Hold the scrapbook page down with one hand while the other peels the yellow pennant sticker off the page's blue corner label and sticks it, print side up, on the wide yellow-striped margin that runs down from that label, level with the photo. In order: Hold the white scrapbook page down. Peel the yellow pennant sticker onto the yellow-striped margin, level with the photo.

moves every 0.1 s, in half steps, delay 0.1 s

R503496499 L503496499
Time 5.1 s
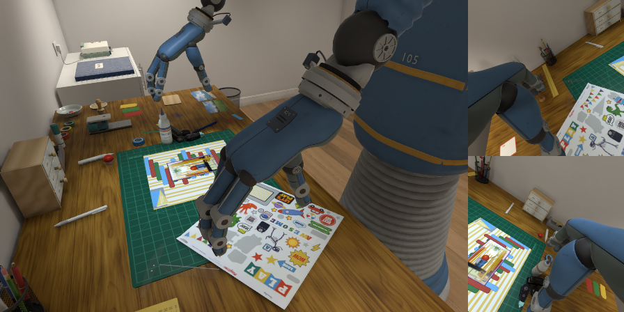C532 R449590500500600500408500462153t526483696i537667699m507668700r478668694e547442546 L507593350500600500592500538154t526517696i537333698m507332700r478331694e608444385

Ri499500500m500497500
Ri496500500m500469498r500484502
Ri493500499m501430477r500434490
Ri491500499m503414440r502407454 L504498501
Rm503439433r504421417
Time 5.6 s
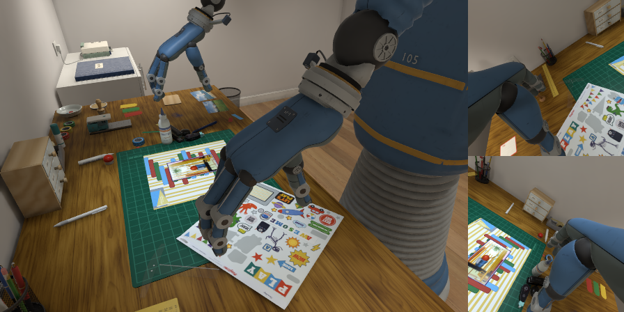C532 R449590500500600500408500462140t526483696i533666698m507631695r478643695e547442546 L507593350500600500592500538154t526517696i537333698m507332700r478331694e608444385

Rm503474452r504464427
hold
Rm500498490r500500489
Rm500500493r500500497
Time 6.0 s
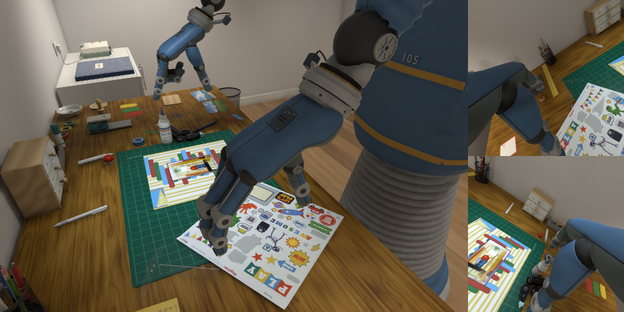C532 R449589500500600500408500462110t526482696i527667697m511570627r482565610e547442546 L507593350500600500592500538154t526517696i537333698m507332700r478331694e608444385

hold
R504496501 Lt511494502i500495498m500498500
Lt559458501i503476489m500486498r499494498
Lt592411479i506455473m500464493r498481493
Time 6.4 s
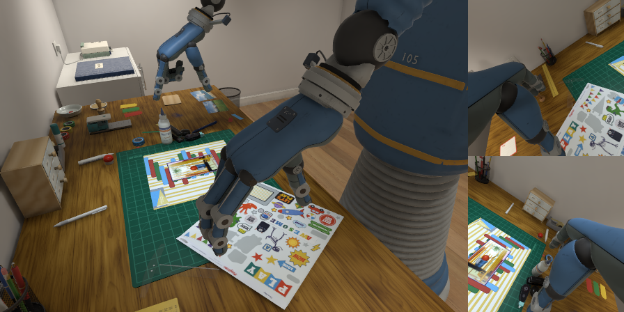C532 R449590500500600500408500462110t526482696i527667697m511570620r482565607e547442546 L507593350500600500592500538154t529516697i537332698m507332700r478331694e608444385

Lt580372447i509447461m501446481r494454477
Lt517364426i507464470m501443468r494454474
Lt472402442m501469479r494463473
R503496499 L503496499t469455474i501491491m500484485r497486487
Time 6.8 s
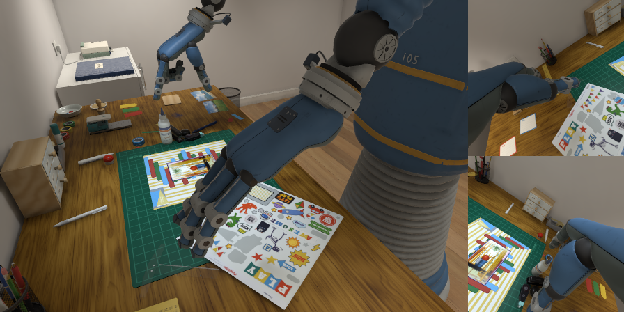C532 R449590501500600500408500462110t526482696i527667697m511570620r482565607e547442546 L507593350500600500592500539080t630385648i545283668m508275681r473288674e608444385

Lt484489497i501494494
Lt494506511i502508506m500542526r501520516
Lt487518521i504522519m500632524r506595532
Lt475527525i504532524m501669461r510655486
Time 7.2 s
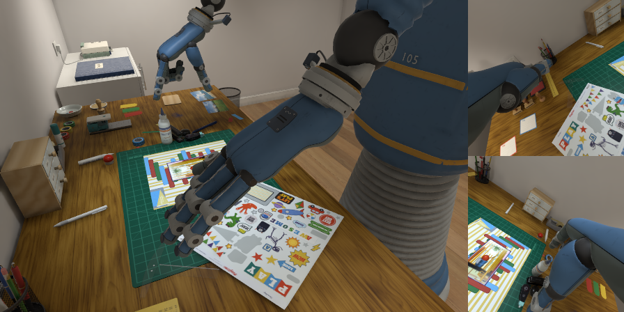C532 R449590500500600500408500462110t526482696i527667697m511570620r482565607e547442546 L507593350500600500592500538042t597340625i547278663m508268674r470278665e608444385

Lt464528518i502534521m502621412r510636420
Lt472519512m501543417r505565405
Lt486509502i500515507
Lt497504501m500499488
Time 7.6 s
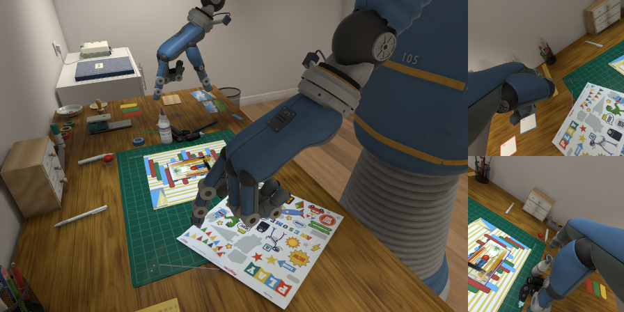C532 R449590500500600500408500462110t526482696i527667697m511570620r482565607e547442546 L507592350501600500592499538000t558373653i550319691m509436610r481441602e608444385

Lt500503499r500500497
hold
Rt500502501i500493502 Lt499502499
R502496494t500510502i500483502 L500500504502504501500
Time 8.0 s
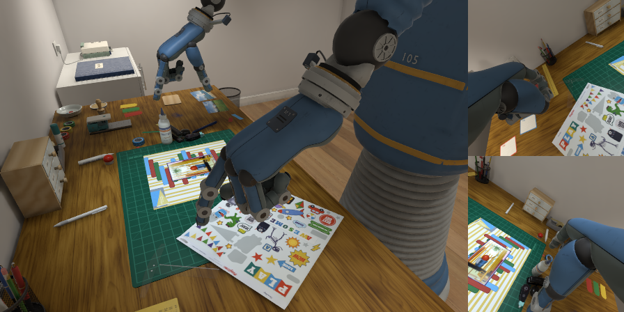C532 R449590500500600500408500462110t526482696i527667697m511570620r482565607e547442546 L507593350500600500592500538000t557376652i551324693m509436603r482440595e608444385

R501496487499498502500t500511502i500482502 L496506509503508503500
R497496475501498503500t500511501i500487500 L490512513505512504500
R495496468501496503500t500511500i500489500 L486516518507514505500
R492496460501496503500t500510500i500489500 L480520524507518505500
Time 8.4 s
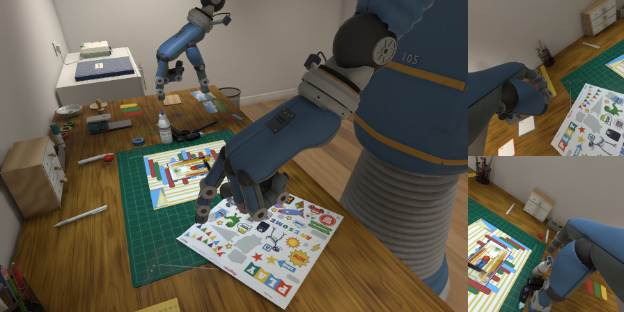C532 R448590499500600500408500461089t527494698i527647700m511570620r482565607e546443545 L507594351500600501594500535000t556376651i551324693m509436603r482440595e608445382

R492498454500496504500t500510500i500488500 L476522527509518505500
R491502447500496504500t500510500i500488500 L471526536509520505500
R489508440500496504500t500510500i500488500 L470530540510520506500
R486512432500496504500t500509500i500488495 L466532545510522508500
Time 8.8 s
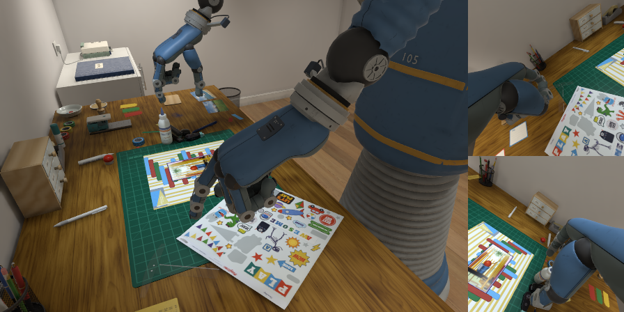C532 R447590492498600500409499459068t527507698i527633700m511570620r482565607e546444540 L503598356498600505597500526000t556376651i551324693m509436603r482440595e609450372

R483516427500494504500t500509500i502488488 L462536548512524509500
R483520423500494506500t499510500i503488480 L461538551512524509500
R483524418500494506500t500510499i503490484 L457540554512524509500
R481530415500494506500t500510495i502491491 L454542557512524509500
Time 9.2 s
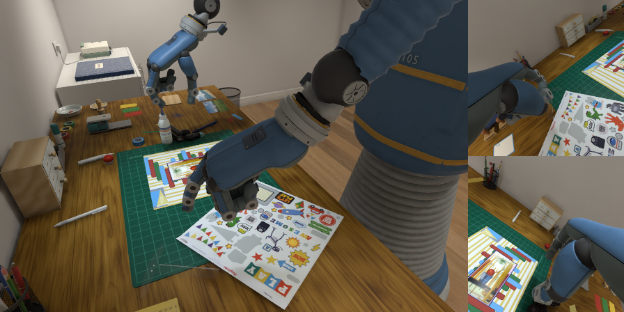C532 R443593481497600501410498457048t527519698i529615687m511570620r482565607e544448531 L497604364497599510599502513000t556376651i551324693m509436603r482440595e608459361

R480534413500494506500t502510490i502490498 L453544559512526509500
R482540414500494506500t502511484i501488500 L451544560512526509500
R480544413500496506500t502510482i501490500 L453546561513526511500
R482548414500496506500t501510488i500495500 L453546559513524511500
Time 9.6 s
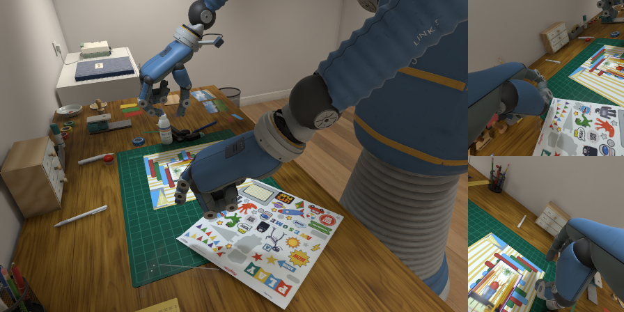C532 R440598468495600502411496454027t529533688i532602678m511570620r482565607e541455521 L489611373496599515600504499000t556376651i551324693m509436603r482440595e606474352

R481550415502494507500t500508494i500497500 L454546557513524511500
R484552421499494508500t500508499i500499500 L456544554513524511500
R484554425499494508500t500507500 L458544552513524510500
R486554432499494508500t500507500 L462542548513524510500
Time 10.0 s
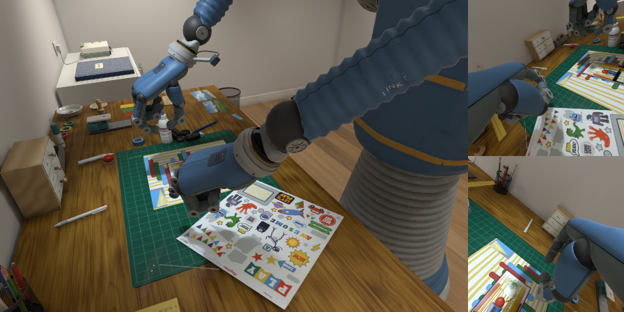C532 R436606454493600503413495451012t529545676i532596679m511570620r482565607e540465509 L481619382496598522599508485000t556376651i551324693m509436603r482440595e604493344

R486554437 L466542545513522510500
R488554442500496506500t500504500 L468540539513522511500
R488552448500496506500t500504500 L470538538511522511500
R492550454500494506500t501501499i501497499m500500499r500500499 L474536535512520509500
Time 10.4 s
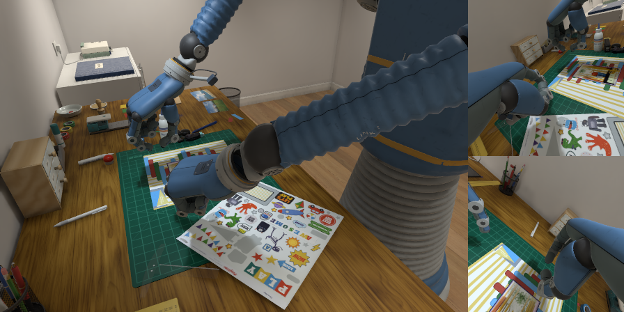C532 R433615444490599503414493449006t529551676i532596679m511570620r482565607e538476501 L475625390496596528595512472000t556376651i551324693m509436603r482440595e602513342

R491548462499494508500i500499500m500501500r500500499 L477532532512520509500
R493544467t500502499i500497499m500500499 L481530527510518508500
R493542474498496506500t500501500i500501500m500500501r500500501 L485526522510518508500
R496536477498496506500i500501500 L488522519508516507500
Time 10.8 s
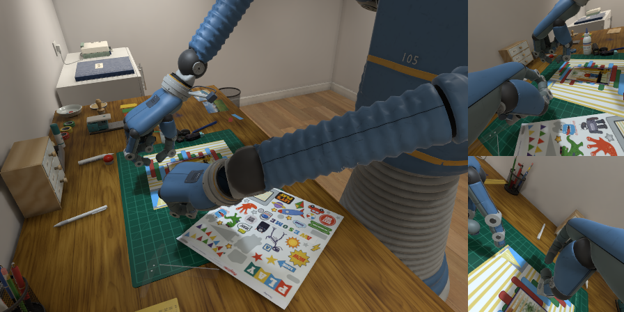C532 R432623437488599503416491446003t530553675i532595678m511570619r482565606e537485495 L471631395497594533591517461000t556376651i551324693m509436603r482440595e599529345

R496532481 L491520518509516505500
R499528487500498504500 L494516515507512505500
R500522489 L495514513
R501518492 L498508512501504503500
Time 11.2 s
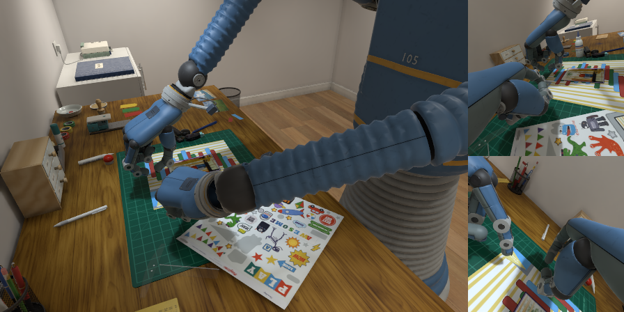C532 R430630433486599503417489445003t530554676i532596678m511570620r482565607e537493492 L469635397497592539586522454000t556376651i551324693m509436603r482440595e596541350

R500512496 L499506508
R499506497
L500500506500500500500
hold
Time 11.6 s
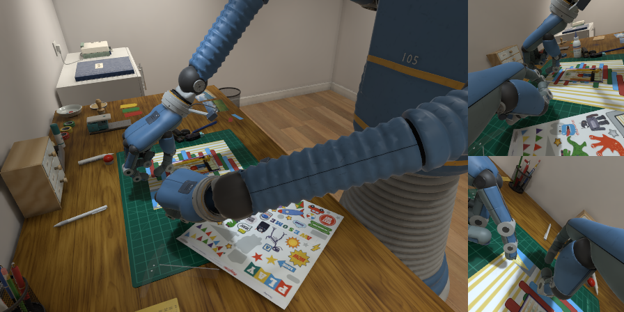C532 R430632431485599503417489445003t530554676i532596678m511570620r482565607e537495491 L468636398497592539585523452000t556376651i551324693m509436603r482440595e595542352

L503498503
hold
hold
hold
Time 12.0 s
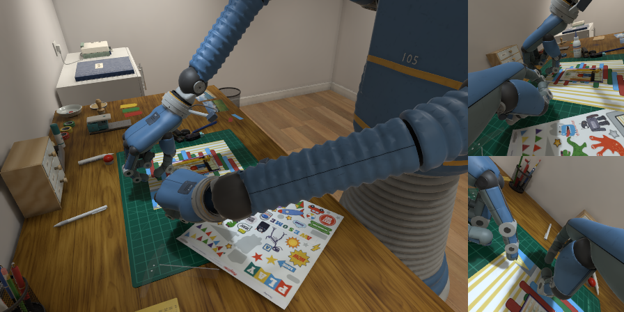C532 R430633431485599503417489445003t530554676i532596678m511570620r482565607e537495491 L468637399497592539585523453000t556376651i551324693m509436603r482440595e595543352

hold
R503496503
R505494504
hold
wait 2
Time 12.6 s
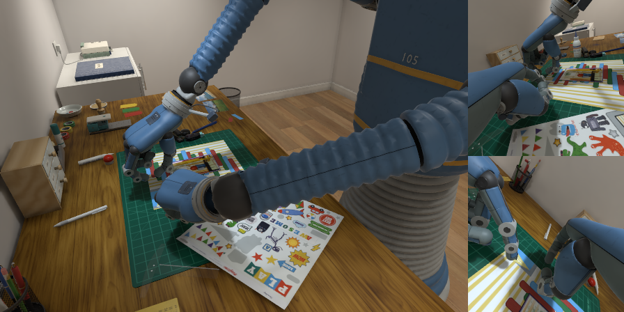C532 R430632432485599503417489445003t530554676i532596678m511570620r482565607e537495491 L468637399497592539585523453000t556376651i551324693m509436603r482440595e595543352

hold
R507510494498498499500 L508510495500502500500
R512522485498496499500 L513526490498504499500
R513532484 L514538491
R510532487 L510538495500504500500
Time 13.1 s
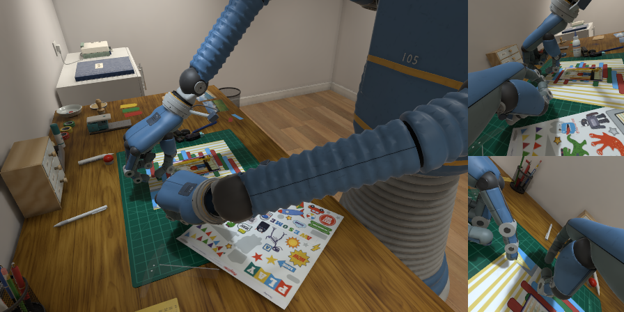C532 R431634431485599502418489444003t530554676i532596678m511570620r482565607e536496491 L468638398498592539585523452000t556376651i551324693m509436603r482440595e595544353

R505526491 L507534498
R504522495 L506528502
R503516499499500502500 L504524506
R502512501 L505518504
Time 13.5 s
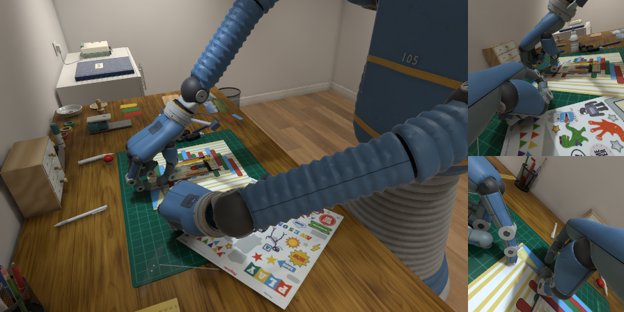C532 R432639428485599502418489443003t530554676i532596678m511570620r482565607e536501490 L469645397498592539584523450000t556376651i551324693m509436603r482440595e594549356

hold
Li499501500
Li498503501
R501500503t500500501 L505506504
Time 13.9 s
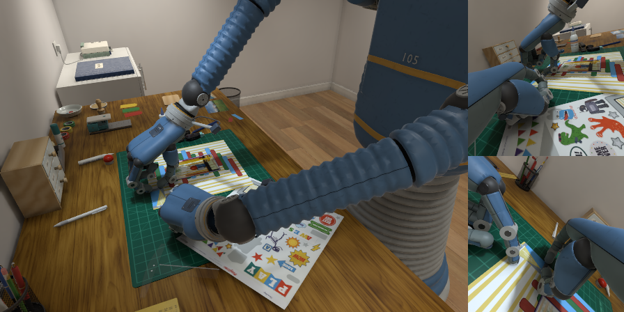C532 R432640428485599502418489443003t530554675i532596678m511570620r482565607e536502489 L469646397497591541584525451000t556376651i552322692m509436603r482440595e594551357

Li497504502
Li497505502
Li497505502
R503498497 Li497505502
R506498490 Li497505502
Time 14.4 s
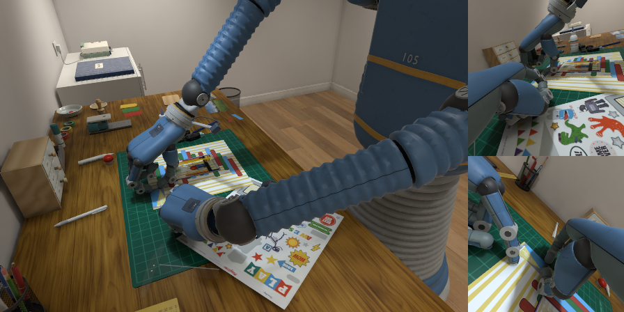C532 R432640428485599502418489443003t530554676i532596678m511570620r482565607e536503489 L469647397497591541583525451000t556376651i551323692m509436603r482440595e594552357

R511496483 Li497506503
R512496479500502500500t500501501
R514496482502510501500 Li496506503
R513494484503518499500
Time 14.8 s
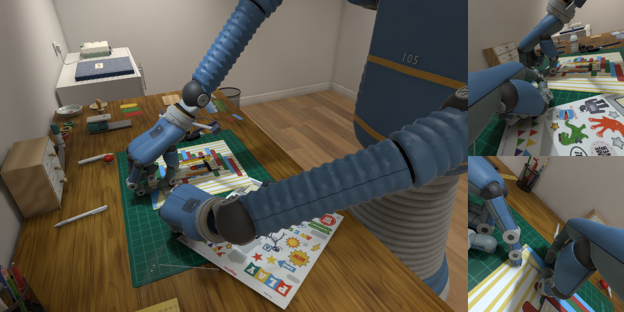C532 R433640426485599502418489444002t529555676i532596678m511570620r482565607e537503488 L469646397496591541583526451000t556376651i551323693m509436603r482440595e594552357

R512494485503520499500
R511492489503516499500t501499500
R507492492502512501500 Li497505502
R507492494502510501500
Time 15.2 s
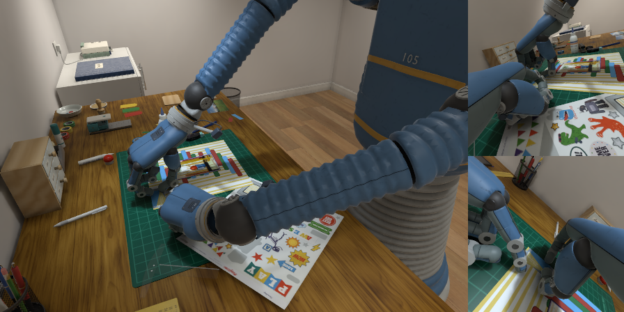C532 R435640423487599504413491451002t529555677i532596678m511570620r482565607e544505479 L469646397496591541583526451000t556376651i550323693m509436603r482440595e594552357

R508494497502510501500e515532478 Li497505501
R510496495503510499500t501500499e504530489
R507494498502510501500e496524499 Li497506501
R504494495502514501500e492526505 Li497507502
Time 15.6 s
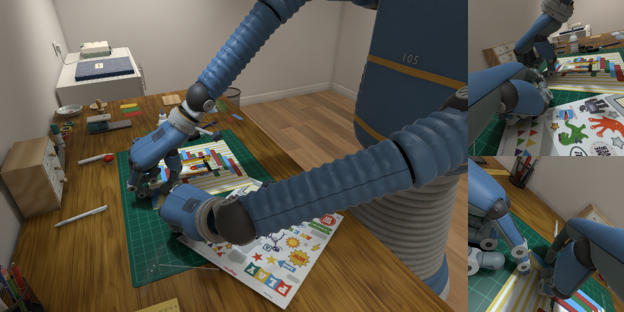C532 R436640422488599506410492456003t529554677i532596678m511570620r482565607e548506475 L469646397496591541583526451000t556376651i550323692m509436603r482440595e594552357

R508494490503522499500e493532502
R508494486503524499500e492536503 Li497508503
Rt501501499
Rt501501499 Li497508503
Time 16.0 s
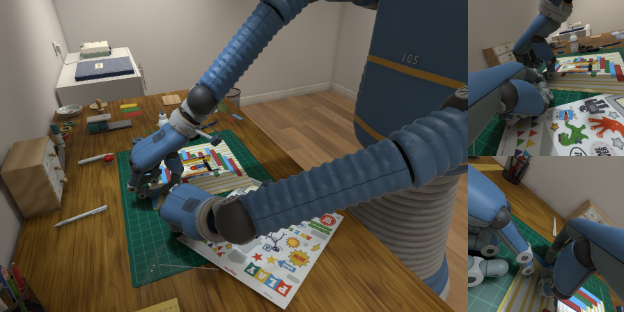C532 R437640421489599508407493464003t529554676i532596678m511570620r482565607e549507474 L469646397496591541583525451000t556376651i550324692m509436603r482440595e594552357

hold
R504494500i500496500 Li498507503
Rt501500500 Li498507503
Ri500495500
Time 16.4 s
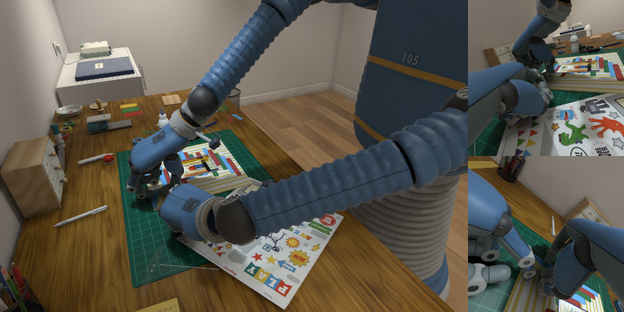C532 R437640420489599509406493468003t529554676i532595678m511570620r482565607e549508473 L469646397496591541583526451000t556376651i550325693m509436603r482440595e594552357

Ri500495500 Li498506503
hold
Ri500495500 Li498505502
Rt500501500i500499500
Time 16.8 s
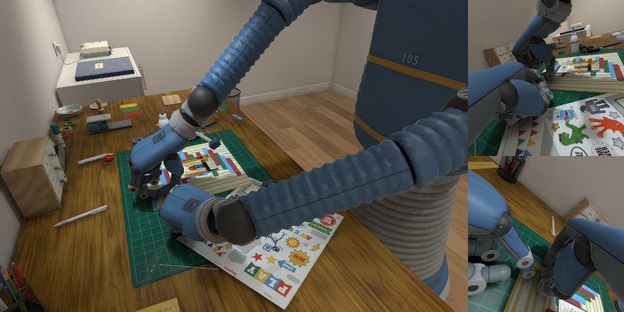C532 R437640420489599509406493468000t529554676i533589679m511570620r482565607e549508473 L469646397496591541583526451000t556376651i550325694m509436603r482440595e594552357

Rt500503499i500499499m500500498r500500498
Rt501505498i501498498m500499495r500500495
Rt502506498i501496498m500499495 Li498505502
Rm500499495r500500495
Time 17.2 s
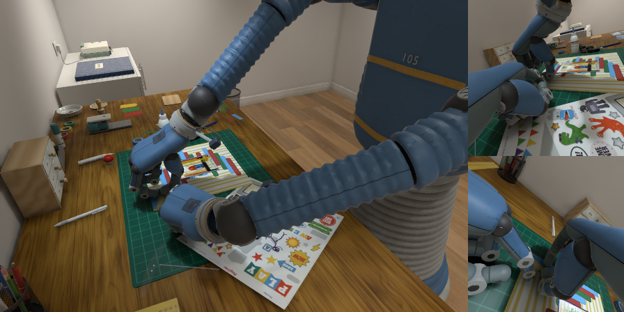C532 R437640420489599509406493468000t529555676i533587678m511570618r482565605e549508473 L469646397496591541583526451000t556376651i550325694m509436603r482440595e594552357

Rt501506498i500497499m500500495r500500495
Ri500498500m500500495 Li498505502
Rt501505499i500498500m500500495r500501496
R502492501i500498500m500500495r500501496
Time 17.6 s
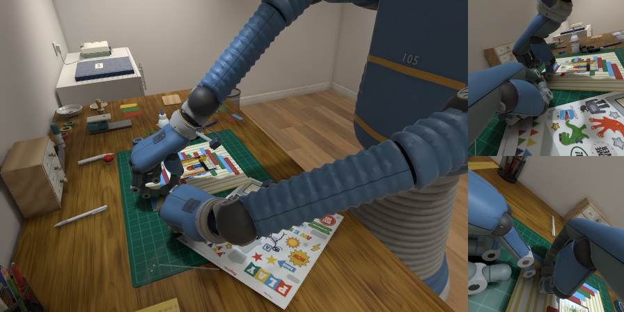C532 R437640420490599509406493468000t530558675i534583676m511569611r482565598e549508473 L469646397496591541583526451000t556376651i550324694m509436603r482440595e594552357

R502486501t500505499m500500495r500501496
R503478499t500506498i500498499m500500495r500501496
R503472497i500497499m500501496r500501496
R503466497m500502497r500502497 Li498506502
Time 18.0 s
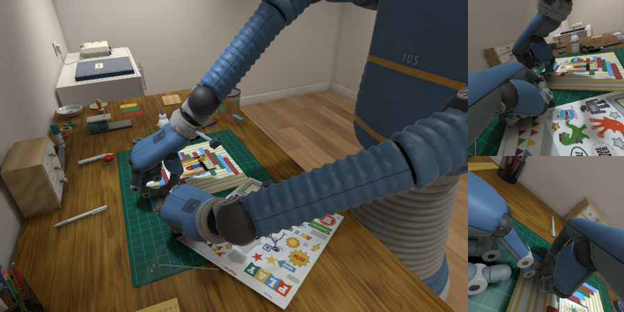C532 R437639420489599509406493468000t530560676i534582677m511569605r482566593e549507473 L469646397496591541583526451000t556376651i550324693m509436603r482440595e594552357

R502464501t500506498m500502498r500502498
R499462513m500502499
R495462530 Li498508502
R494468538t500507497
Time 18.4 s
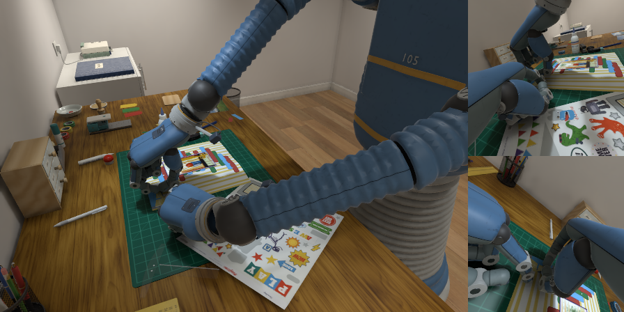C532 R437635420489599509406493468000t530560677i534582677m511572601r482568590e550503473 L469646397496591541583526451000t556376651i550321692m509436603r482440595e594552357

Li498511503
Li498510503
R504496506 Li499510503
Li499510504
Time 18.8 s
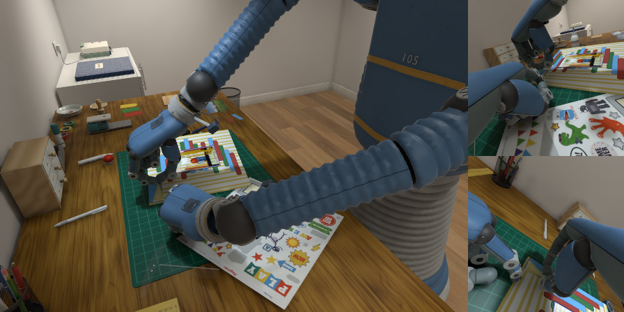C532 R436631424489599509406492468000t529562676i534582677m511572601r482569590e550499475 L469646397496591541584525451000t556376651i550324692m509436603r482440595e594552357

Li499510504
L509506504
R500500511499498502500t501504498i500499499m500499501r500500501 L509498504i498508503
R492506525497490501500t501500499i500505500m500500503r500498507 L509482504
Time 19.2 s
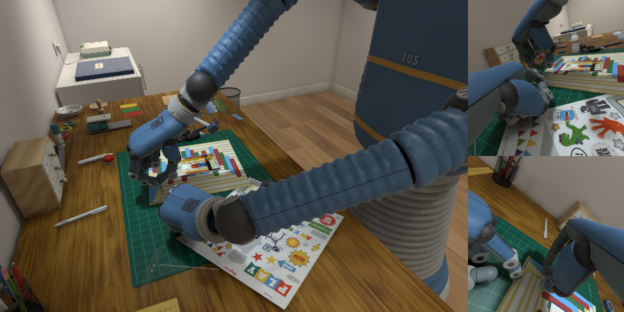C532 R436631424489599509406493468000t529562676i534582677m511572601r482569590e549499475 L468646397496591541584525452000t556376651i550325693m509436603r482440595e594552357

R485512537497484503500t500495500i498511501m500500509r500497512 L507470509
R480514546497480503500t500493500i498512501m500499511r500500511 L501464520
R477514547494478504500r500499509 L496470533i500502501
R479516550494478504500r500499506 L493482540496502499500i501495499
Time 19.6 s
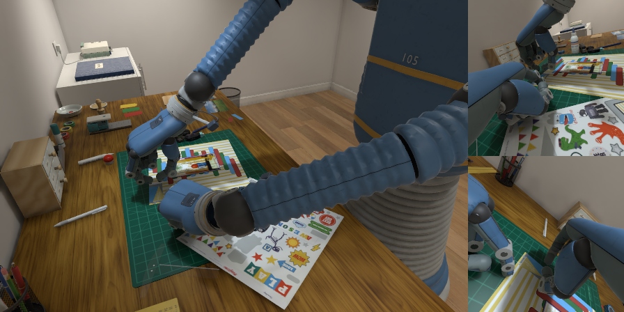C532 R433633429487599507409491460000t529556676i532594678m511571611r482567602e547498477 L469643398498592540584523451000t556376651i548333696m509436603r482440595e594548355

R483520538495480502500m499500504r500498503 L494498536i502493498
R491524524r500499501 L499516523i501494498
R497526507m500500504 L502524511
R502524501m500500503 L505528504
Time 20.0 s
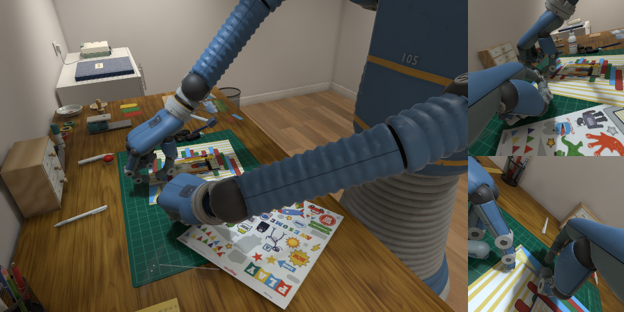C532 R430637434485599503413489452003t529555676i532596678m510570616r482565606e541499484 L468644402499592538584522450000t556376651i550325694m509436603r482440595e592547357

R503520499m500500503 L505526504
R503514499499500502500 L506524502
R503510499 L507524503
R504508501m500500501
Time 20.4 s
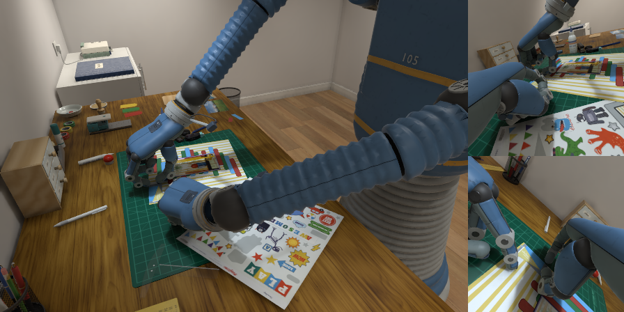C532 R430640434485599503413489451003t529555676i532596678m511570619r482565607e540502484 L467646403497592540583524450000t556376651i552322693m509436603r482440595e592550359

Li498503501
Li497504501
L506512507494500493500i496505502
Rt500499501 Li496506502
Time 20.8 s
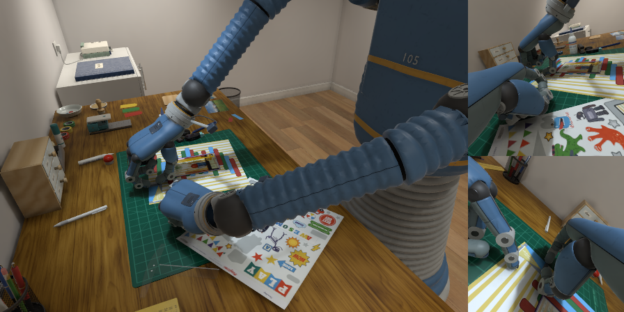C532 R430640434485599503413489451002t529555675i532596678m511570619r482565607e540503484 L467647403496591541583526451000t556376651i552321692m509436603r482440595e593552359

hold
R504500500 Li496506503
R505498493 Li496506503
R508496486 Li496507503
R510496480 Li495507503
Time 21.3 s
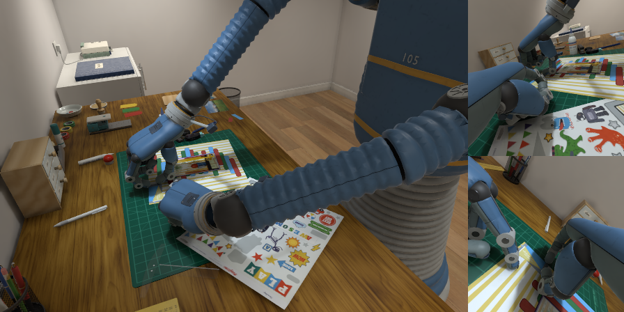C532 R430640433485599503413489451003t529554676i532596678m511570619r482565607e540503484 L467647403495591542583527451000t556376651i551322692m509436603r482440595e593553360

R513496477500506500500
R512494479503514499500 Li495507503
R514492480503524499500 L507514503
R514492482503530497500 Li496508503
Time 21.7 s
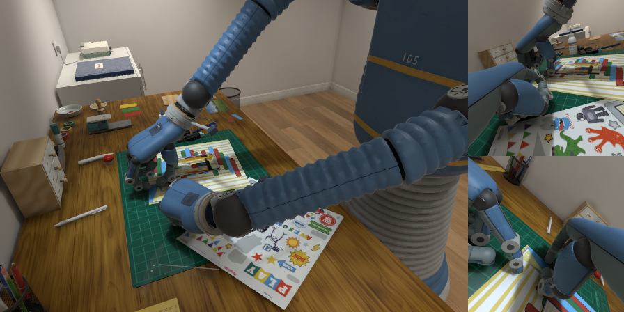C532 R431640430486599504412489454003t529554676i532596678m511570619r482565607e542504481 L467647403495591542583527450000t556376651i550323693m509436603r482440595e593553360

R514492480503534497500t501500500
R515494478505536498500
R514494480503530497500e509546482
R512496485t502501499e500538494 Li496508503
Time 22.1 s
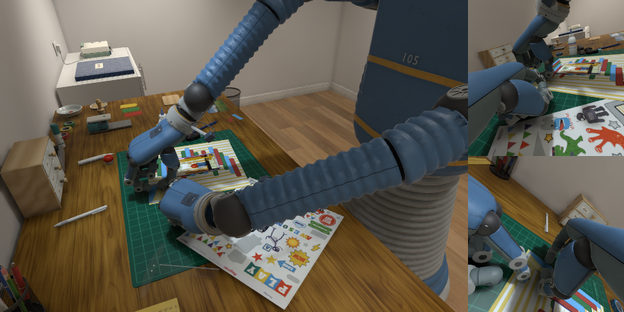C532 R433640428489599508405492469003t529554677i532596678m511570619r482565607e547507476 L467647403495591542583527450000t556376651i550324693m509436603r482440595e593553360

R507494494e492528503
Re488524508
Rt500502499
hold
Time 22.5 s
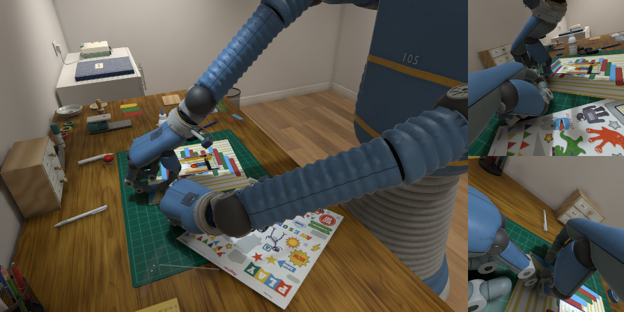C532 R434640426491599510403493478003t530554676i532596678m511570619r482565607e549509473 L467647403495591542583527451000t556376651i550324693m509436603r482440595e593553360

hold
Rt500501499i501495500 Li496509503
hold
Ri501495500
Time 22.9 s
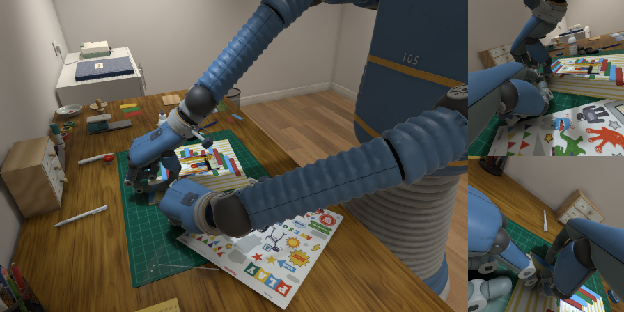C532 R434640426491599510403493477003t529554676i532595678m511570619r482565607e549509473 L467647403495591542583527451000t556376651i550324693m509436603r482440595e593553360

Ri500495500
Rt500501500i500495500
Ri500495500
Rt500502499i500500499
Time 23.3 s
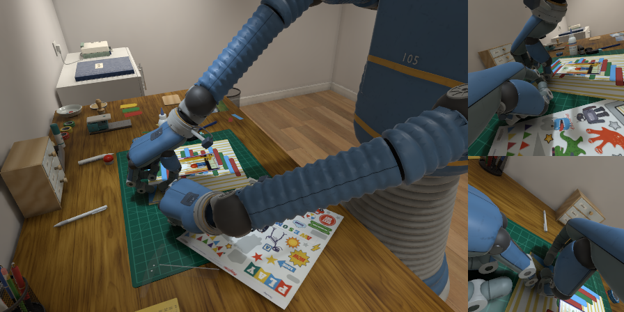C532 R434640425491599510403493477000t529553676i533589679m511570620r482565607e549509473 L467647403495591542583527451000t556376651i550324693m509436603r482440595e593553360

Rt500504498i500499498m500500498r500500498
Rt501506498i501498498m500499495r500500495
Rt501506498i501497499
Rt501507498i501497499m500499495r500500495
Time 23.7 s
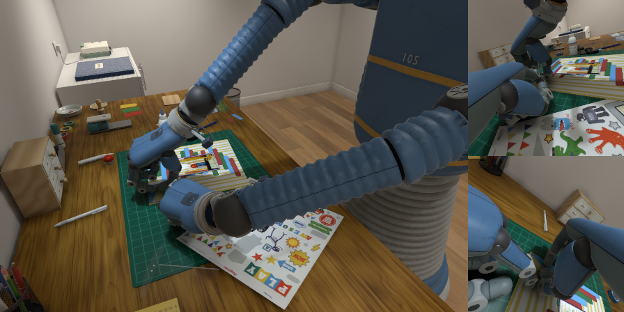C532 R434640426491599510403493477000t529554676i534586677m511570617r482565604e549509473 L467647403495591542583527451000t556376651i550324693m509436603r482440595e592553360

Ri500497500m500500495r500500495
Rt500506498m500500495
Rt500506498i500498500m500500495r500501496 Li496510504
R501492503t500506498i500498500m500500495r500501496
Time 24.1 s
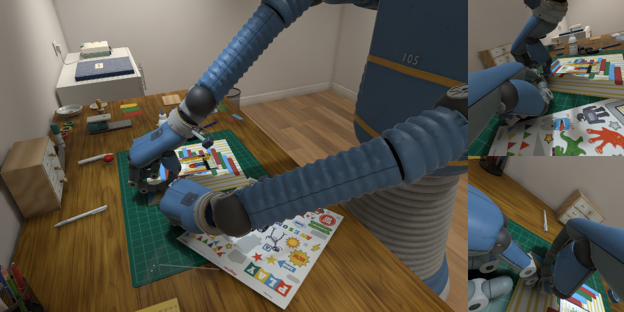C532 R434640425491599510403493477000t530557676i534583677m511569611r482565598e549509473 L467647403495591542583527451000t556376651i550324693m509436603r482440595e592553360

R500488500t500506498m500500495r500501496
R501484498t500506498i500498500m500500495r500501496
R501480498t500507498i500498499m500501496r500501497 Li497511504
R501476496i500497499m500502497r500502497e483506517
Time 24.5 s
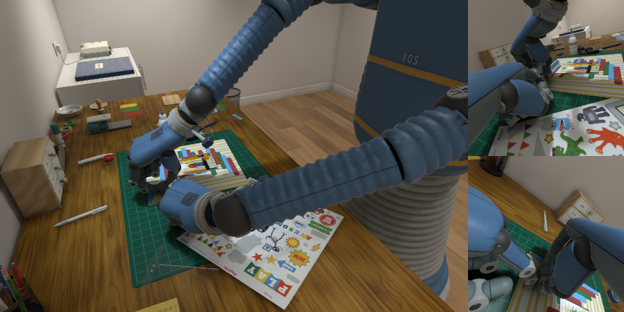C532 R434639425491599510403493477000t530558676i534581677m511569604r482566593e549508473 L467647403495591542583527451000t556376651i549323693m509436603r482440595e592553360

R503476497t500507497i500498499m500502498r500502498e480504518
R501478498t500507497e479506520
Rt500508497e480512518 Li497511504
R499486504t500507497i500499499 Li497512504
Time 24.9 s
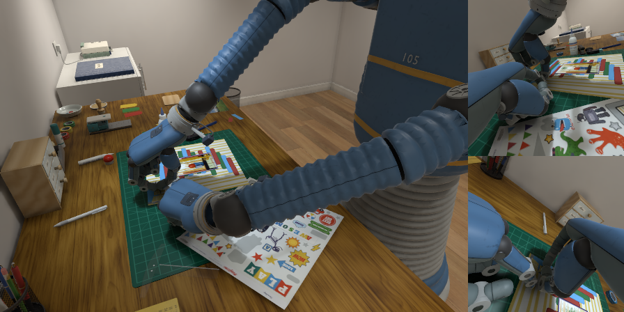C532 R435637424491599510403493477000t530559677i534581677m511572601r482568590e549506474 L467647403495591542583527451000t556376651i550323693m509436603r482440595e592552360

hold
hold
R504500501500500500500
Rt500504498i500498499 Li497512504
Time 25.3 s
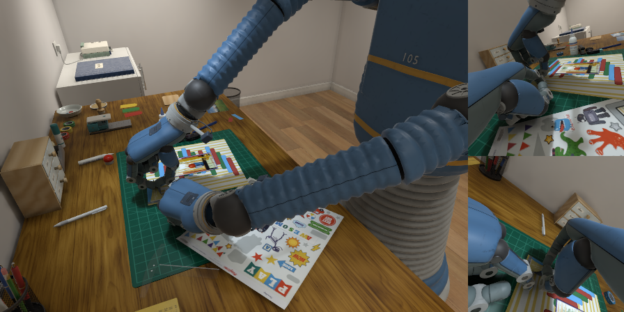C532 R434635424491599510403493477000t530561676i534582677m511572601r482568590e548505474 L466647403495591542583527451000t556376651i550324693m509436603r482440595e592552360

hold
Ri500499499
Ri501499499
Li498512504
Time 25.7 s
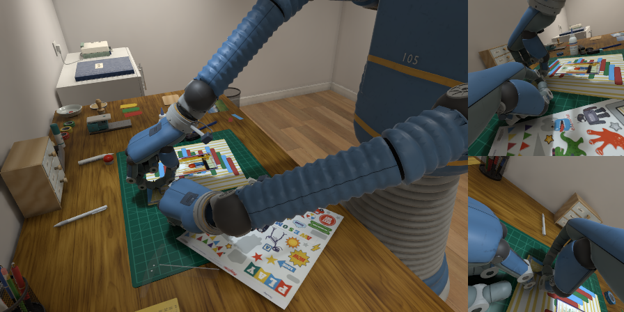C532 R434636424490599510403493477000t529561676i534583677m511572601r482568590e549506474 L467647403495591542583527451000t556376651i550324693m509436603r482440595e592552360

Rt501503498 Li498513504
Rt500503498i500499499
Rt500502498
hold
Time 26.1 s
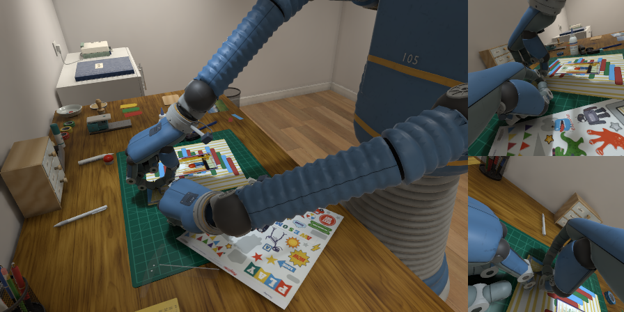C532 R434636424490599510403493477000t530562675i535583677m511572601r482568590e549506474 L466647403495591542583527451000t556376651i550324693m509436603r482440595e592552360

hold
hold
Li497513504
R504494501
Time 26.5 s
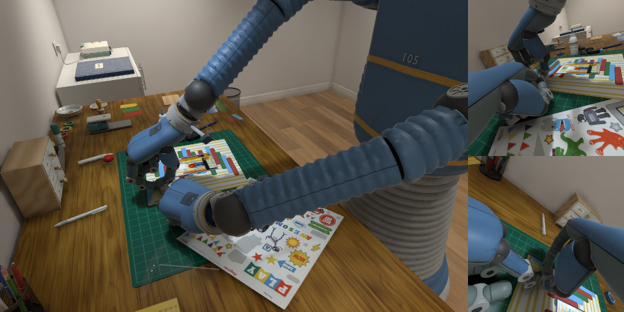C532 R434636424490599510403493477000t529562675i534584676m511572601r482568590e549506474 L466647403495591542583527451000t556376651i551324693m509436603r482440595e592552360

R504486500498498499500i500499500
R503478497496496499500
R502472494494494498500 Li496513504
R503470493494492498500t500502499
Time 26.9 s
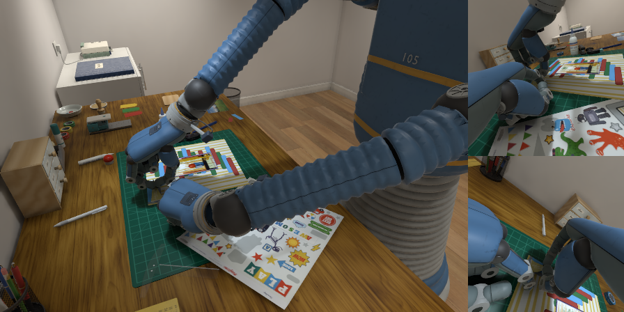C532 R434635424490599509403493477000t530562675i534584677m511572601r482568590e549504474 L466647403495591542583527451000t556376651i551324693m509436603r482440595e592552360

R504470491493492497500
R503472493494494498500
R503472497
R503474499i501500500
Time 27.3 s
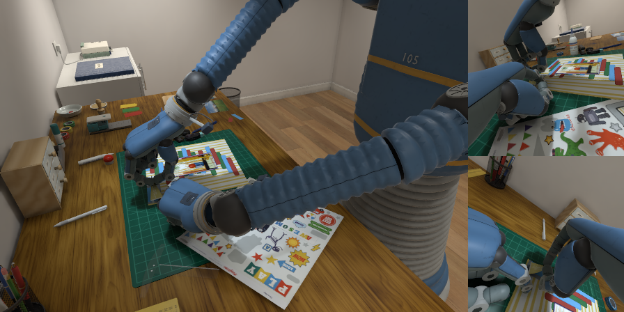C532 R434630422491599506404493473000t530562675i534584677m511572601r482568590e547500477 L466647403495591542583527451000t556376651i550324693m509436603r482440595e592552360

R504484501498498499500
hold
hold
Rt500500499i499500500m500501499r499501499
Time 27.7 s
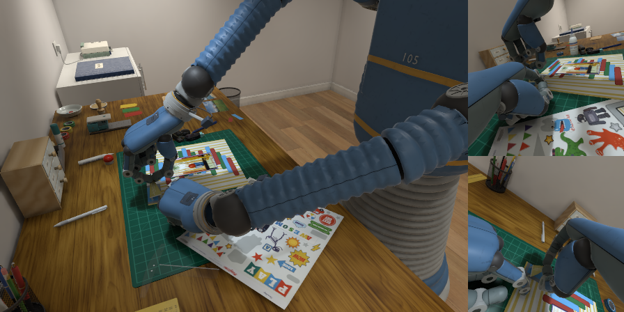C532 R434628422491599505404493472000t530562675i535584677m511572601r482568590e547498478 L466647403495591542583527451000t556376651i550324693m509436603r482440595e592552360

Rt500498500i499502501m500500501r500500501
Rm500499504r500499504 Li497513505
Rt500501500i500501501m500498507r500498506
Rt500503499i500497499m500499504r500499504
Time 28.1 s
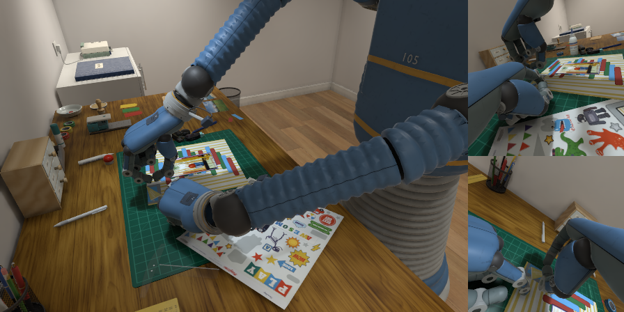C532 R434628422491600505404493472000t529560675i534586678m511571604r481568592e547498478 L466647403495591542583527451000t556376651i550324693m509436603r482440595e592552360

Rt500505499i500496498m500501500r500500499
Rm500501497r500501497
R495502509499490502500t501500500i500501500m500500501r500499500
R485508516499478502500t500494501i499508501m500500503r500498508
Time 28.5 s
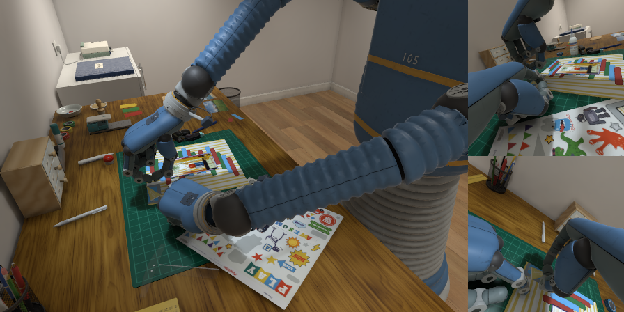C532 R434628422491600505404493472000t529563674i534584677m511571605r481568593e547498478 L466647403495591542583527451000t556376651i550324693m509436603r482440595e592552360

R478514524499466502500t500490501i499513501m500499512r500500510
R473516526499462502500i498512501m500499507r500499509 Li497513504
R473516526499460504500m500500504r500499507
R473516526499460504500t500499501m500500504r500498504
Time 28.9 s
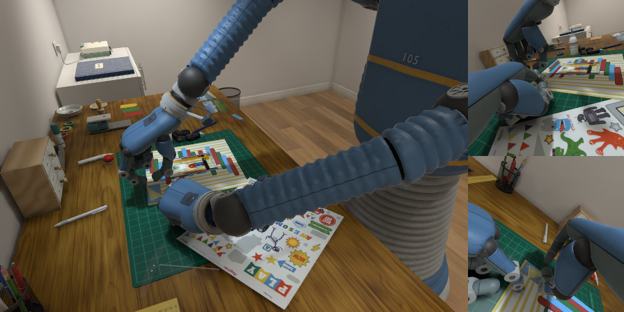C532 R431630424490599504409492459003t529554675i533596678m511570614r481567602e541498485 L466647403495591542583527451000t556376651i550324694m509436603r482440595e592552360

R475516527497458503500m500499505
R473516524497458503500m499500504
R473514526495460502500t500501500m499500502
R470512527495460502500 Li497512504
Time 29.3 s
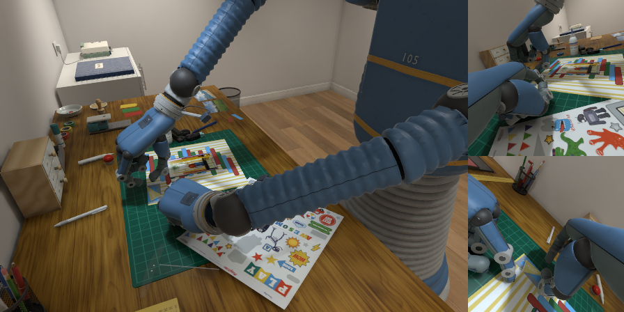C532 R427633427487599503421492440005t529553676i532599679m511569618r481565606e529502500 L466647403495591542583527451000t556376651i550325693m509436603r482440595e593552360

R467510530495460502500
R466508532494462504500e453638626
R473510530494472504500
R485514522 Li497512503
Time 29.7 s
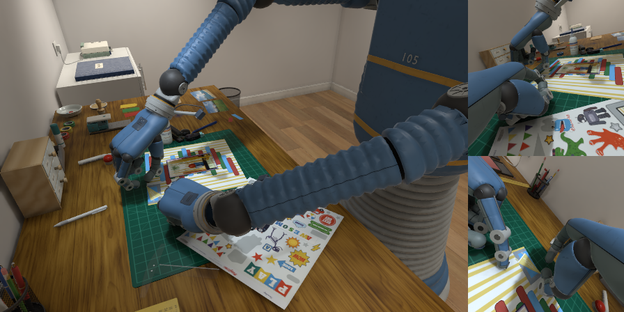C532 R422636430486599501436491424004t529554676i532599679m510569619r481565606e519516521 L466647403495591542583527451000t556376651i550325694m509436603r482440595e593552359

R498514510 L513516501
R503508503496498500500 Li497511503
hold
L514516501i497511504
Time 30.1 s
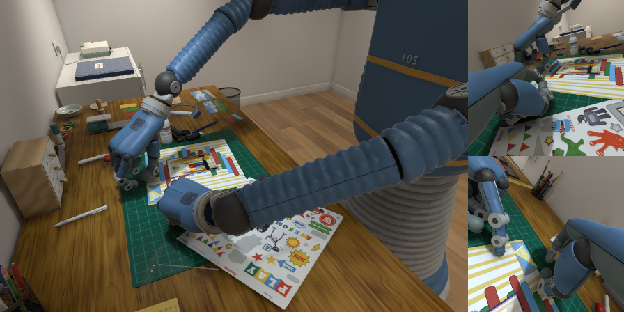C532 R420639433485599497441489420004t529554676i532599679m510569619r481565606e517524528 L466647403495591542583527451000t556376651i550325693m509436603r482440595e592552360

hold
hold
R506498496500496500500 Li497511504
R505502491500492500500
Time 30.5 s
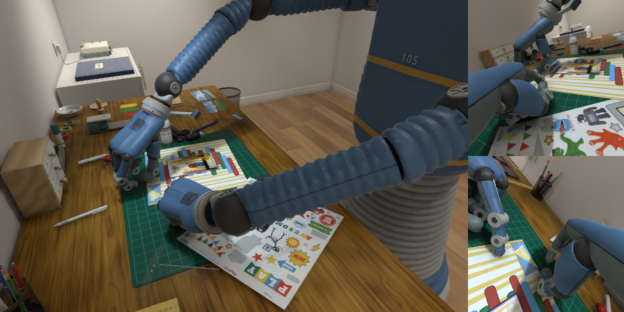C532 R420639433485599497441489420004t529554676i532599679m510569619r481565606e517524529 L466647403495591542583527451000t556376651i550325693m509436603r482440595e593552359

R507504492 L513516501
R509504493
R512500492
R515496489
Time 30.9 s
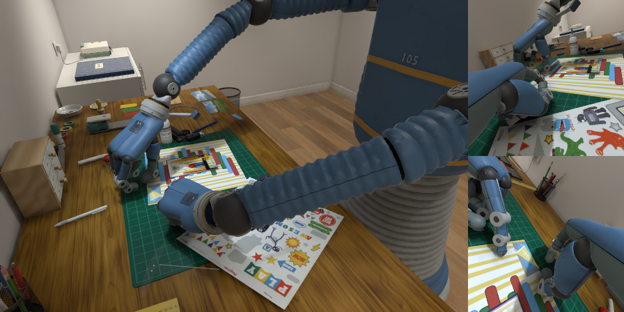C532 R420640431486599497444489418004t529554676i532599679m510569619r481565606e517528528 L466647403495591542583527451000t556376651i550324693m509436603r482440595e593552359

R521496485
R524496482 Li497512505
R524494482502508501500
R524492483504518500500t501501500
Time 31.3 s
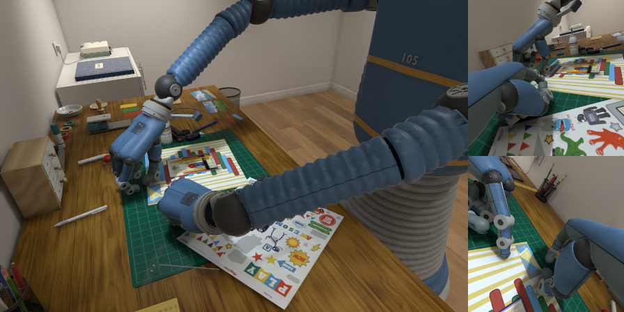C532 R422640429486599496444489418004t529554676i532599679m510569619r481565606e517527527 L466647403495591542583527451000t556376651i550324693m509436603r482440595e593552359

R525492484504528500500
R525492484507532498500 Li497511504
R525492484507536498500
R523492485509534499500 Li496510503
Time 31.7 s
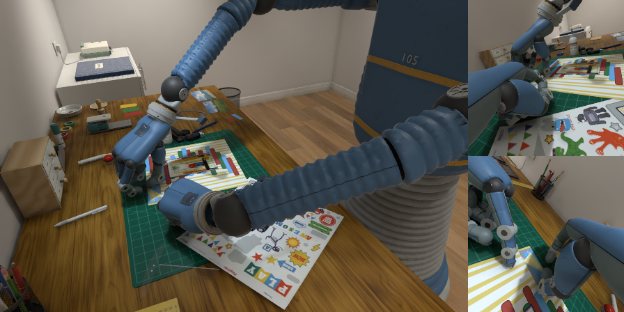C532 R425640427487599499435490425004t529554676i532599679m510569619r481565606e520517518 L466647403495591542583527451000t556376651i550324694m509436603r482440595e593553359

R520490488506526500500t502500500
L512516502
Li497511503
hold
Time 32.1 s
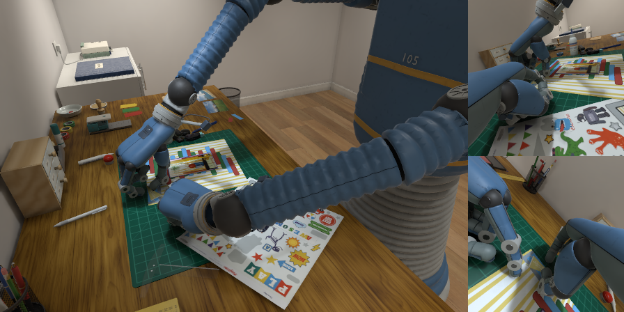C532 R428640425488599503424493435004t530554676i532599679m510569619r481565606e527510503 L467647403495591542583527451000t556376651i550324693m509436603r482440595e593553360

hold
hold
R504492500t500501499
R504492500
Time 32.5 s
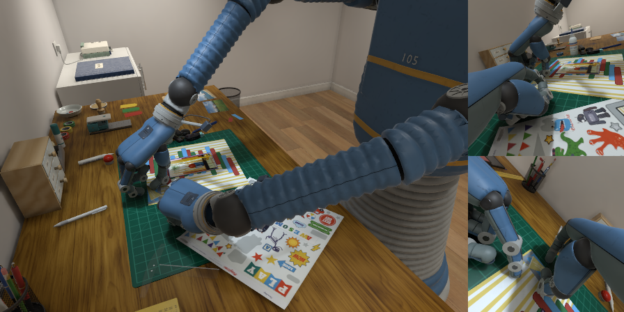C532 R427640425487599504423493436004t530554677i532599679m510569619r481565606e528509501 L466647403495591542583527451000t556376651i550324693m509436603r482440595e593552359

Rt500500499i501497500
R504492500 Li497511504
hold
Ri500497500
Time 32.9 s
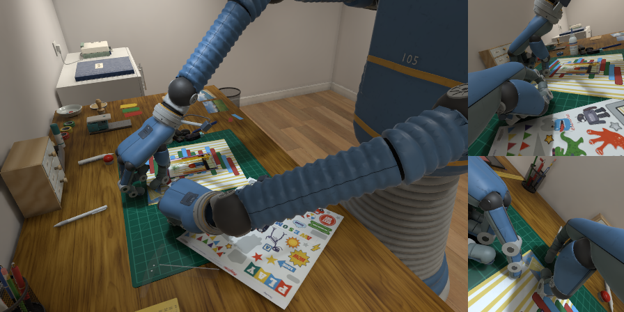C532 R427640425487599504424493436004t530553677i533597679m510569619r481565606e528509501 L467647403495591542583527451000t556376651i550324693m509436603r482440595e593552359

hold
Ri500497500
Ri500497500
Ri500497500 Li497512505
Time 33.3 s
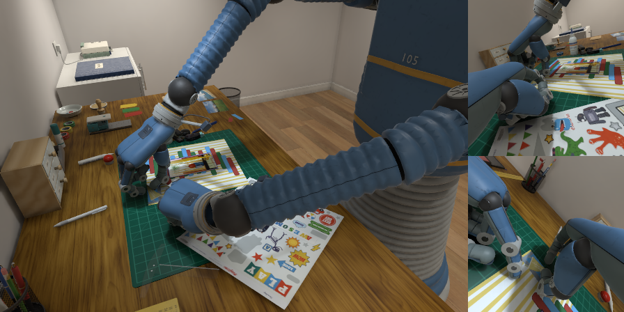C532 R427640425487599504424493436003t530552677i533594679m510569619r481565606e528509501 L467647403495591542583527451000t556376651i550324693m509436603r482440595e593552359

Ri500497500
Ri500497500
Ri500497500
Ri500497500
Ri501497500
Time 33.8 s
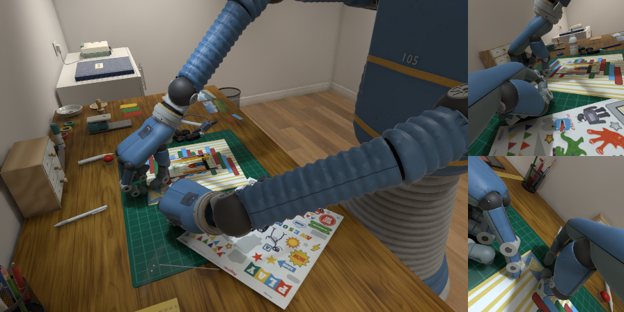C532 R427640425487599504424493436001t530552677i533590679m510569619r481565606e528509501 L467647403495591542583527451000t556376651i550324694m509436603r482440595e593552359

Rt500504499i501500499m500501500r500500499 Li497511503
Rt500506498i501499498m500500496r500500496
Rt500508497i500498497m501499495r500500495 Li496511503
Rm501499495r500500495
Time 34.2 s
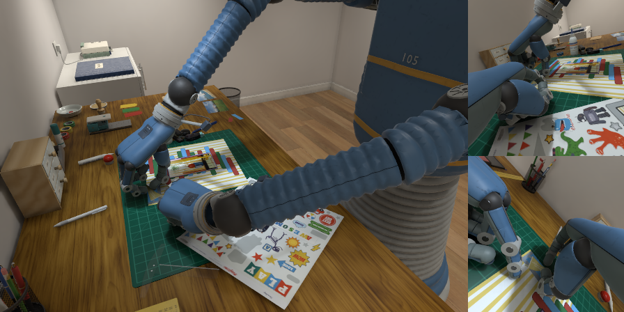C532 R427640425487599504424493436000t530554677i534588678m510570617r481565604e528509501 L466647403495591542583527451000t556376651i550324693m509436603r482440595e593552359

Ri500498499m500500495r500500495
Rm500500495r500501495
Rt500503499m500500495r500501496 Li497512504
Rt500503499i500499500m500500495r500501496
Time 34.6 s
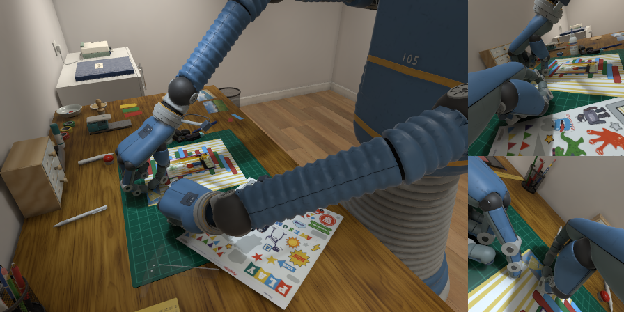C532 R427639425487599504424493436000t530558675i534586676m511569610r481565597e528509501 L466647403495591542583527451000t556376651i549324693m509436603r482440595e593552359

Rm500500495r500501496 Li498512504
Rt500503499m500500495r500501496
Ri500499500m500501496r500501496
Rm500502497r500502497
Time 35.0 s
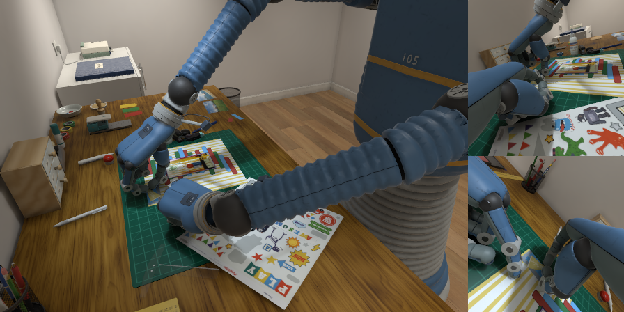C532 R427639425487599504424493436000t530559675i534585676m511569604r481567592e528509501 L466647403495591542583527451000t556376651i550324693m509436603r482440595e593552359

Rt500504499i500499500m500502498r500502498
R504494500i500499500
R507488498i500499500m500501499
R507480498i500499500
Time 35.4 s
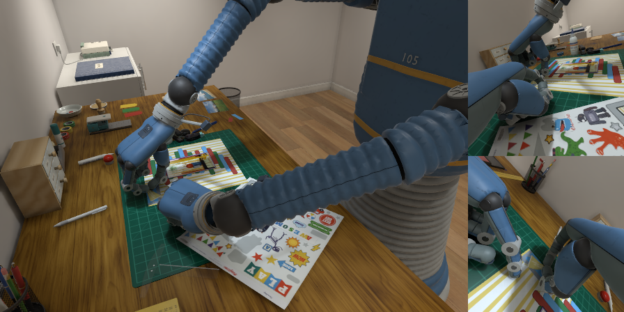C532 R427639425487599504424493436000t530559675i534584676m511572601r481569590e528509501 L466647403495591542583527451000t556376651i550324693m509436603r482440595e593552359

R508474497t500504499i500499500
R508470495i500499500
R506466496i500498500
R503464497t500504499
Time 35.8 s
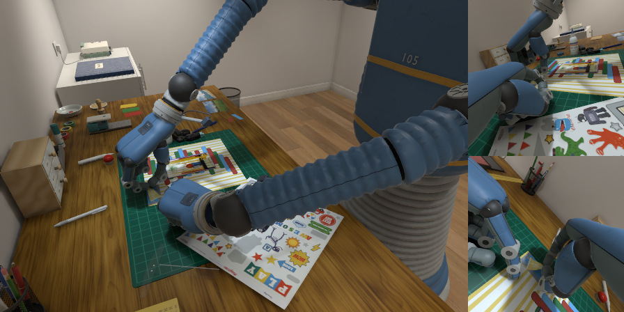C532 R428636425487599504424493436000t531560676i534584677m511572601r481569590e529506501 L466647403495591542583527451000t556376651i550324693m509436603r482440595e593552359

R501464503t500504499
R504474506i500497499
hold
R503488503500500500500 Li497512505
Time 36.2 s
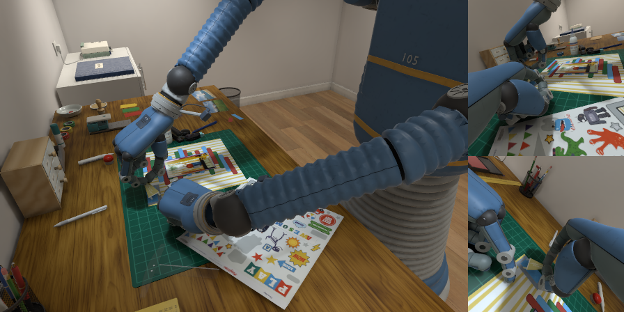C532 R427631425487599504424493436000t530562675i534583677m511572601r481569590e529502501 L466647403495591542583527451000t556376651i550324693m509436603r482440595e593552359

hold
Rt500503498
Rt500502499i501499500 Li497511504
Rt500503498i501498499
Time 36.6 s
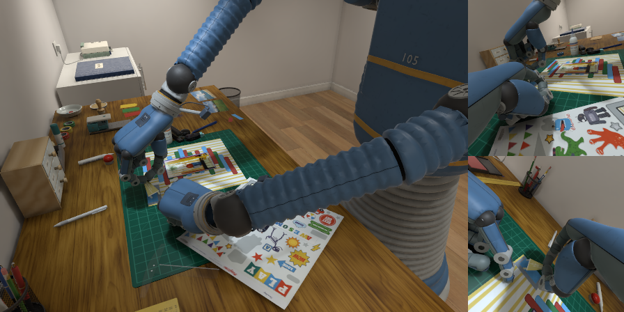C532 R427631425487599505424493436000t530562675i534583677m511572601r481569590e529502502 L466647403495591542583527451000t556376651i550324694m509436603r482440595e593552359

Li498510503
Ri500498499
Rt500502499i500499499
R507496503t499499500i499502501 Li497511503
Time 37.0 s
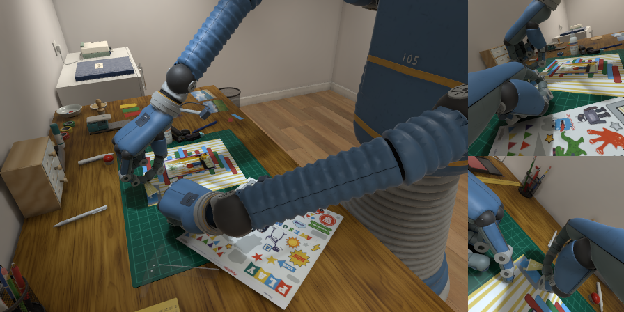C532 R427631425487599505423493436000t530562675i534583677m511572601r481569590e529502502 L466647403495591542583527452000t556376651i550324693m509436603r482440595e593552359

R514492514i500501501m500499504r500499503
R523488528t500502499i500498499
R542484542500502500500m500500502r500500501
R561484547500506500500t501503499i501497499m500501499 Li497511504
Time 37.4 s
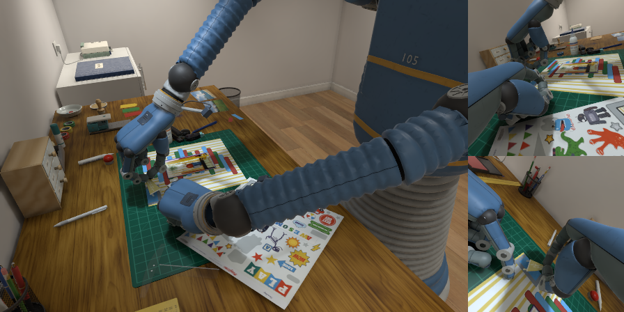C532 R429630428487599504423492436000t529561675i534584677m511571604r481568592e529499502 L466647403495591542583527451000t556376651i550324693m509436603r482440595e593552359

R583486547500512500500m500501498r500501498
R593490547502520501500t500503499i500497499m500500498
R584494537504522500500t500503499i500497499
R566496528506520500500m500500499e568486425 Li497512504
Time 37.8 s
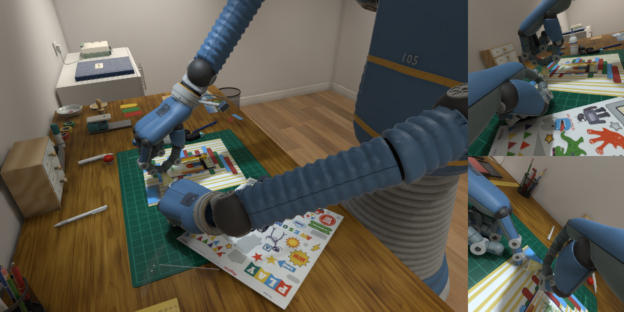C532 R440628435486599502420490441000t530562675i534583677m511572602r481569591e540486491 L467647403495591542583527451000t556376651i550323693m509436603r482440595e593553360

R551500518507516498500e542498454
R544502515505514498500m500500499r500500499e527502470
R542504512503512497500t500499500i500501500e523504475 Li498513505
R539500509503510499500t500501500i500499500m500499504r500499503e517502483
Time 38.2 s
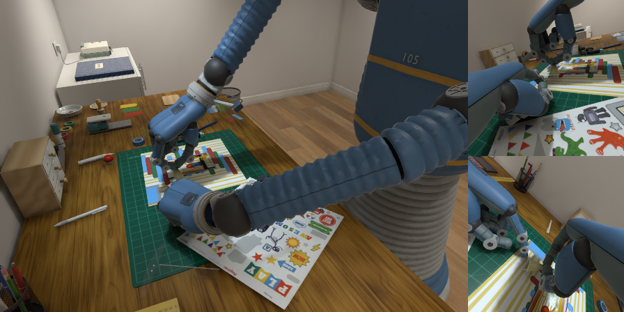C532 R448628438486599505415490449000t529562675i534583678m511572601r481569590e552482479 L466647403495591542583527451000t556376651i550324693m509436603r482440595e592552360

R539500509503510499500t500503499i500498499m500499504e509498493
R536500506502510501500i501497498m500500501r500500501e503498499
R536504506500512500500m500501498e496498505 L511516504
R533502502500512500500t501503499r500501498e493500506
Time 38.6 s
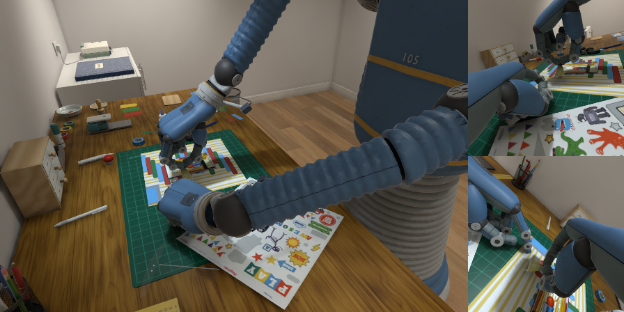C532 R454628439486599506412490454000t529562675i534583677m511571604r481568592e556480476 L466647403495591542583527452000t556376651i550324694m509436603r482440595e592553360

R533504502501512498500m500500498e493502506 Li497512504
R533504502501510498500t501502499i500498499m500500499r500500499e495504502
R534506500501512498500r500500499e499506497
R534506496500516500500e500510494 Li497512503
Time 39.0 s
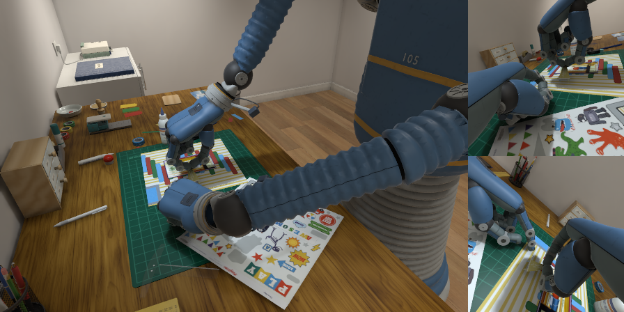C532 R459629439486599507409490460000t530562675i535583677m511572602r481569591e556477478 L466647403495591542583527452000t556376651i550324694m509436603r482440595e592553360

R535510492500520500500e501514492
R533522492500520500500e489526496
R523536496e472538506
R514546503t500501499i500499499e454546519
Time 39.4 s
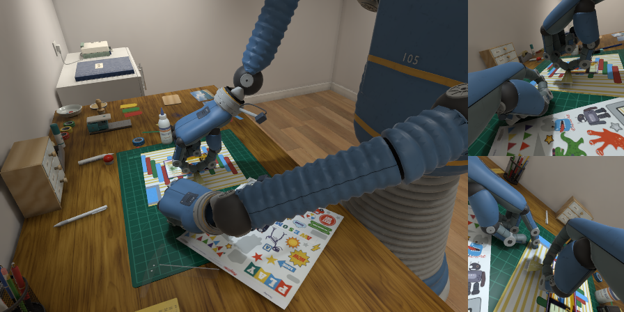C532 R464631437486599508405489469000t530562675i535583677m511572602r481569590e556477478 L466647403495591542583527452000t556376651i550325693m509436603r482440595e592553360

R506548507e440550533
R502540507e441546537
R500528506e449536536 Li498512504
R500516506e458530531
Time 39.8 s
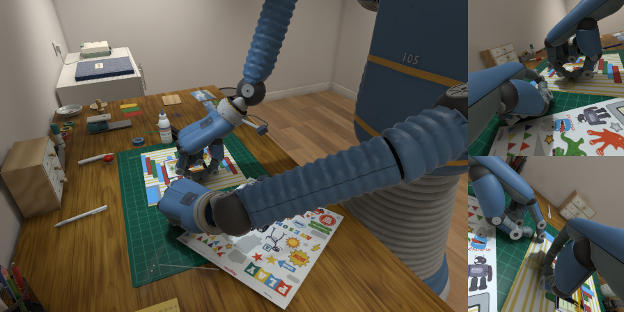C532 R465639437486599509405489471000t529561674i534584677m511572602r481569590e548483483 L466647403495591542583527451000t556376651i550325693m509436603r482440595e592552360

R503510503e466524527
Rt501500500i500501500m500500501r500499501e475520520 Li497512505
Rt500495501i499507501m500499507r500497507
Rt500490502i498515502m500497512r500497512 Li497511505
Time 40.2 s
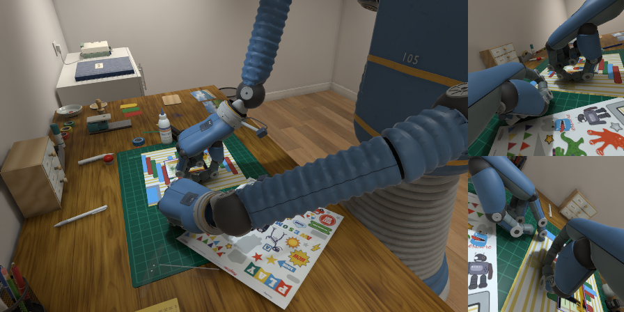C532 R465640438486599509405489471000t529562674i534584677m511572602r481568591e544484487 L466647403495591542583527452000t556376651i550325693m509436603r482440595e592552360

R503500503500500500500t501488502i498516502m500500510r500500511 Li497511504
Rt501489502m500500505r500499509
R505500504t500491502i499504500m499500507r500499506 Li497510503
Ri499500500
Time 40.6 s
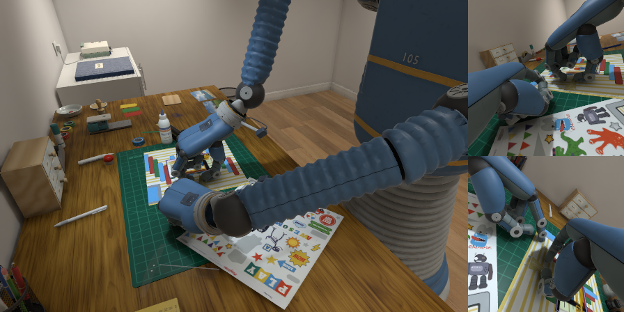C532 R465640437486599509405490471007t530552675i532601679m511570613r481566604e543484488 L467647403495591542583527451000t556376651i551325694m509436603r482440595e592553360

Ri500499500m500500505
R503498503e492514503
R507494505t500500502e487510510 Li496510503
R510488506e485504518
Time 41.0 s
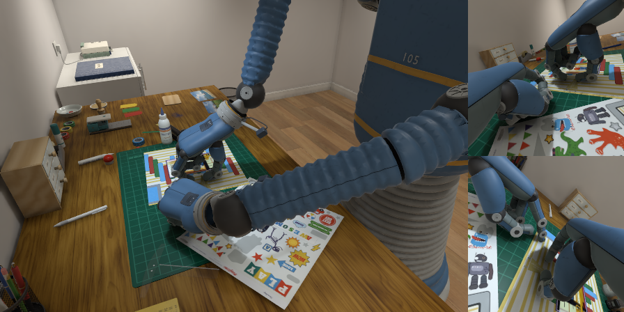C532 R465640437486599509405489471010t529549676i532600679m511570619r481565607e543484488 L467647403495591542583527451000t556376651i551325694m509436603r482440595e592553360

R510478506t501501502e485496522
R508476507e486496520
R507482505t500499501
Rt499498500 Li496509503
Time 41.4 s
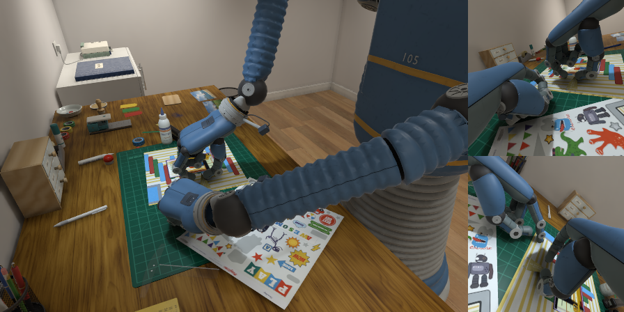C532 R466637438486599509405489471007t531552677i532600679m511570619r481565607e542482491 L467647403495591542583527451000t556376651i550325693m509436603r482440595e592553360

hold
Rt499500499
hold
hold
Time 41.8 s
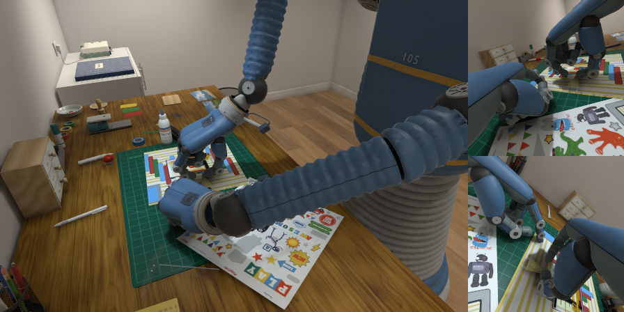C532 R466637438486599509405489471008t530551677i532600679m511570619r481565607e541481492 L467647403495591542583527451000t556376651i550324693m509436603r482440595e592553360

Rt500501499
Li497510503
R500498504
hold
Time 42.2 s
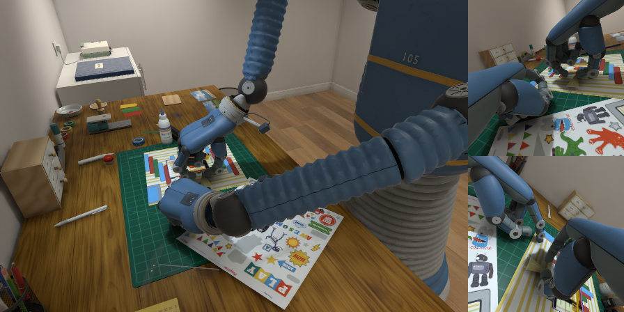C532 R466637438486599509405489471007t529552676i532600679m511570619r481565607e541481492 L467647403495591542583527451000t556376651i550324693m509436603r482440595e592553360

hold
R500504504 L510490502i497510504
R501508503 L514468503
R501514503 L532452512492504493500e507458471
R503514503 L555446524493508495500i498506503
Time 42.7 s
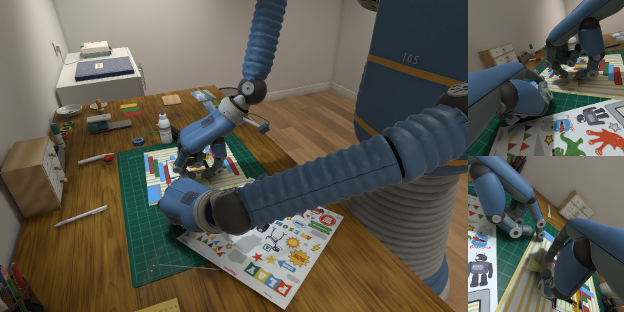C532 R466638438486599509405490471007t529552676i532600679m511570619r481565607e541482492 L467646403496591541583526451000t556376651i549327694m509436603r482440595e593551359

R503512503 L574454535497512497500i500500501
R503508503 L584466539498512499500i502493497
L587488540501514498500i503492497
Rt500500501 L584506539501514498500i502494497
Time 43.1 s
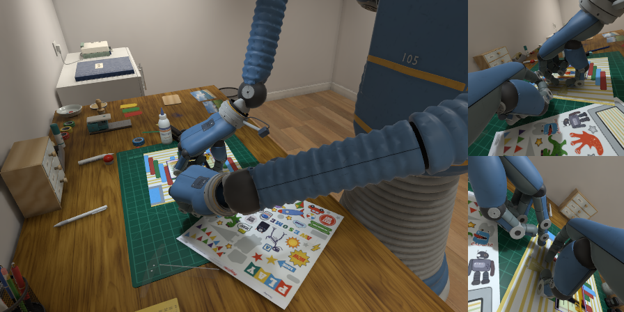C532 R466640438486599509405490471007t529552675i532600679m511570619r481565607e540484492 L476639407499592538582523447000t556376651i548331696m509436603r482440595e599542347

Rt500500501 L562522528i501497499
L537532516
L516536508
Rt500500501 L505536504
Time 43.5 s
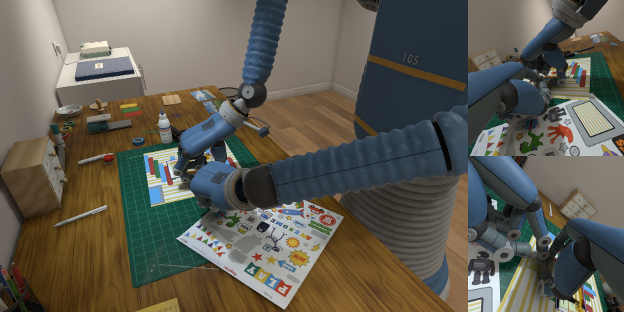C532 R466640438487599509405490471007t529552675i532600679m511570619r481565607e540484492 L487642411501593538579523443000t556376651i550324694m509436603r482440595e603540342

R500502504 L501534503
L501530503
L503528503
hold
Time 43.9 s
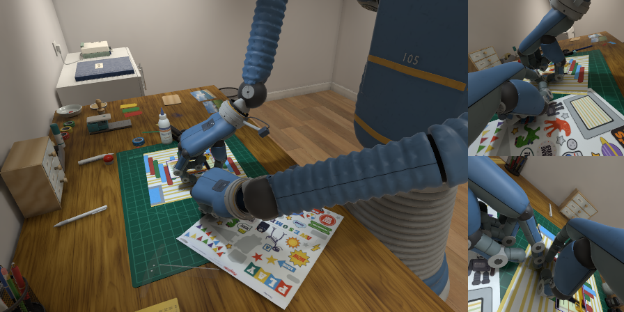C532 R466640438487599509405490471006t529553676i532600679m511570619r481565607e540484492 L487646411501592540578524442000t556376651i552322693m509436603r482440595e603545344

R501504503t501499502 L504518506i497504501
hold
Li496505502
R501504503 Li496506503
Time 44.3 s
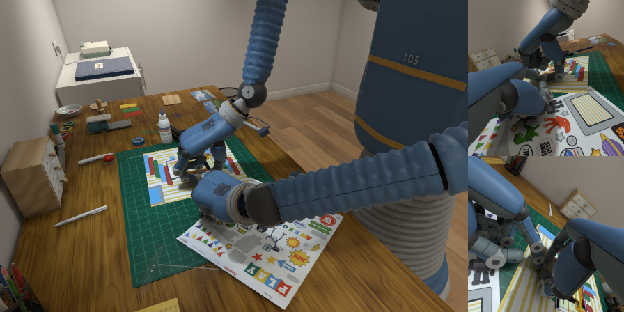C532 R466640438487599509405490471006t529553676i532600679m511570619r481565607e540484492 L487647411499591542578527443000t556376651i552321692m509436603r482440595e604548344

Li495506503
R501506503t501498501 Li495506503
R501508503502500501500 Li495507503
R501512503503500499500t500498501e493524495
R502514501e487528501 Li495507503
R502516501503500499500e482530508 Li495508503
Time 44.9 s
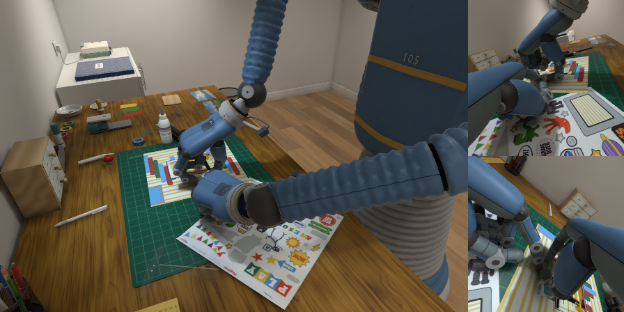C532 R466640438487599509405490471007t530552676i532600679m511570619r481565607e540484492 L487647411499591542577527443000t556376651i551322692m509436603r482440595e604549344

Rt500493502i499505500e481532510
R503516503t501489503i499507500 Li495509503
R502516505502500501500t501488503
Rt501488504 L505516504
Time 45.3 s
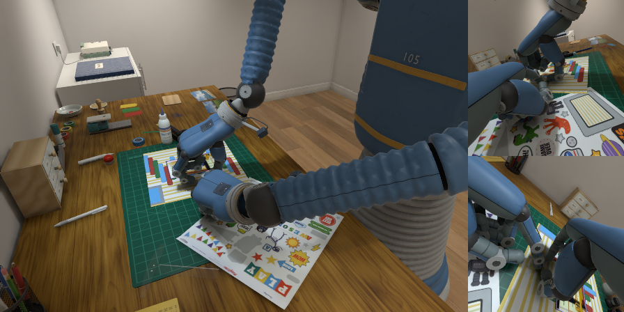C532 R466641438488599510405491471011t529550674i531604679m511570620r481565607e538485494 L487647412499591542577527443000t556376651i550323693m509436603r482440595e604549344

Rt501488504
R509514504t501488504 Li495509503
R511514504t500488505i500499500
R518514505t500488505
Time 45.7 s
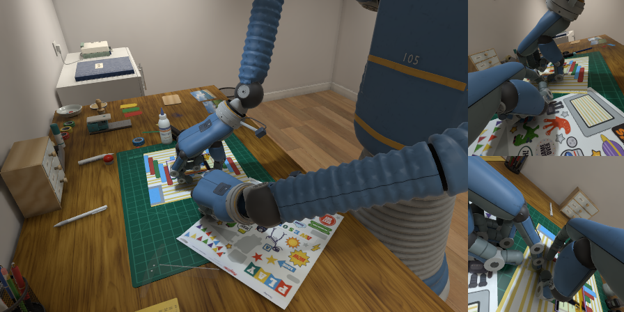C532 R465641438488599510405491471015t530547674i531607679m511570620r481565607e537486495 L487647412499591542577528443000t556376651i550324693m509436603r482440595e604549344

R525512508t500488505 Li495509504
R525498508
R525484508t500486506
R519480505
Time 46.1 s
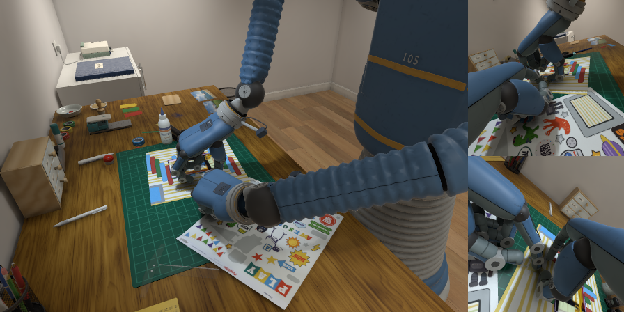C532 R466640438488599510405491471015t530547675i531606679m511570620r481565607e538485495 L487647412499591542577528442000t556376651i551324693m509436603r482440595e604549344

Rt499488504 L503516499
Rt499490502
Li493507502
Rt499492501 Li492507502
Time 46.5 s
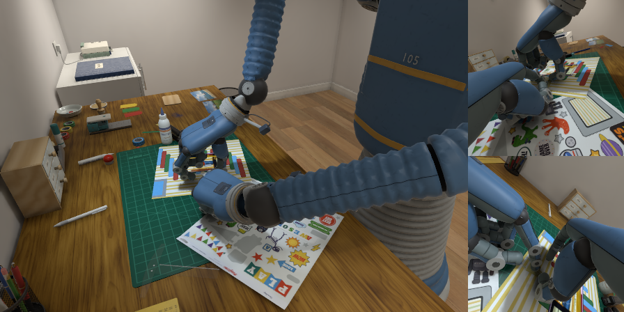C532 R467638439487599510405490471020t530542678i531606679m511570620r481565607e539482495 L487647412499591542576528441000t556376651i552325694m509436603r482440595e604549344

Rt498493501
Rt498493500 Li492506503
Rt498494500 Li491506503
R508496507 L501518496
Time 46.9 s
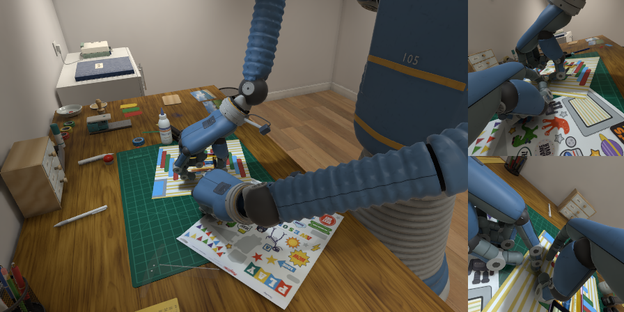C532 R467638439487599510405490471020t530542678i531606679m511570620r481565607e539482495 L487647412500591542576528441000t556376651i552325693m509436603r482440595e604549344

R506494511t498495500 L501520498
R504490517 L501520496i491507502
R503486520t497495500 L500520494
R502484522t496495500
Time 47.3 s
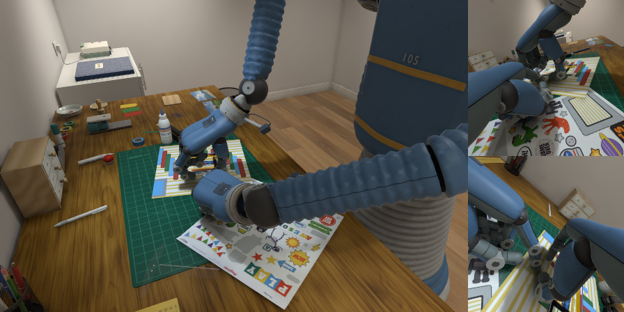C532 R467638439487599510405491471019t531543677i531606679m511570620r481565607e539482495 L487647412499590543576528441000t556376651i552324693m509436603r482440595e604549344

R501482524t495496500 L501518492i490509503
R501484524t494497500 Li491511504
R501484524t493498500 L504516491
R500488522 L504516491i492514505
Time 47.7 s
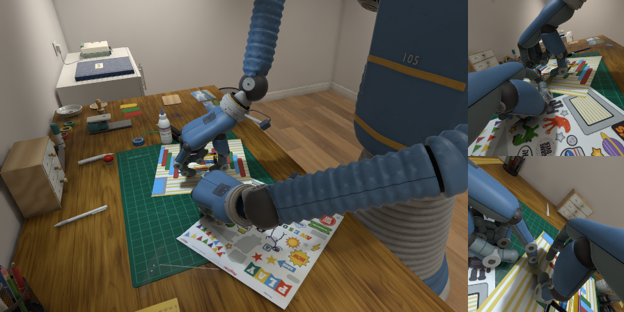C532 R468636441487599510405491471020t532541677i531606679m511570620r481565607e539480497 L487648412500591542576528441000t556376651i549320691m509436603r482440595e604550345

Rt493499500 Li493515505
Rt493499500 Li493516506
Rt492499499 Li493517506
Rt492499499 Li493518506
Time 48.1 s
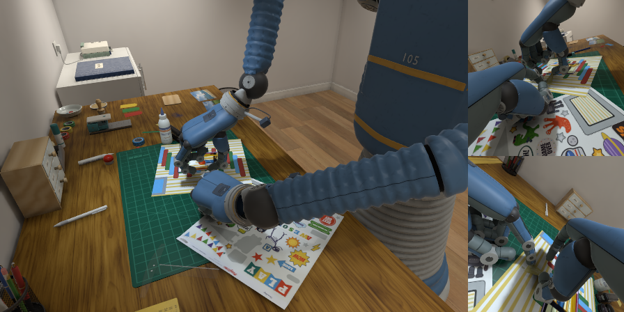C532 R468635442487599510405491471019t531543677i531606679m511570620r481565607e539479498 L487647412500591542576528441000t556376651i550320691m509436603r482440595e604549345

R498492510t492499499 Li493519507
Li493520507
Rt492499499 L505510493i493520507
R498496510491498496500 L503478497482498491500i493521507
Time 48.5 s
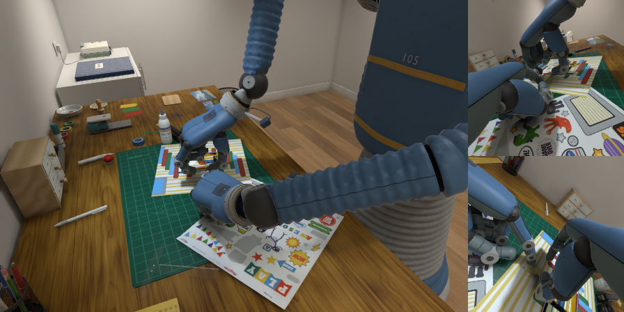C532 R468635442487599510405491471018t530544676i531606679m511570620r481565607e539479498 L487647412499591542576528442000t556376651i550321692m509436603r482440595e604549344

R497502507481498493500 L502442501474500490500
R499508504471496491500 L501424509463504490500i494518505
R500514500466496489500t500499500 L499424513456508492500i497514503e447358531
R501514498464496488500t502500500 L499434513453512495500i501500500
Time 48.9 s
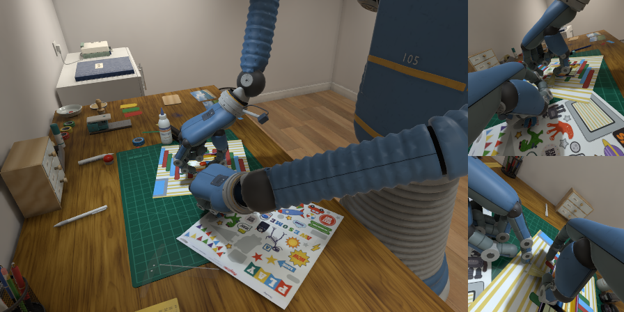C532 R467635443490599504405491471019t523543675i531606679m511570620r481565607e535479504 L487642411502594535577521440000t556376651i544338698m509436603r482440595e602539343

R501514498464498488500t504500500 L501446509452514496500i506487496
R501514496464498488500 L501456509454514497500i506484495
R501514498465498491500t504501501 L502464507456514498500i505487496
R500508500472498494500 L502474505467510498500
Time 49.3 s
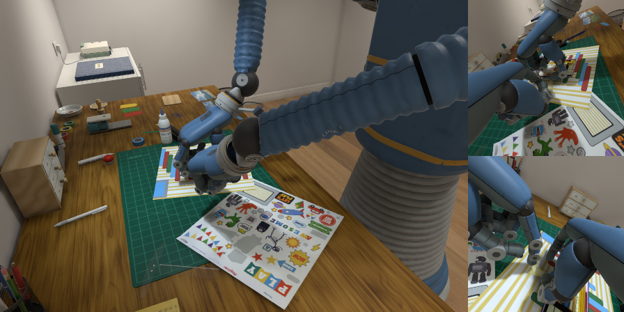C532 R468638441495599486405491471019t526543675i531606679m511570620r481565607e525486522 L487634411505599511573504432000t556376651i548331695m509436603r482440595e595516350

Rt503502501 L501484503i501497499
hold
Rt502501500
R501496498
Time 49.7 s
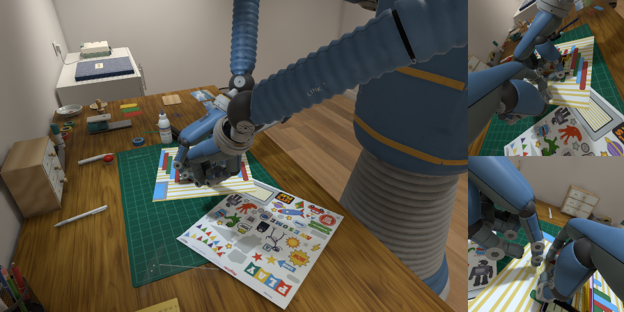C532 R468639440498597475405491471017t529544676i531606679m511570620r481565607e520492534 L486631411506600496571493430000t556376651i550325693m509436603r482440595e590505357

hold
R502498501
hold
L504496501
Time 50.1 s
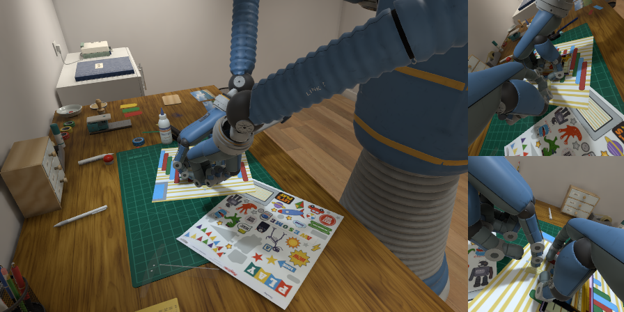C532 R467639440498597474405491471017t530545676i531606679m511570620r481565607e519493535 L486631411506600496570493429000t556376651i550324693m509436603r482440595e590505357

L506494502
hold
Rt499499499
hold
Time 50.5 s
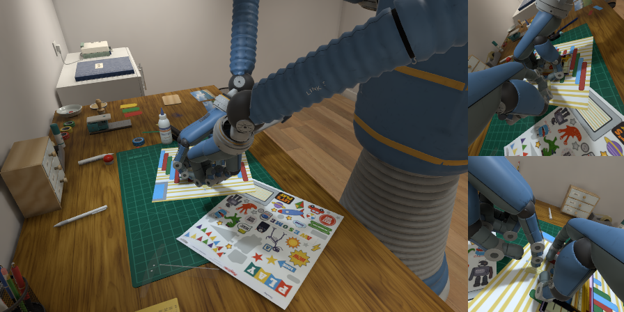C532 R468639440498597474405491471017t530545676i531606679m511570620r481565607e519493535 L487631411506600496570493429000t556376651i550324693m509436603r482440595e590505357

hold
hold
R501488498 L505490498
R503482493 L508486490
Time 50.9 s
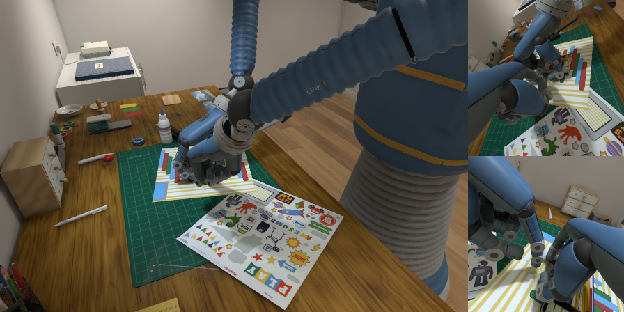C532 R468639440498597474405491471018t530544675i531606679m511570620r481565607e519493535 L487631411506600496570493429000t556376651i550324693m509436603r482440595e590505357

R507482477 L511484476
R510488463t500500501 L512490464
R511500459 L512502464
R510510468t500501501 L511512472
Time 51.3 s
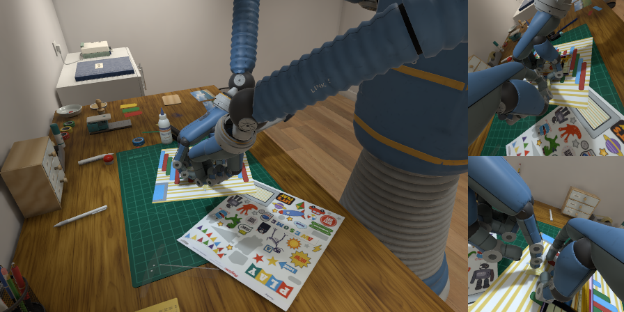C532 R468638437499597474405491471018t529544675i531606679m511570620r481565607e520492532 L488629408506600496570493429000t556376651i550324693m509436603r482440595e592503355

R507510481500498500500 L508514486
R505506493
hold
R504498501
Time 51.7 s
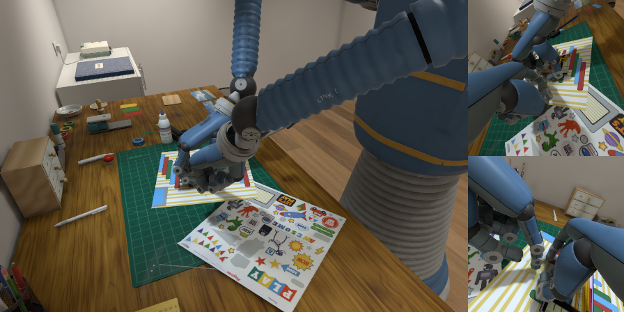C532 R469639433499597474405491470017t529545676i531606679m511570620r481565607e521493528 L489631405506600496570493429000t556376651i550324693m509436603r482440595e593506353

hold
hold
hold
L502496501
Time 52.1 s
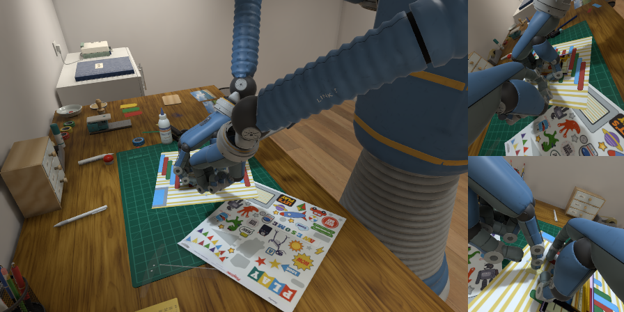C532 R469639433499597474405491470017t529545676i531606679m511570620r481565607e521493528 L489632405506600496570493429000t556376651i550324693m509436603r482440595e593505353

Rt500499500
R499496504500498500500t500499499 L498498499502498501500
R495496507500494500500 L491502496506496500500
R489496513500488500500 L481506493512492502500
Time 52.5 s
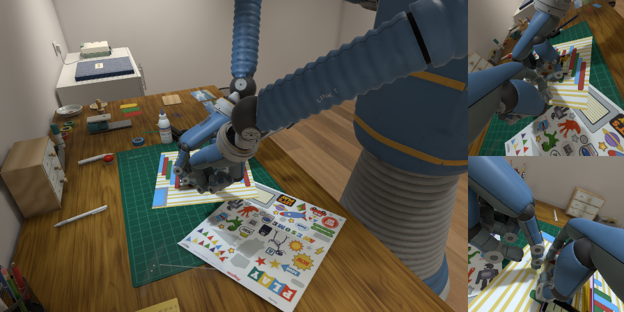C532 R469639433499597474405491470018t529544676i531606679m511570620r481565607e521493529 L489632405506600496571493430000t556376651i550324693m509436603r482440595e593506353

R482496519500482500500 L473510487516490502500
R479496522500478500500 L469514486518488503500
R478496524500478500500 L465514484520488504500
R478496524500478500500 L467514485518488503500
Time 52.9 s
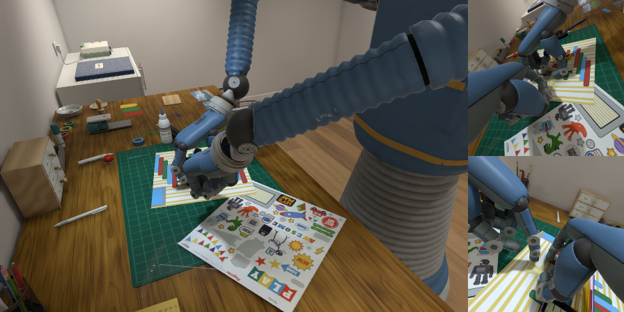C532 R466639435502597475408491461018t529544675i531606679m511570620r481565607e519494533 L484634404506600505574499433000t556376651i550324693m509436603r482440595e593513351

R481496522498480499500 L471512487518488505500
R486496518 L478518489
R491496512497492501500t500501501 L490528494507494503500
L496538499
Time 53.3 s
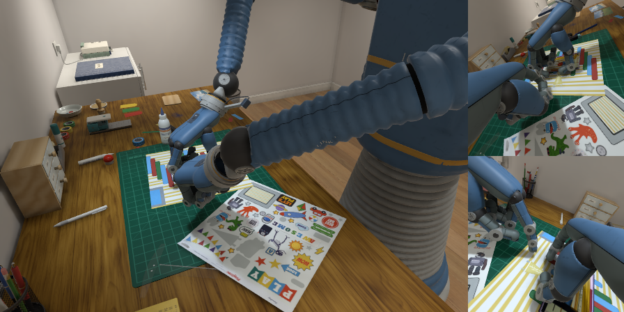C532 R463639438505597475413492451018t529544675i531606679m511570620r481565607e518496539 L479636402504599514577506437000t556376651i550324693m509436603r482440595e594522350

L502542501
R502496501 L502536501
hold
hold
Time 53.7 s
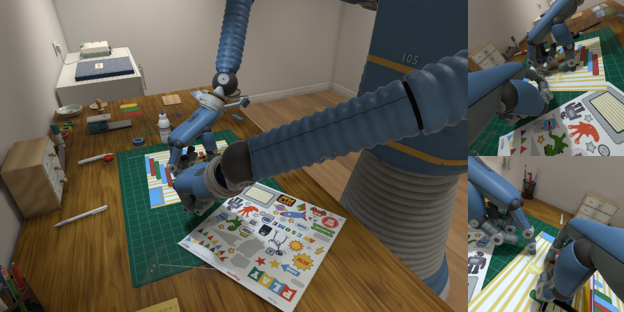C532 R463639439504596474413491451017t529545676i531606679m511570620r481565607e517497542 L478641402502599517578509438000t556376651i551323693m509436603r482440595e594529350

L506516502
Rt501499500 Li498502501
hold
hold
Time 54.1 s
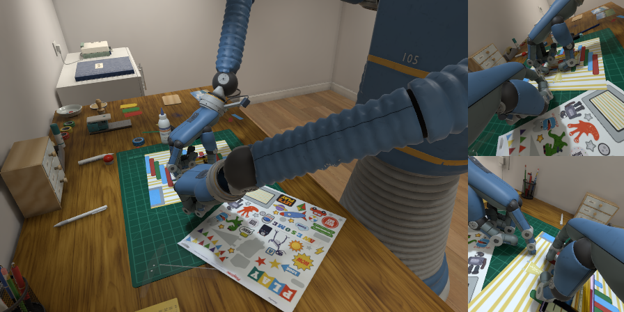C532 R463639439504596474413491451017t529545676i531606679m511570620r481565607e517497541 L478642402501598518578511438000t556376651i551323693m509436603r482440595e595531349

R500486500507500503500t501499500 Li498502501
R500474500514502508500
R500460494519502512500 Li497502501
R504454489523504513500e550424378
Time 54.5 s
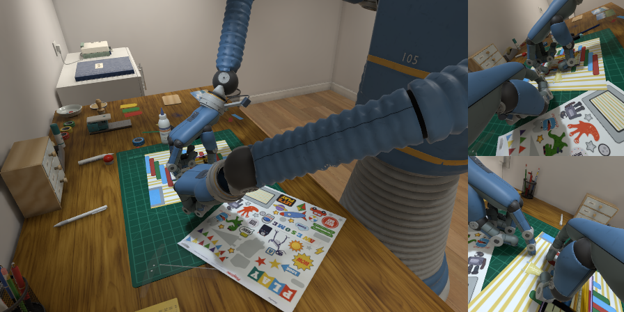C532 R463638439503597477414491451018t530544676i531606679m511570620r481565607e518494538 L478642402501598518578511438000t556376651i551324693m509436603r482440595e595531349

R507454483525504514500
R510454480525502514500
R512458479524502511500 Li498503502
R512460481520502510500
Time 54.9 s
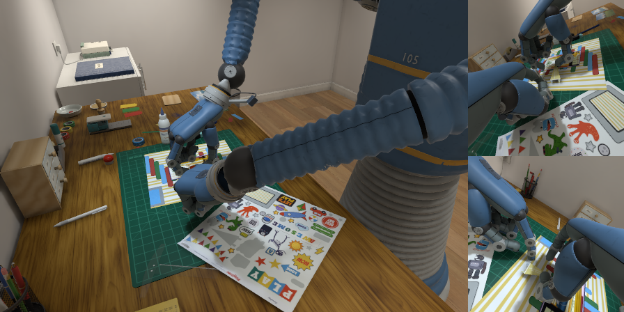C532 R464631436496599488413491451018t530544676i531606679m511570620r481565607e526482523 L478642402501598518578511438000t556376651i550324693m509436603r482440595e595531349

R510464485
R507468488t499500500
R505480493
R503488497
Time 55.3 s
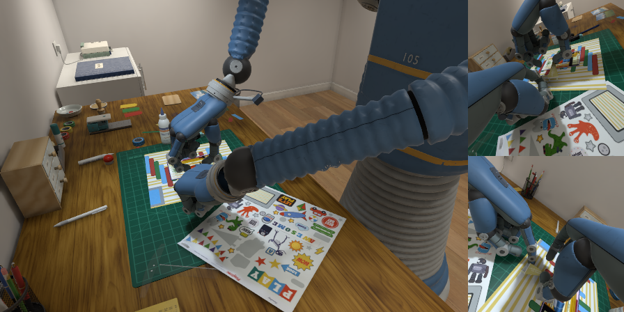C532 R465626434493600495413491451018t530544676i531606679m511570620r481565607e535474509 L478642402501598518577511438000t556376651i550323693m509436603r482440595e595531349

hold
R501496503
Li497503501
hold
R501500503498500499500
R504516506488502493500 Li498504501
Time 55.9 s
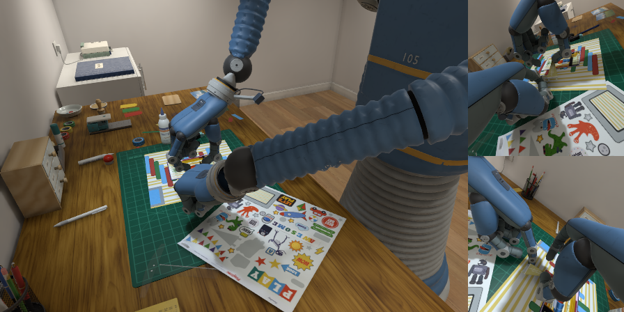C532 R465625433492600496413491451018t529544676i531606679m511570620r481565607e536473506 L478642402501598518577511438000t556376651i550323693m509436603r482440595e595531349

R506534507477504487500 L504512501
R506550511466508482500
R506554511462508481500t500501500
R501550513469506486500
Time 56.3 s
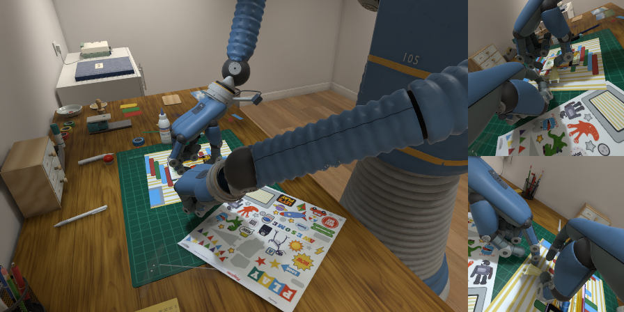C532 R466630433497599488412492453018t529544676i531606679m511570620r481565607e529479516 L478642402501598518577511438000t556376651i550324693m509436603r482440595e595531350

R499542513479504492500 L506508500i497504502
R498534510 L506490500
R502528507 L508468501
R500518504 L521454512490500494500
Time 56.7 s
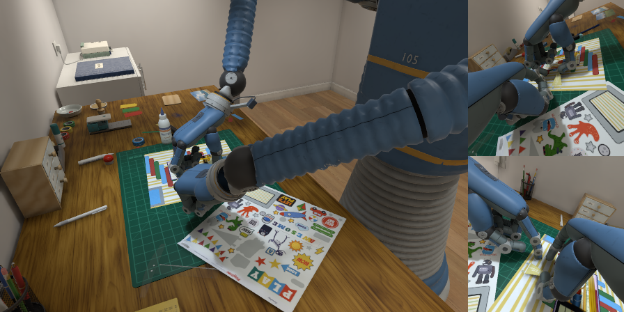C532 R466637434502597476410491457017t529545676i531606679m511570620r481565607e520492532 L478641402501598518578511438000t556376651i550324693m509436603r482440595e595530349

L537444527486500492500i499504501e491426507
L546456548483500493500i502499500e487418516
L544476558482500495500i502497499
L531504548485500494500i502497499
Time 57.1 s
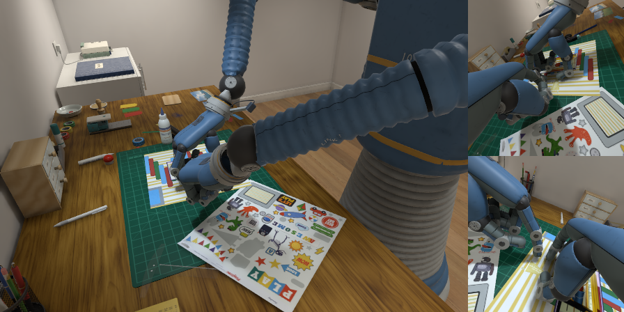C532 R466640434503597474410491457017t529545676i531606679m511570620r481565607e519495534 L482635405503599512578505438000t556376651i548328695m509436603r482440595e595519349

Rt500499500 L516524530490502494500i501498499
R502498501 L506532513494502493500
R502498501 L502536505496502494500
L503536503496500494500
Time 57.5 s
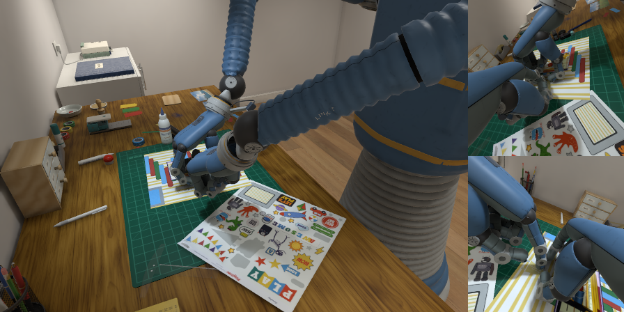C532 R466640434503597474410491457017t529545676i531606679m511570620r481565607e519495534 L486637410506600506578499438000t556376651i550324693m509436603r482440595e592512354

Rt501499499 L506538502494500493500
L506538502
Rt502499499 L507536503i498501501
R503494499 Li497501501
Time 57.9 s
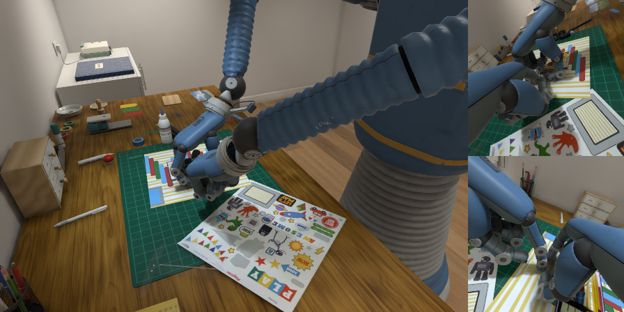C532 R466640434502597474410491457017t528544676i531606679m511570620r481565607e519496534 L485639410505600508578501437000t556376651i552324693m509436603r482440595e592516353

Rt503499500 L509532504
Li496502501
hold
R504494500 Li495502501
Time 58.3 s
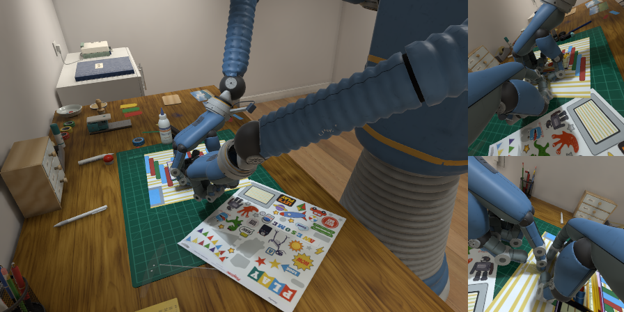C532 R466640434502597474410491457018t528544676i531606679m511570620r481565607e519496534 L485639410503599510578504437000t556376651i552324693m509436603r482440595e593518351

R507494505 L509530504
R509494510t503500500 L507530503
R511494517 L508530501i495502501
R511494521 L506530500
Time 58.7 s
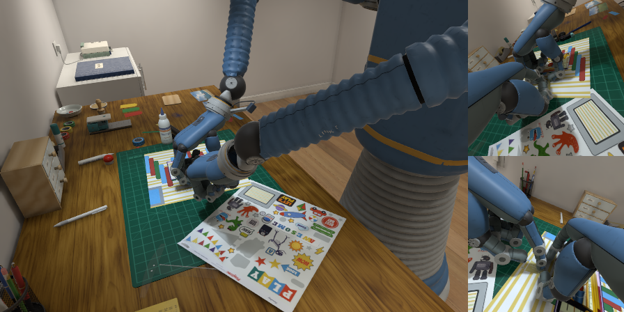C532 R466640435502597474410491457016t530546676i531606679m511570620r481565607e519496535 L485640411503599510577504437000t556376651i552323693m509436603r482440595e593519351

R513492522t502497499 L507528498i494503501
R516490525 L506526496i494505502
R516488525t500494500 L507526494i493507503
R515490527t498492501 L505524491i492508503
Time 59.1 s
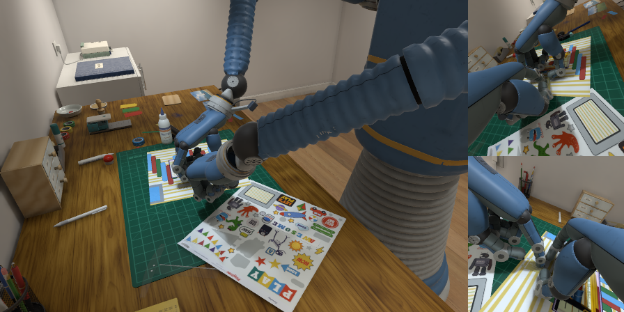C532 R467640438502597474410490457012t533549674i531606679m511570620r481565607e518495537 L485640411504599510577503436000t556376651i552319691m509436603r482440595e593519351

R514488525t496491502 Li492510504
R514484525t495490502 Li492512505
Rt494490502 Li491512505
Rt495493501 L508524490i491513505
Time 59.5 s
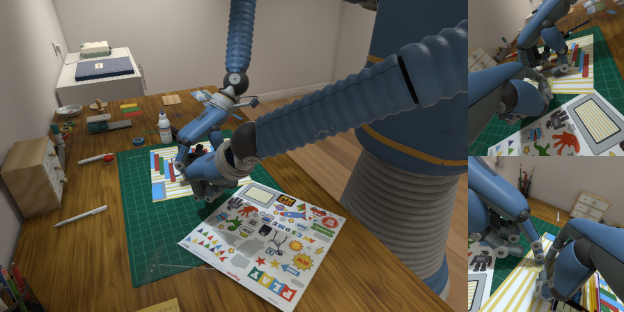C532 R469638441502597474410491457019t531543676i531606679m511570620r481565607e518494540 L484640410504600509577503436000t556376651i551317690m509436603r482440595e592519352

Rt499502500 Li492515506
R500498500t501504500 L507526492i493516506
Li493516506
Rt501502500 L510526491i493518506
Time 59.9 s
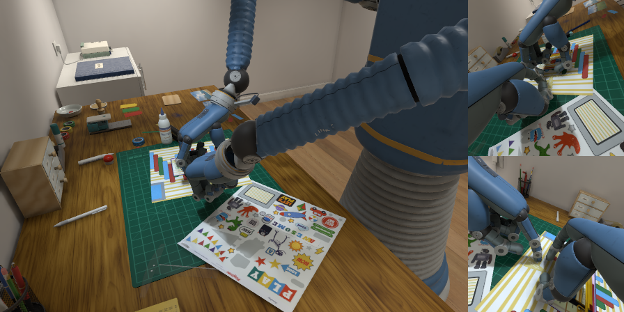C532 R469638442503597474410491457019t529543677i531606679m511570620r481565607e519493542 L484640411504600509577503436000t556376651i550318691m509436603r482440595e592519352

Li493518507
Li493519507
R503498499 Li494520507
R503498497 Li494521507
Li494522507
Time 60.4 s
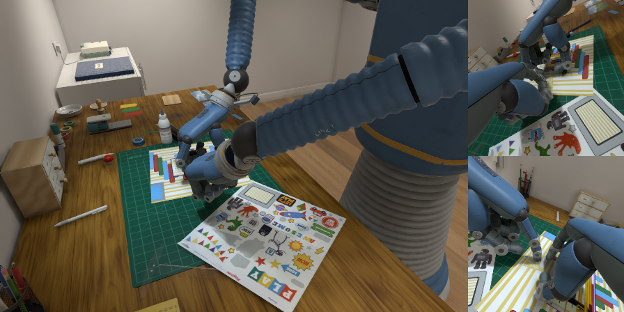C532 R469638442503597474410491457018t530544677i531606679m511570620r481565607e519492542 L484640411504600509577503436000t556376651i550320691m509436603r482440595e592519352

Li494523507
Li494523507
Li494523507
Li494524507
hold
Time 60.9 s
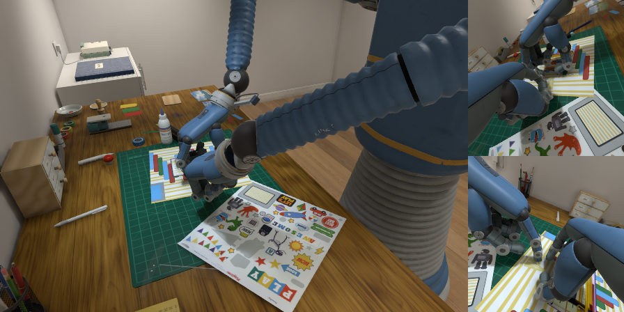C532 R469638442503597474410491457018t530544677i531606679m511570620r481565607e519492541 L484640411503600509577503437000t556376651i550322692m509436603r482440595e592519352

R502496501t500505500i500495500 L511520494489498489500i494524507
R502494501 L504506501492500493500i494523507
R502492501i501495500 L499488504496500494500
R502490501t500502500i501496500 L497472501500498494500
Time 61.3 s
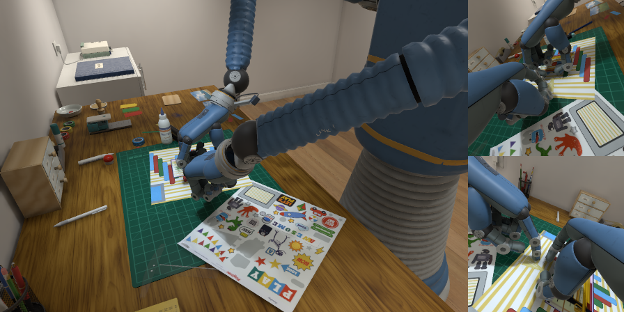C532 R469638442503597474410491457012t530548677i531602679m511570620r481565607e519492541 L483639411502599510577505437000t556376651i547330695m509436603r482440595e593519352

R507490494504504500500t500502500 L487470490510494495500i498515504
R514492486513508501500t500502500i500498500e524468411 L466478478522488498500i500505501
R522492476523514501500t500499499r500500499e547450353 L444500467535484503500i503492498
R524494471530516501500t500501499i500497499m500500498r500500497 L431530458542480503500i504486496
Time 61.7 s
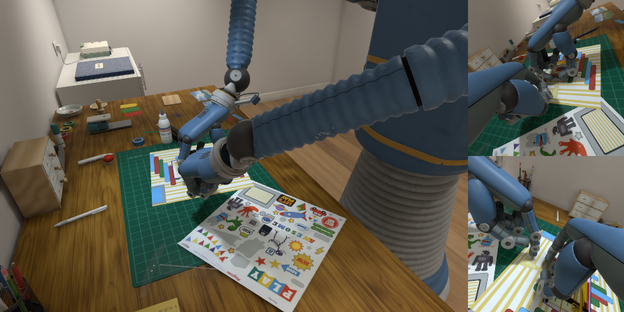C532 R470637441502597477409492459008t530550677i532598679m511570620r481565607e520490538 L480635410503598517579508440000t556376651i545346700m509436603r482440595e593520351

R525494469533518502500t500500499i500499499m499500500r500499500e582448305 L443552459539480504500i504484495
R525494469535518503500t500502500i500501500m500500501e592460306 L464558471i503487496
R524492471535518503500e596476319 L487550484513490505500
R527492470533518504500e590494340 L497540497i501496499
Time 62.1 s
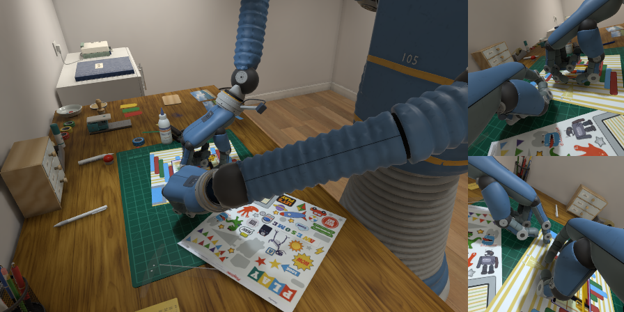C532 R473637437501600495405499468007t530551676i532598678m511570620r481564607e533479508 L470643406501593537584519449000t556376651i550326694m509436603r482440595e593544355

R527496470533518504500e570518370 L502528501
R528502468533518504500e543540405
R525514473530514501500e516554442
R522524483e494558472
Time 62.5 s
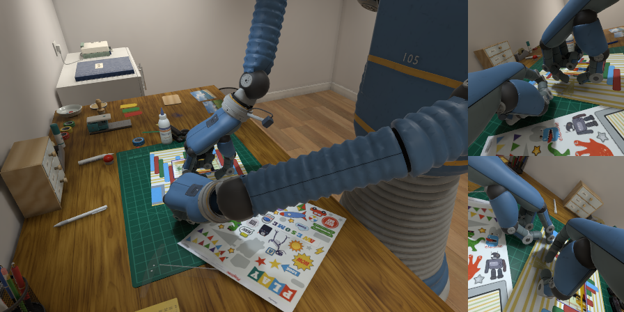C532 R476636433499600509403502477007t530551676i532599679m511570620r481564607e541479494 L470646406498593538584522450000t556376651i551322693m509436603r482440595e594547355

R513526494e484552492 L502508501i498503501
R506520500e483540500
R500512504e487530501 L504506501i497503501
R502506505e489522502 Li497503501
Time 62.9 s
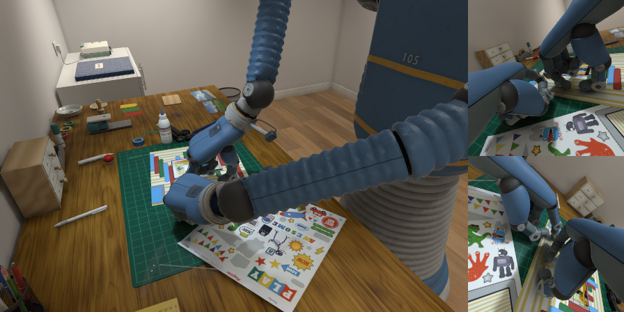C532 R478640432500599516402503480007t530551676i532598678m511570620r481564607e541485491 L470646406497592538584523450000t556376651i552323693m509436603r482440595e595548355

R500504511e489518506 Li496504501
R498502521500500500500
R495502530i499501501
R494500536i499501502
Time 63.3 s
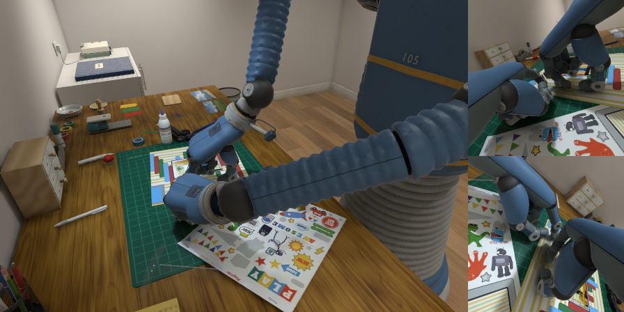C532 R477640434500599516402503480006t530551676i532597677m511570620r481564607e540484492 L470646406497592538583523450000t556376651i551323692m509436603r482440595e594548355

R492500538 Li496505502
R492500538i499502502 Li496505503
R494502532 Li496506503
Ri499503502
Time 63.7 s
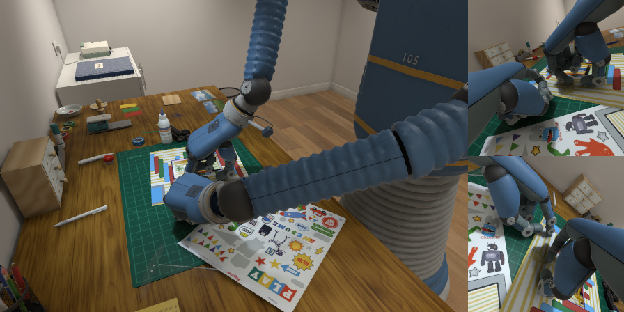C532 R476640438500599516402503480006t530552676i532597678m511570620r481564607e539483494 L470646406497592538583523450000t556376651i550323693m509436603r482440595e594548355

hold
hold
hold
R502488505t499496500i498508502
R503470508t500488500i497518501 Li497506503
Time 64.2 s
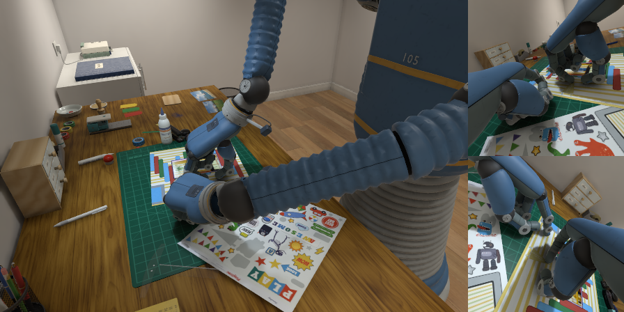C532 R475640440500599516402503480006t530552676i532597678m511570620r481564607e539483495 L470646406497592538583524450000t556376651i550323693m509436603r482440595e594548355

R505444510i497520501
R506420513t500492501i499509499 L504504500i497506502
R508400523t500497500i500499499 L504492500
R511388532i501495499 L504476500
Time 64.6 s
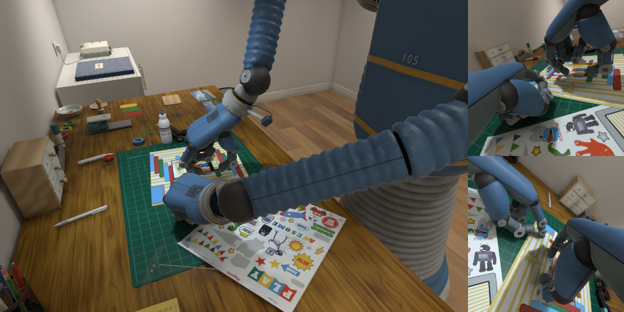C532 R476632441499599515402503480027t529540676i530616679m511570620r481564607e540477497 L470646406497592539583524450000t556376651i550324693m509436603r482440595e595548355

R514386542 L505452498i497506502
R519390546i500498500 L511430494
R523402545i500499500 L521410485i501499500
R524418544 L533398470i502495498
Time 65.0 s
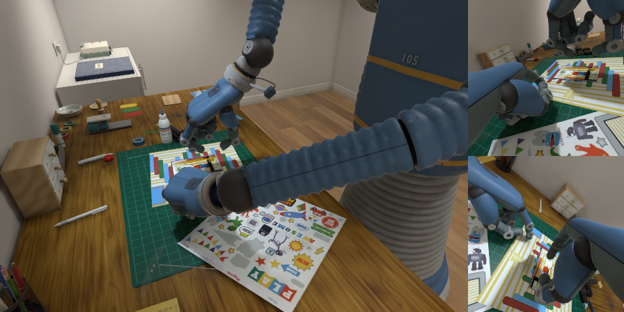C532 R477615446499599515402502480025t530539676i530611678m511570620r481564607e544463504 L471639405498593537584521450000t556376651i547330695m509436603r482440595e595543352

R522438537 L545400462i503495498
R516456530 L552408456
R510474519 L548426459
L541446467e526482472
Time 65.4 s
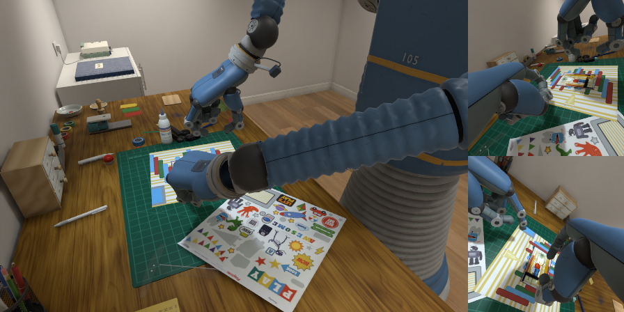C532 R481605452499599515402502480025t530539676i530611678m511570620r481564607e548452512 L478623398497593536584521451000t556376651i550325693m509436603r482440595e604527340

Re493510497 L527468480
hold
hold
L504494501
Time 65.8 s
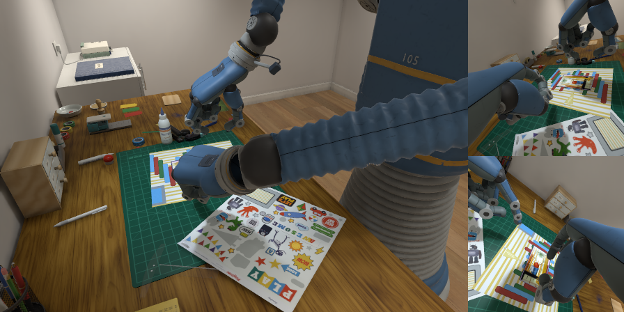C532 R481605452500599516402503480025t530539676i530611678m511570620r481564607e548452513 L481620396498593536584521450000t556376651i550325693m509436603r482440595e607525337

hold
hold
hold
hold
R502498505
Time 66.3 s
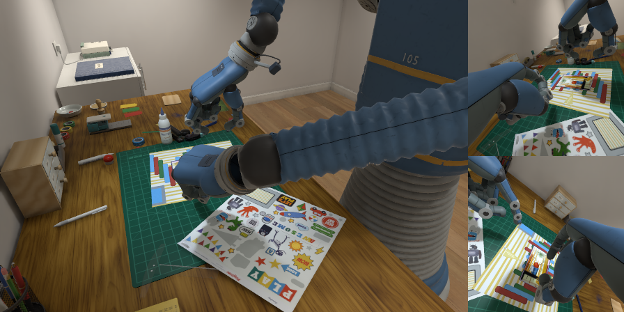C532 R481605452500599516402503480025t530539676i530611678m511570620r481564607e548452512 L481620396499593536584521450000t556376651i550325693m509436603r482440595e607525337

hold
hold
hold
hold
hold
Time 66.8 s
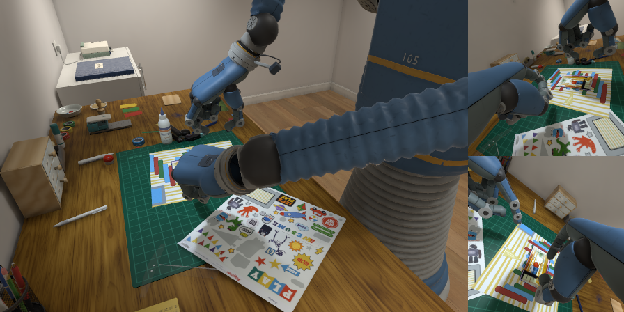C532 R481605452500599516402503480025t530539676i530611678m511570620r481564607e548452512 L481620396499593537584521450000t556376651i550325693m509436603r482440595e607525337

hold
hold
hold
hold
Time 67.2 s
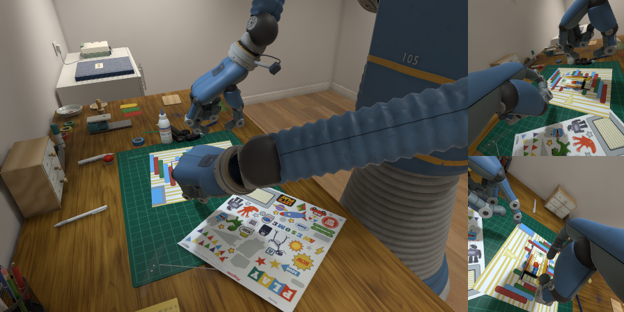C532 R481605452500599516402503480025t530539676i530611678m511570620r481564607e548452512 L481620396499593537584521450000t556376651i550325693m509436603r482440595e607525337

done
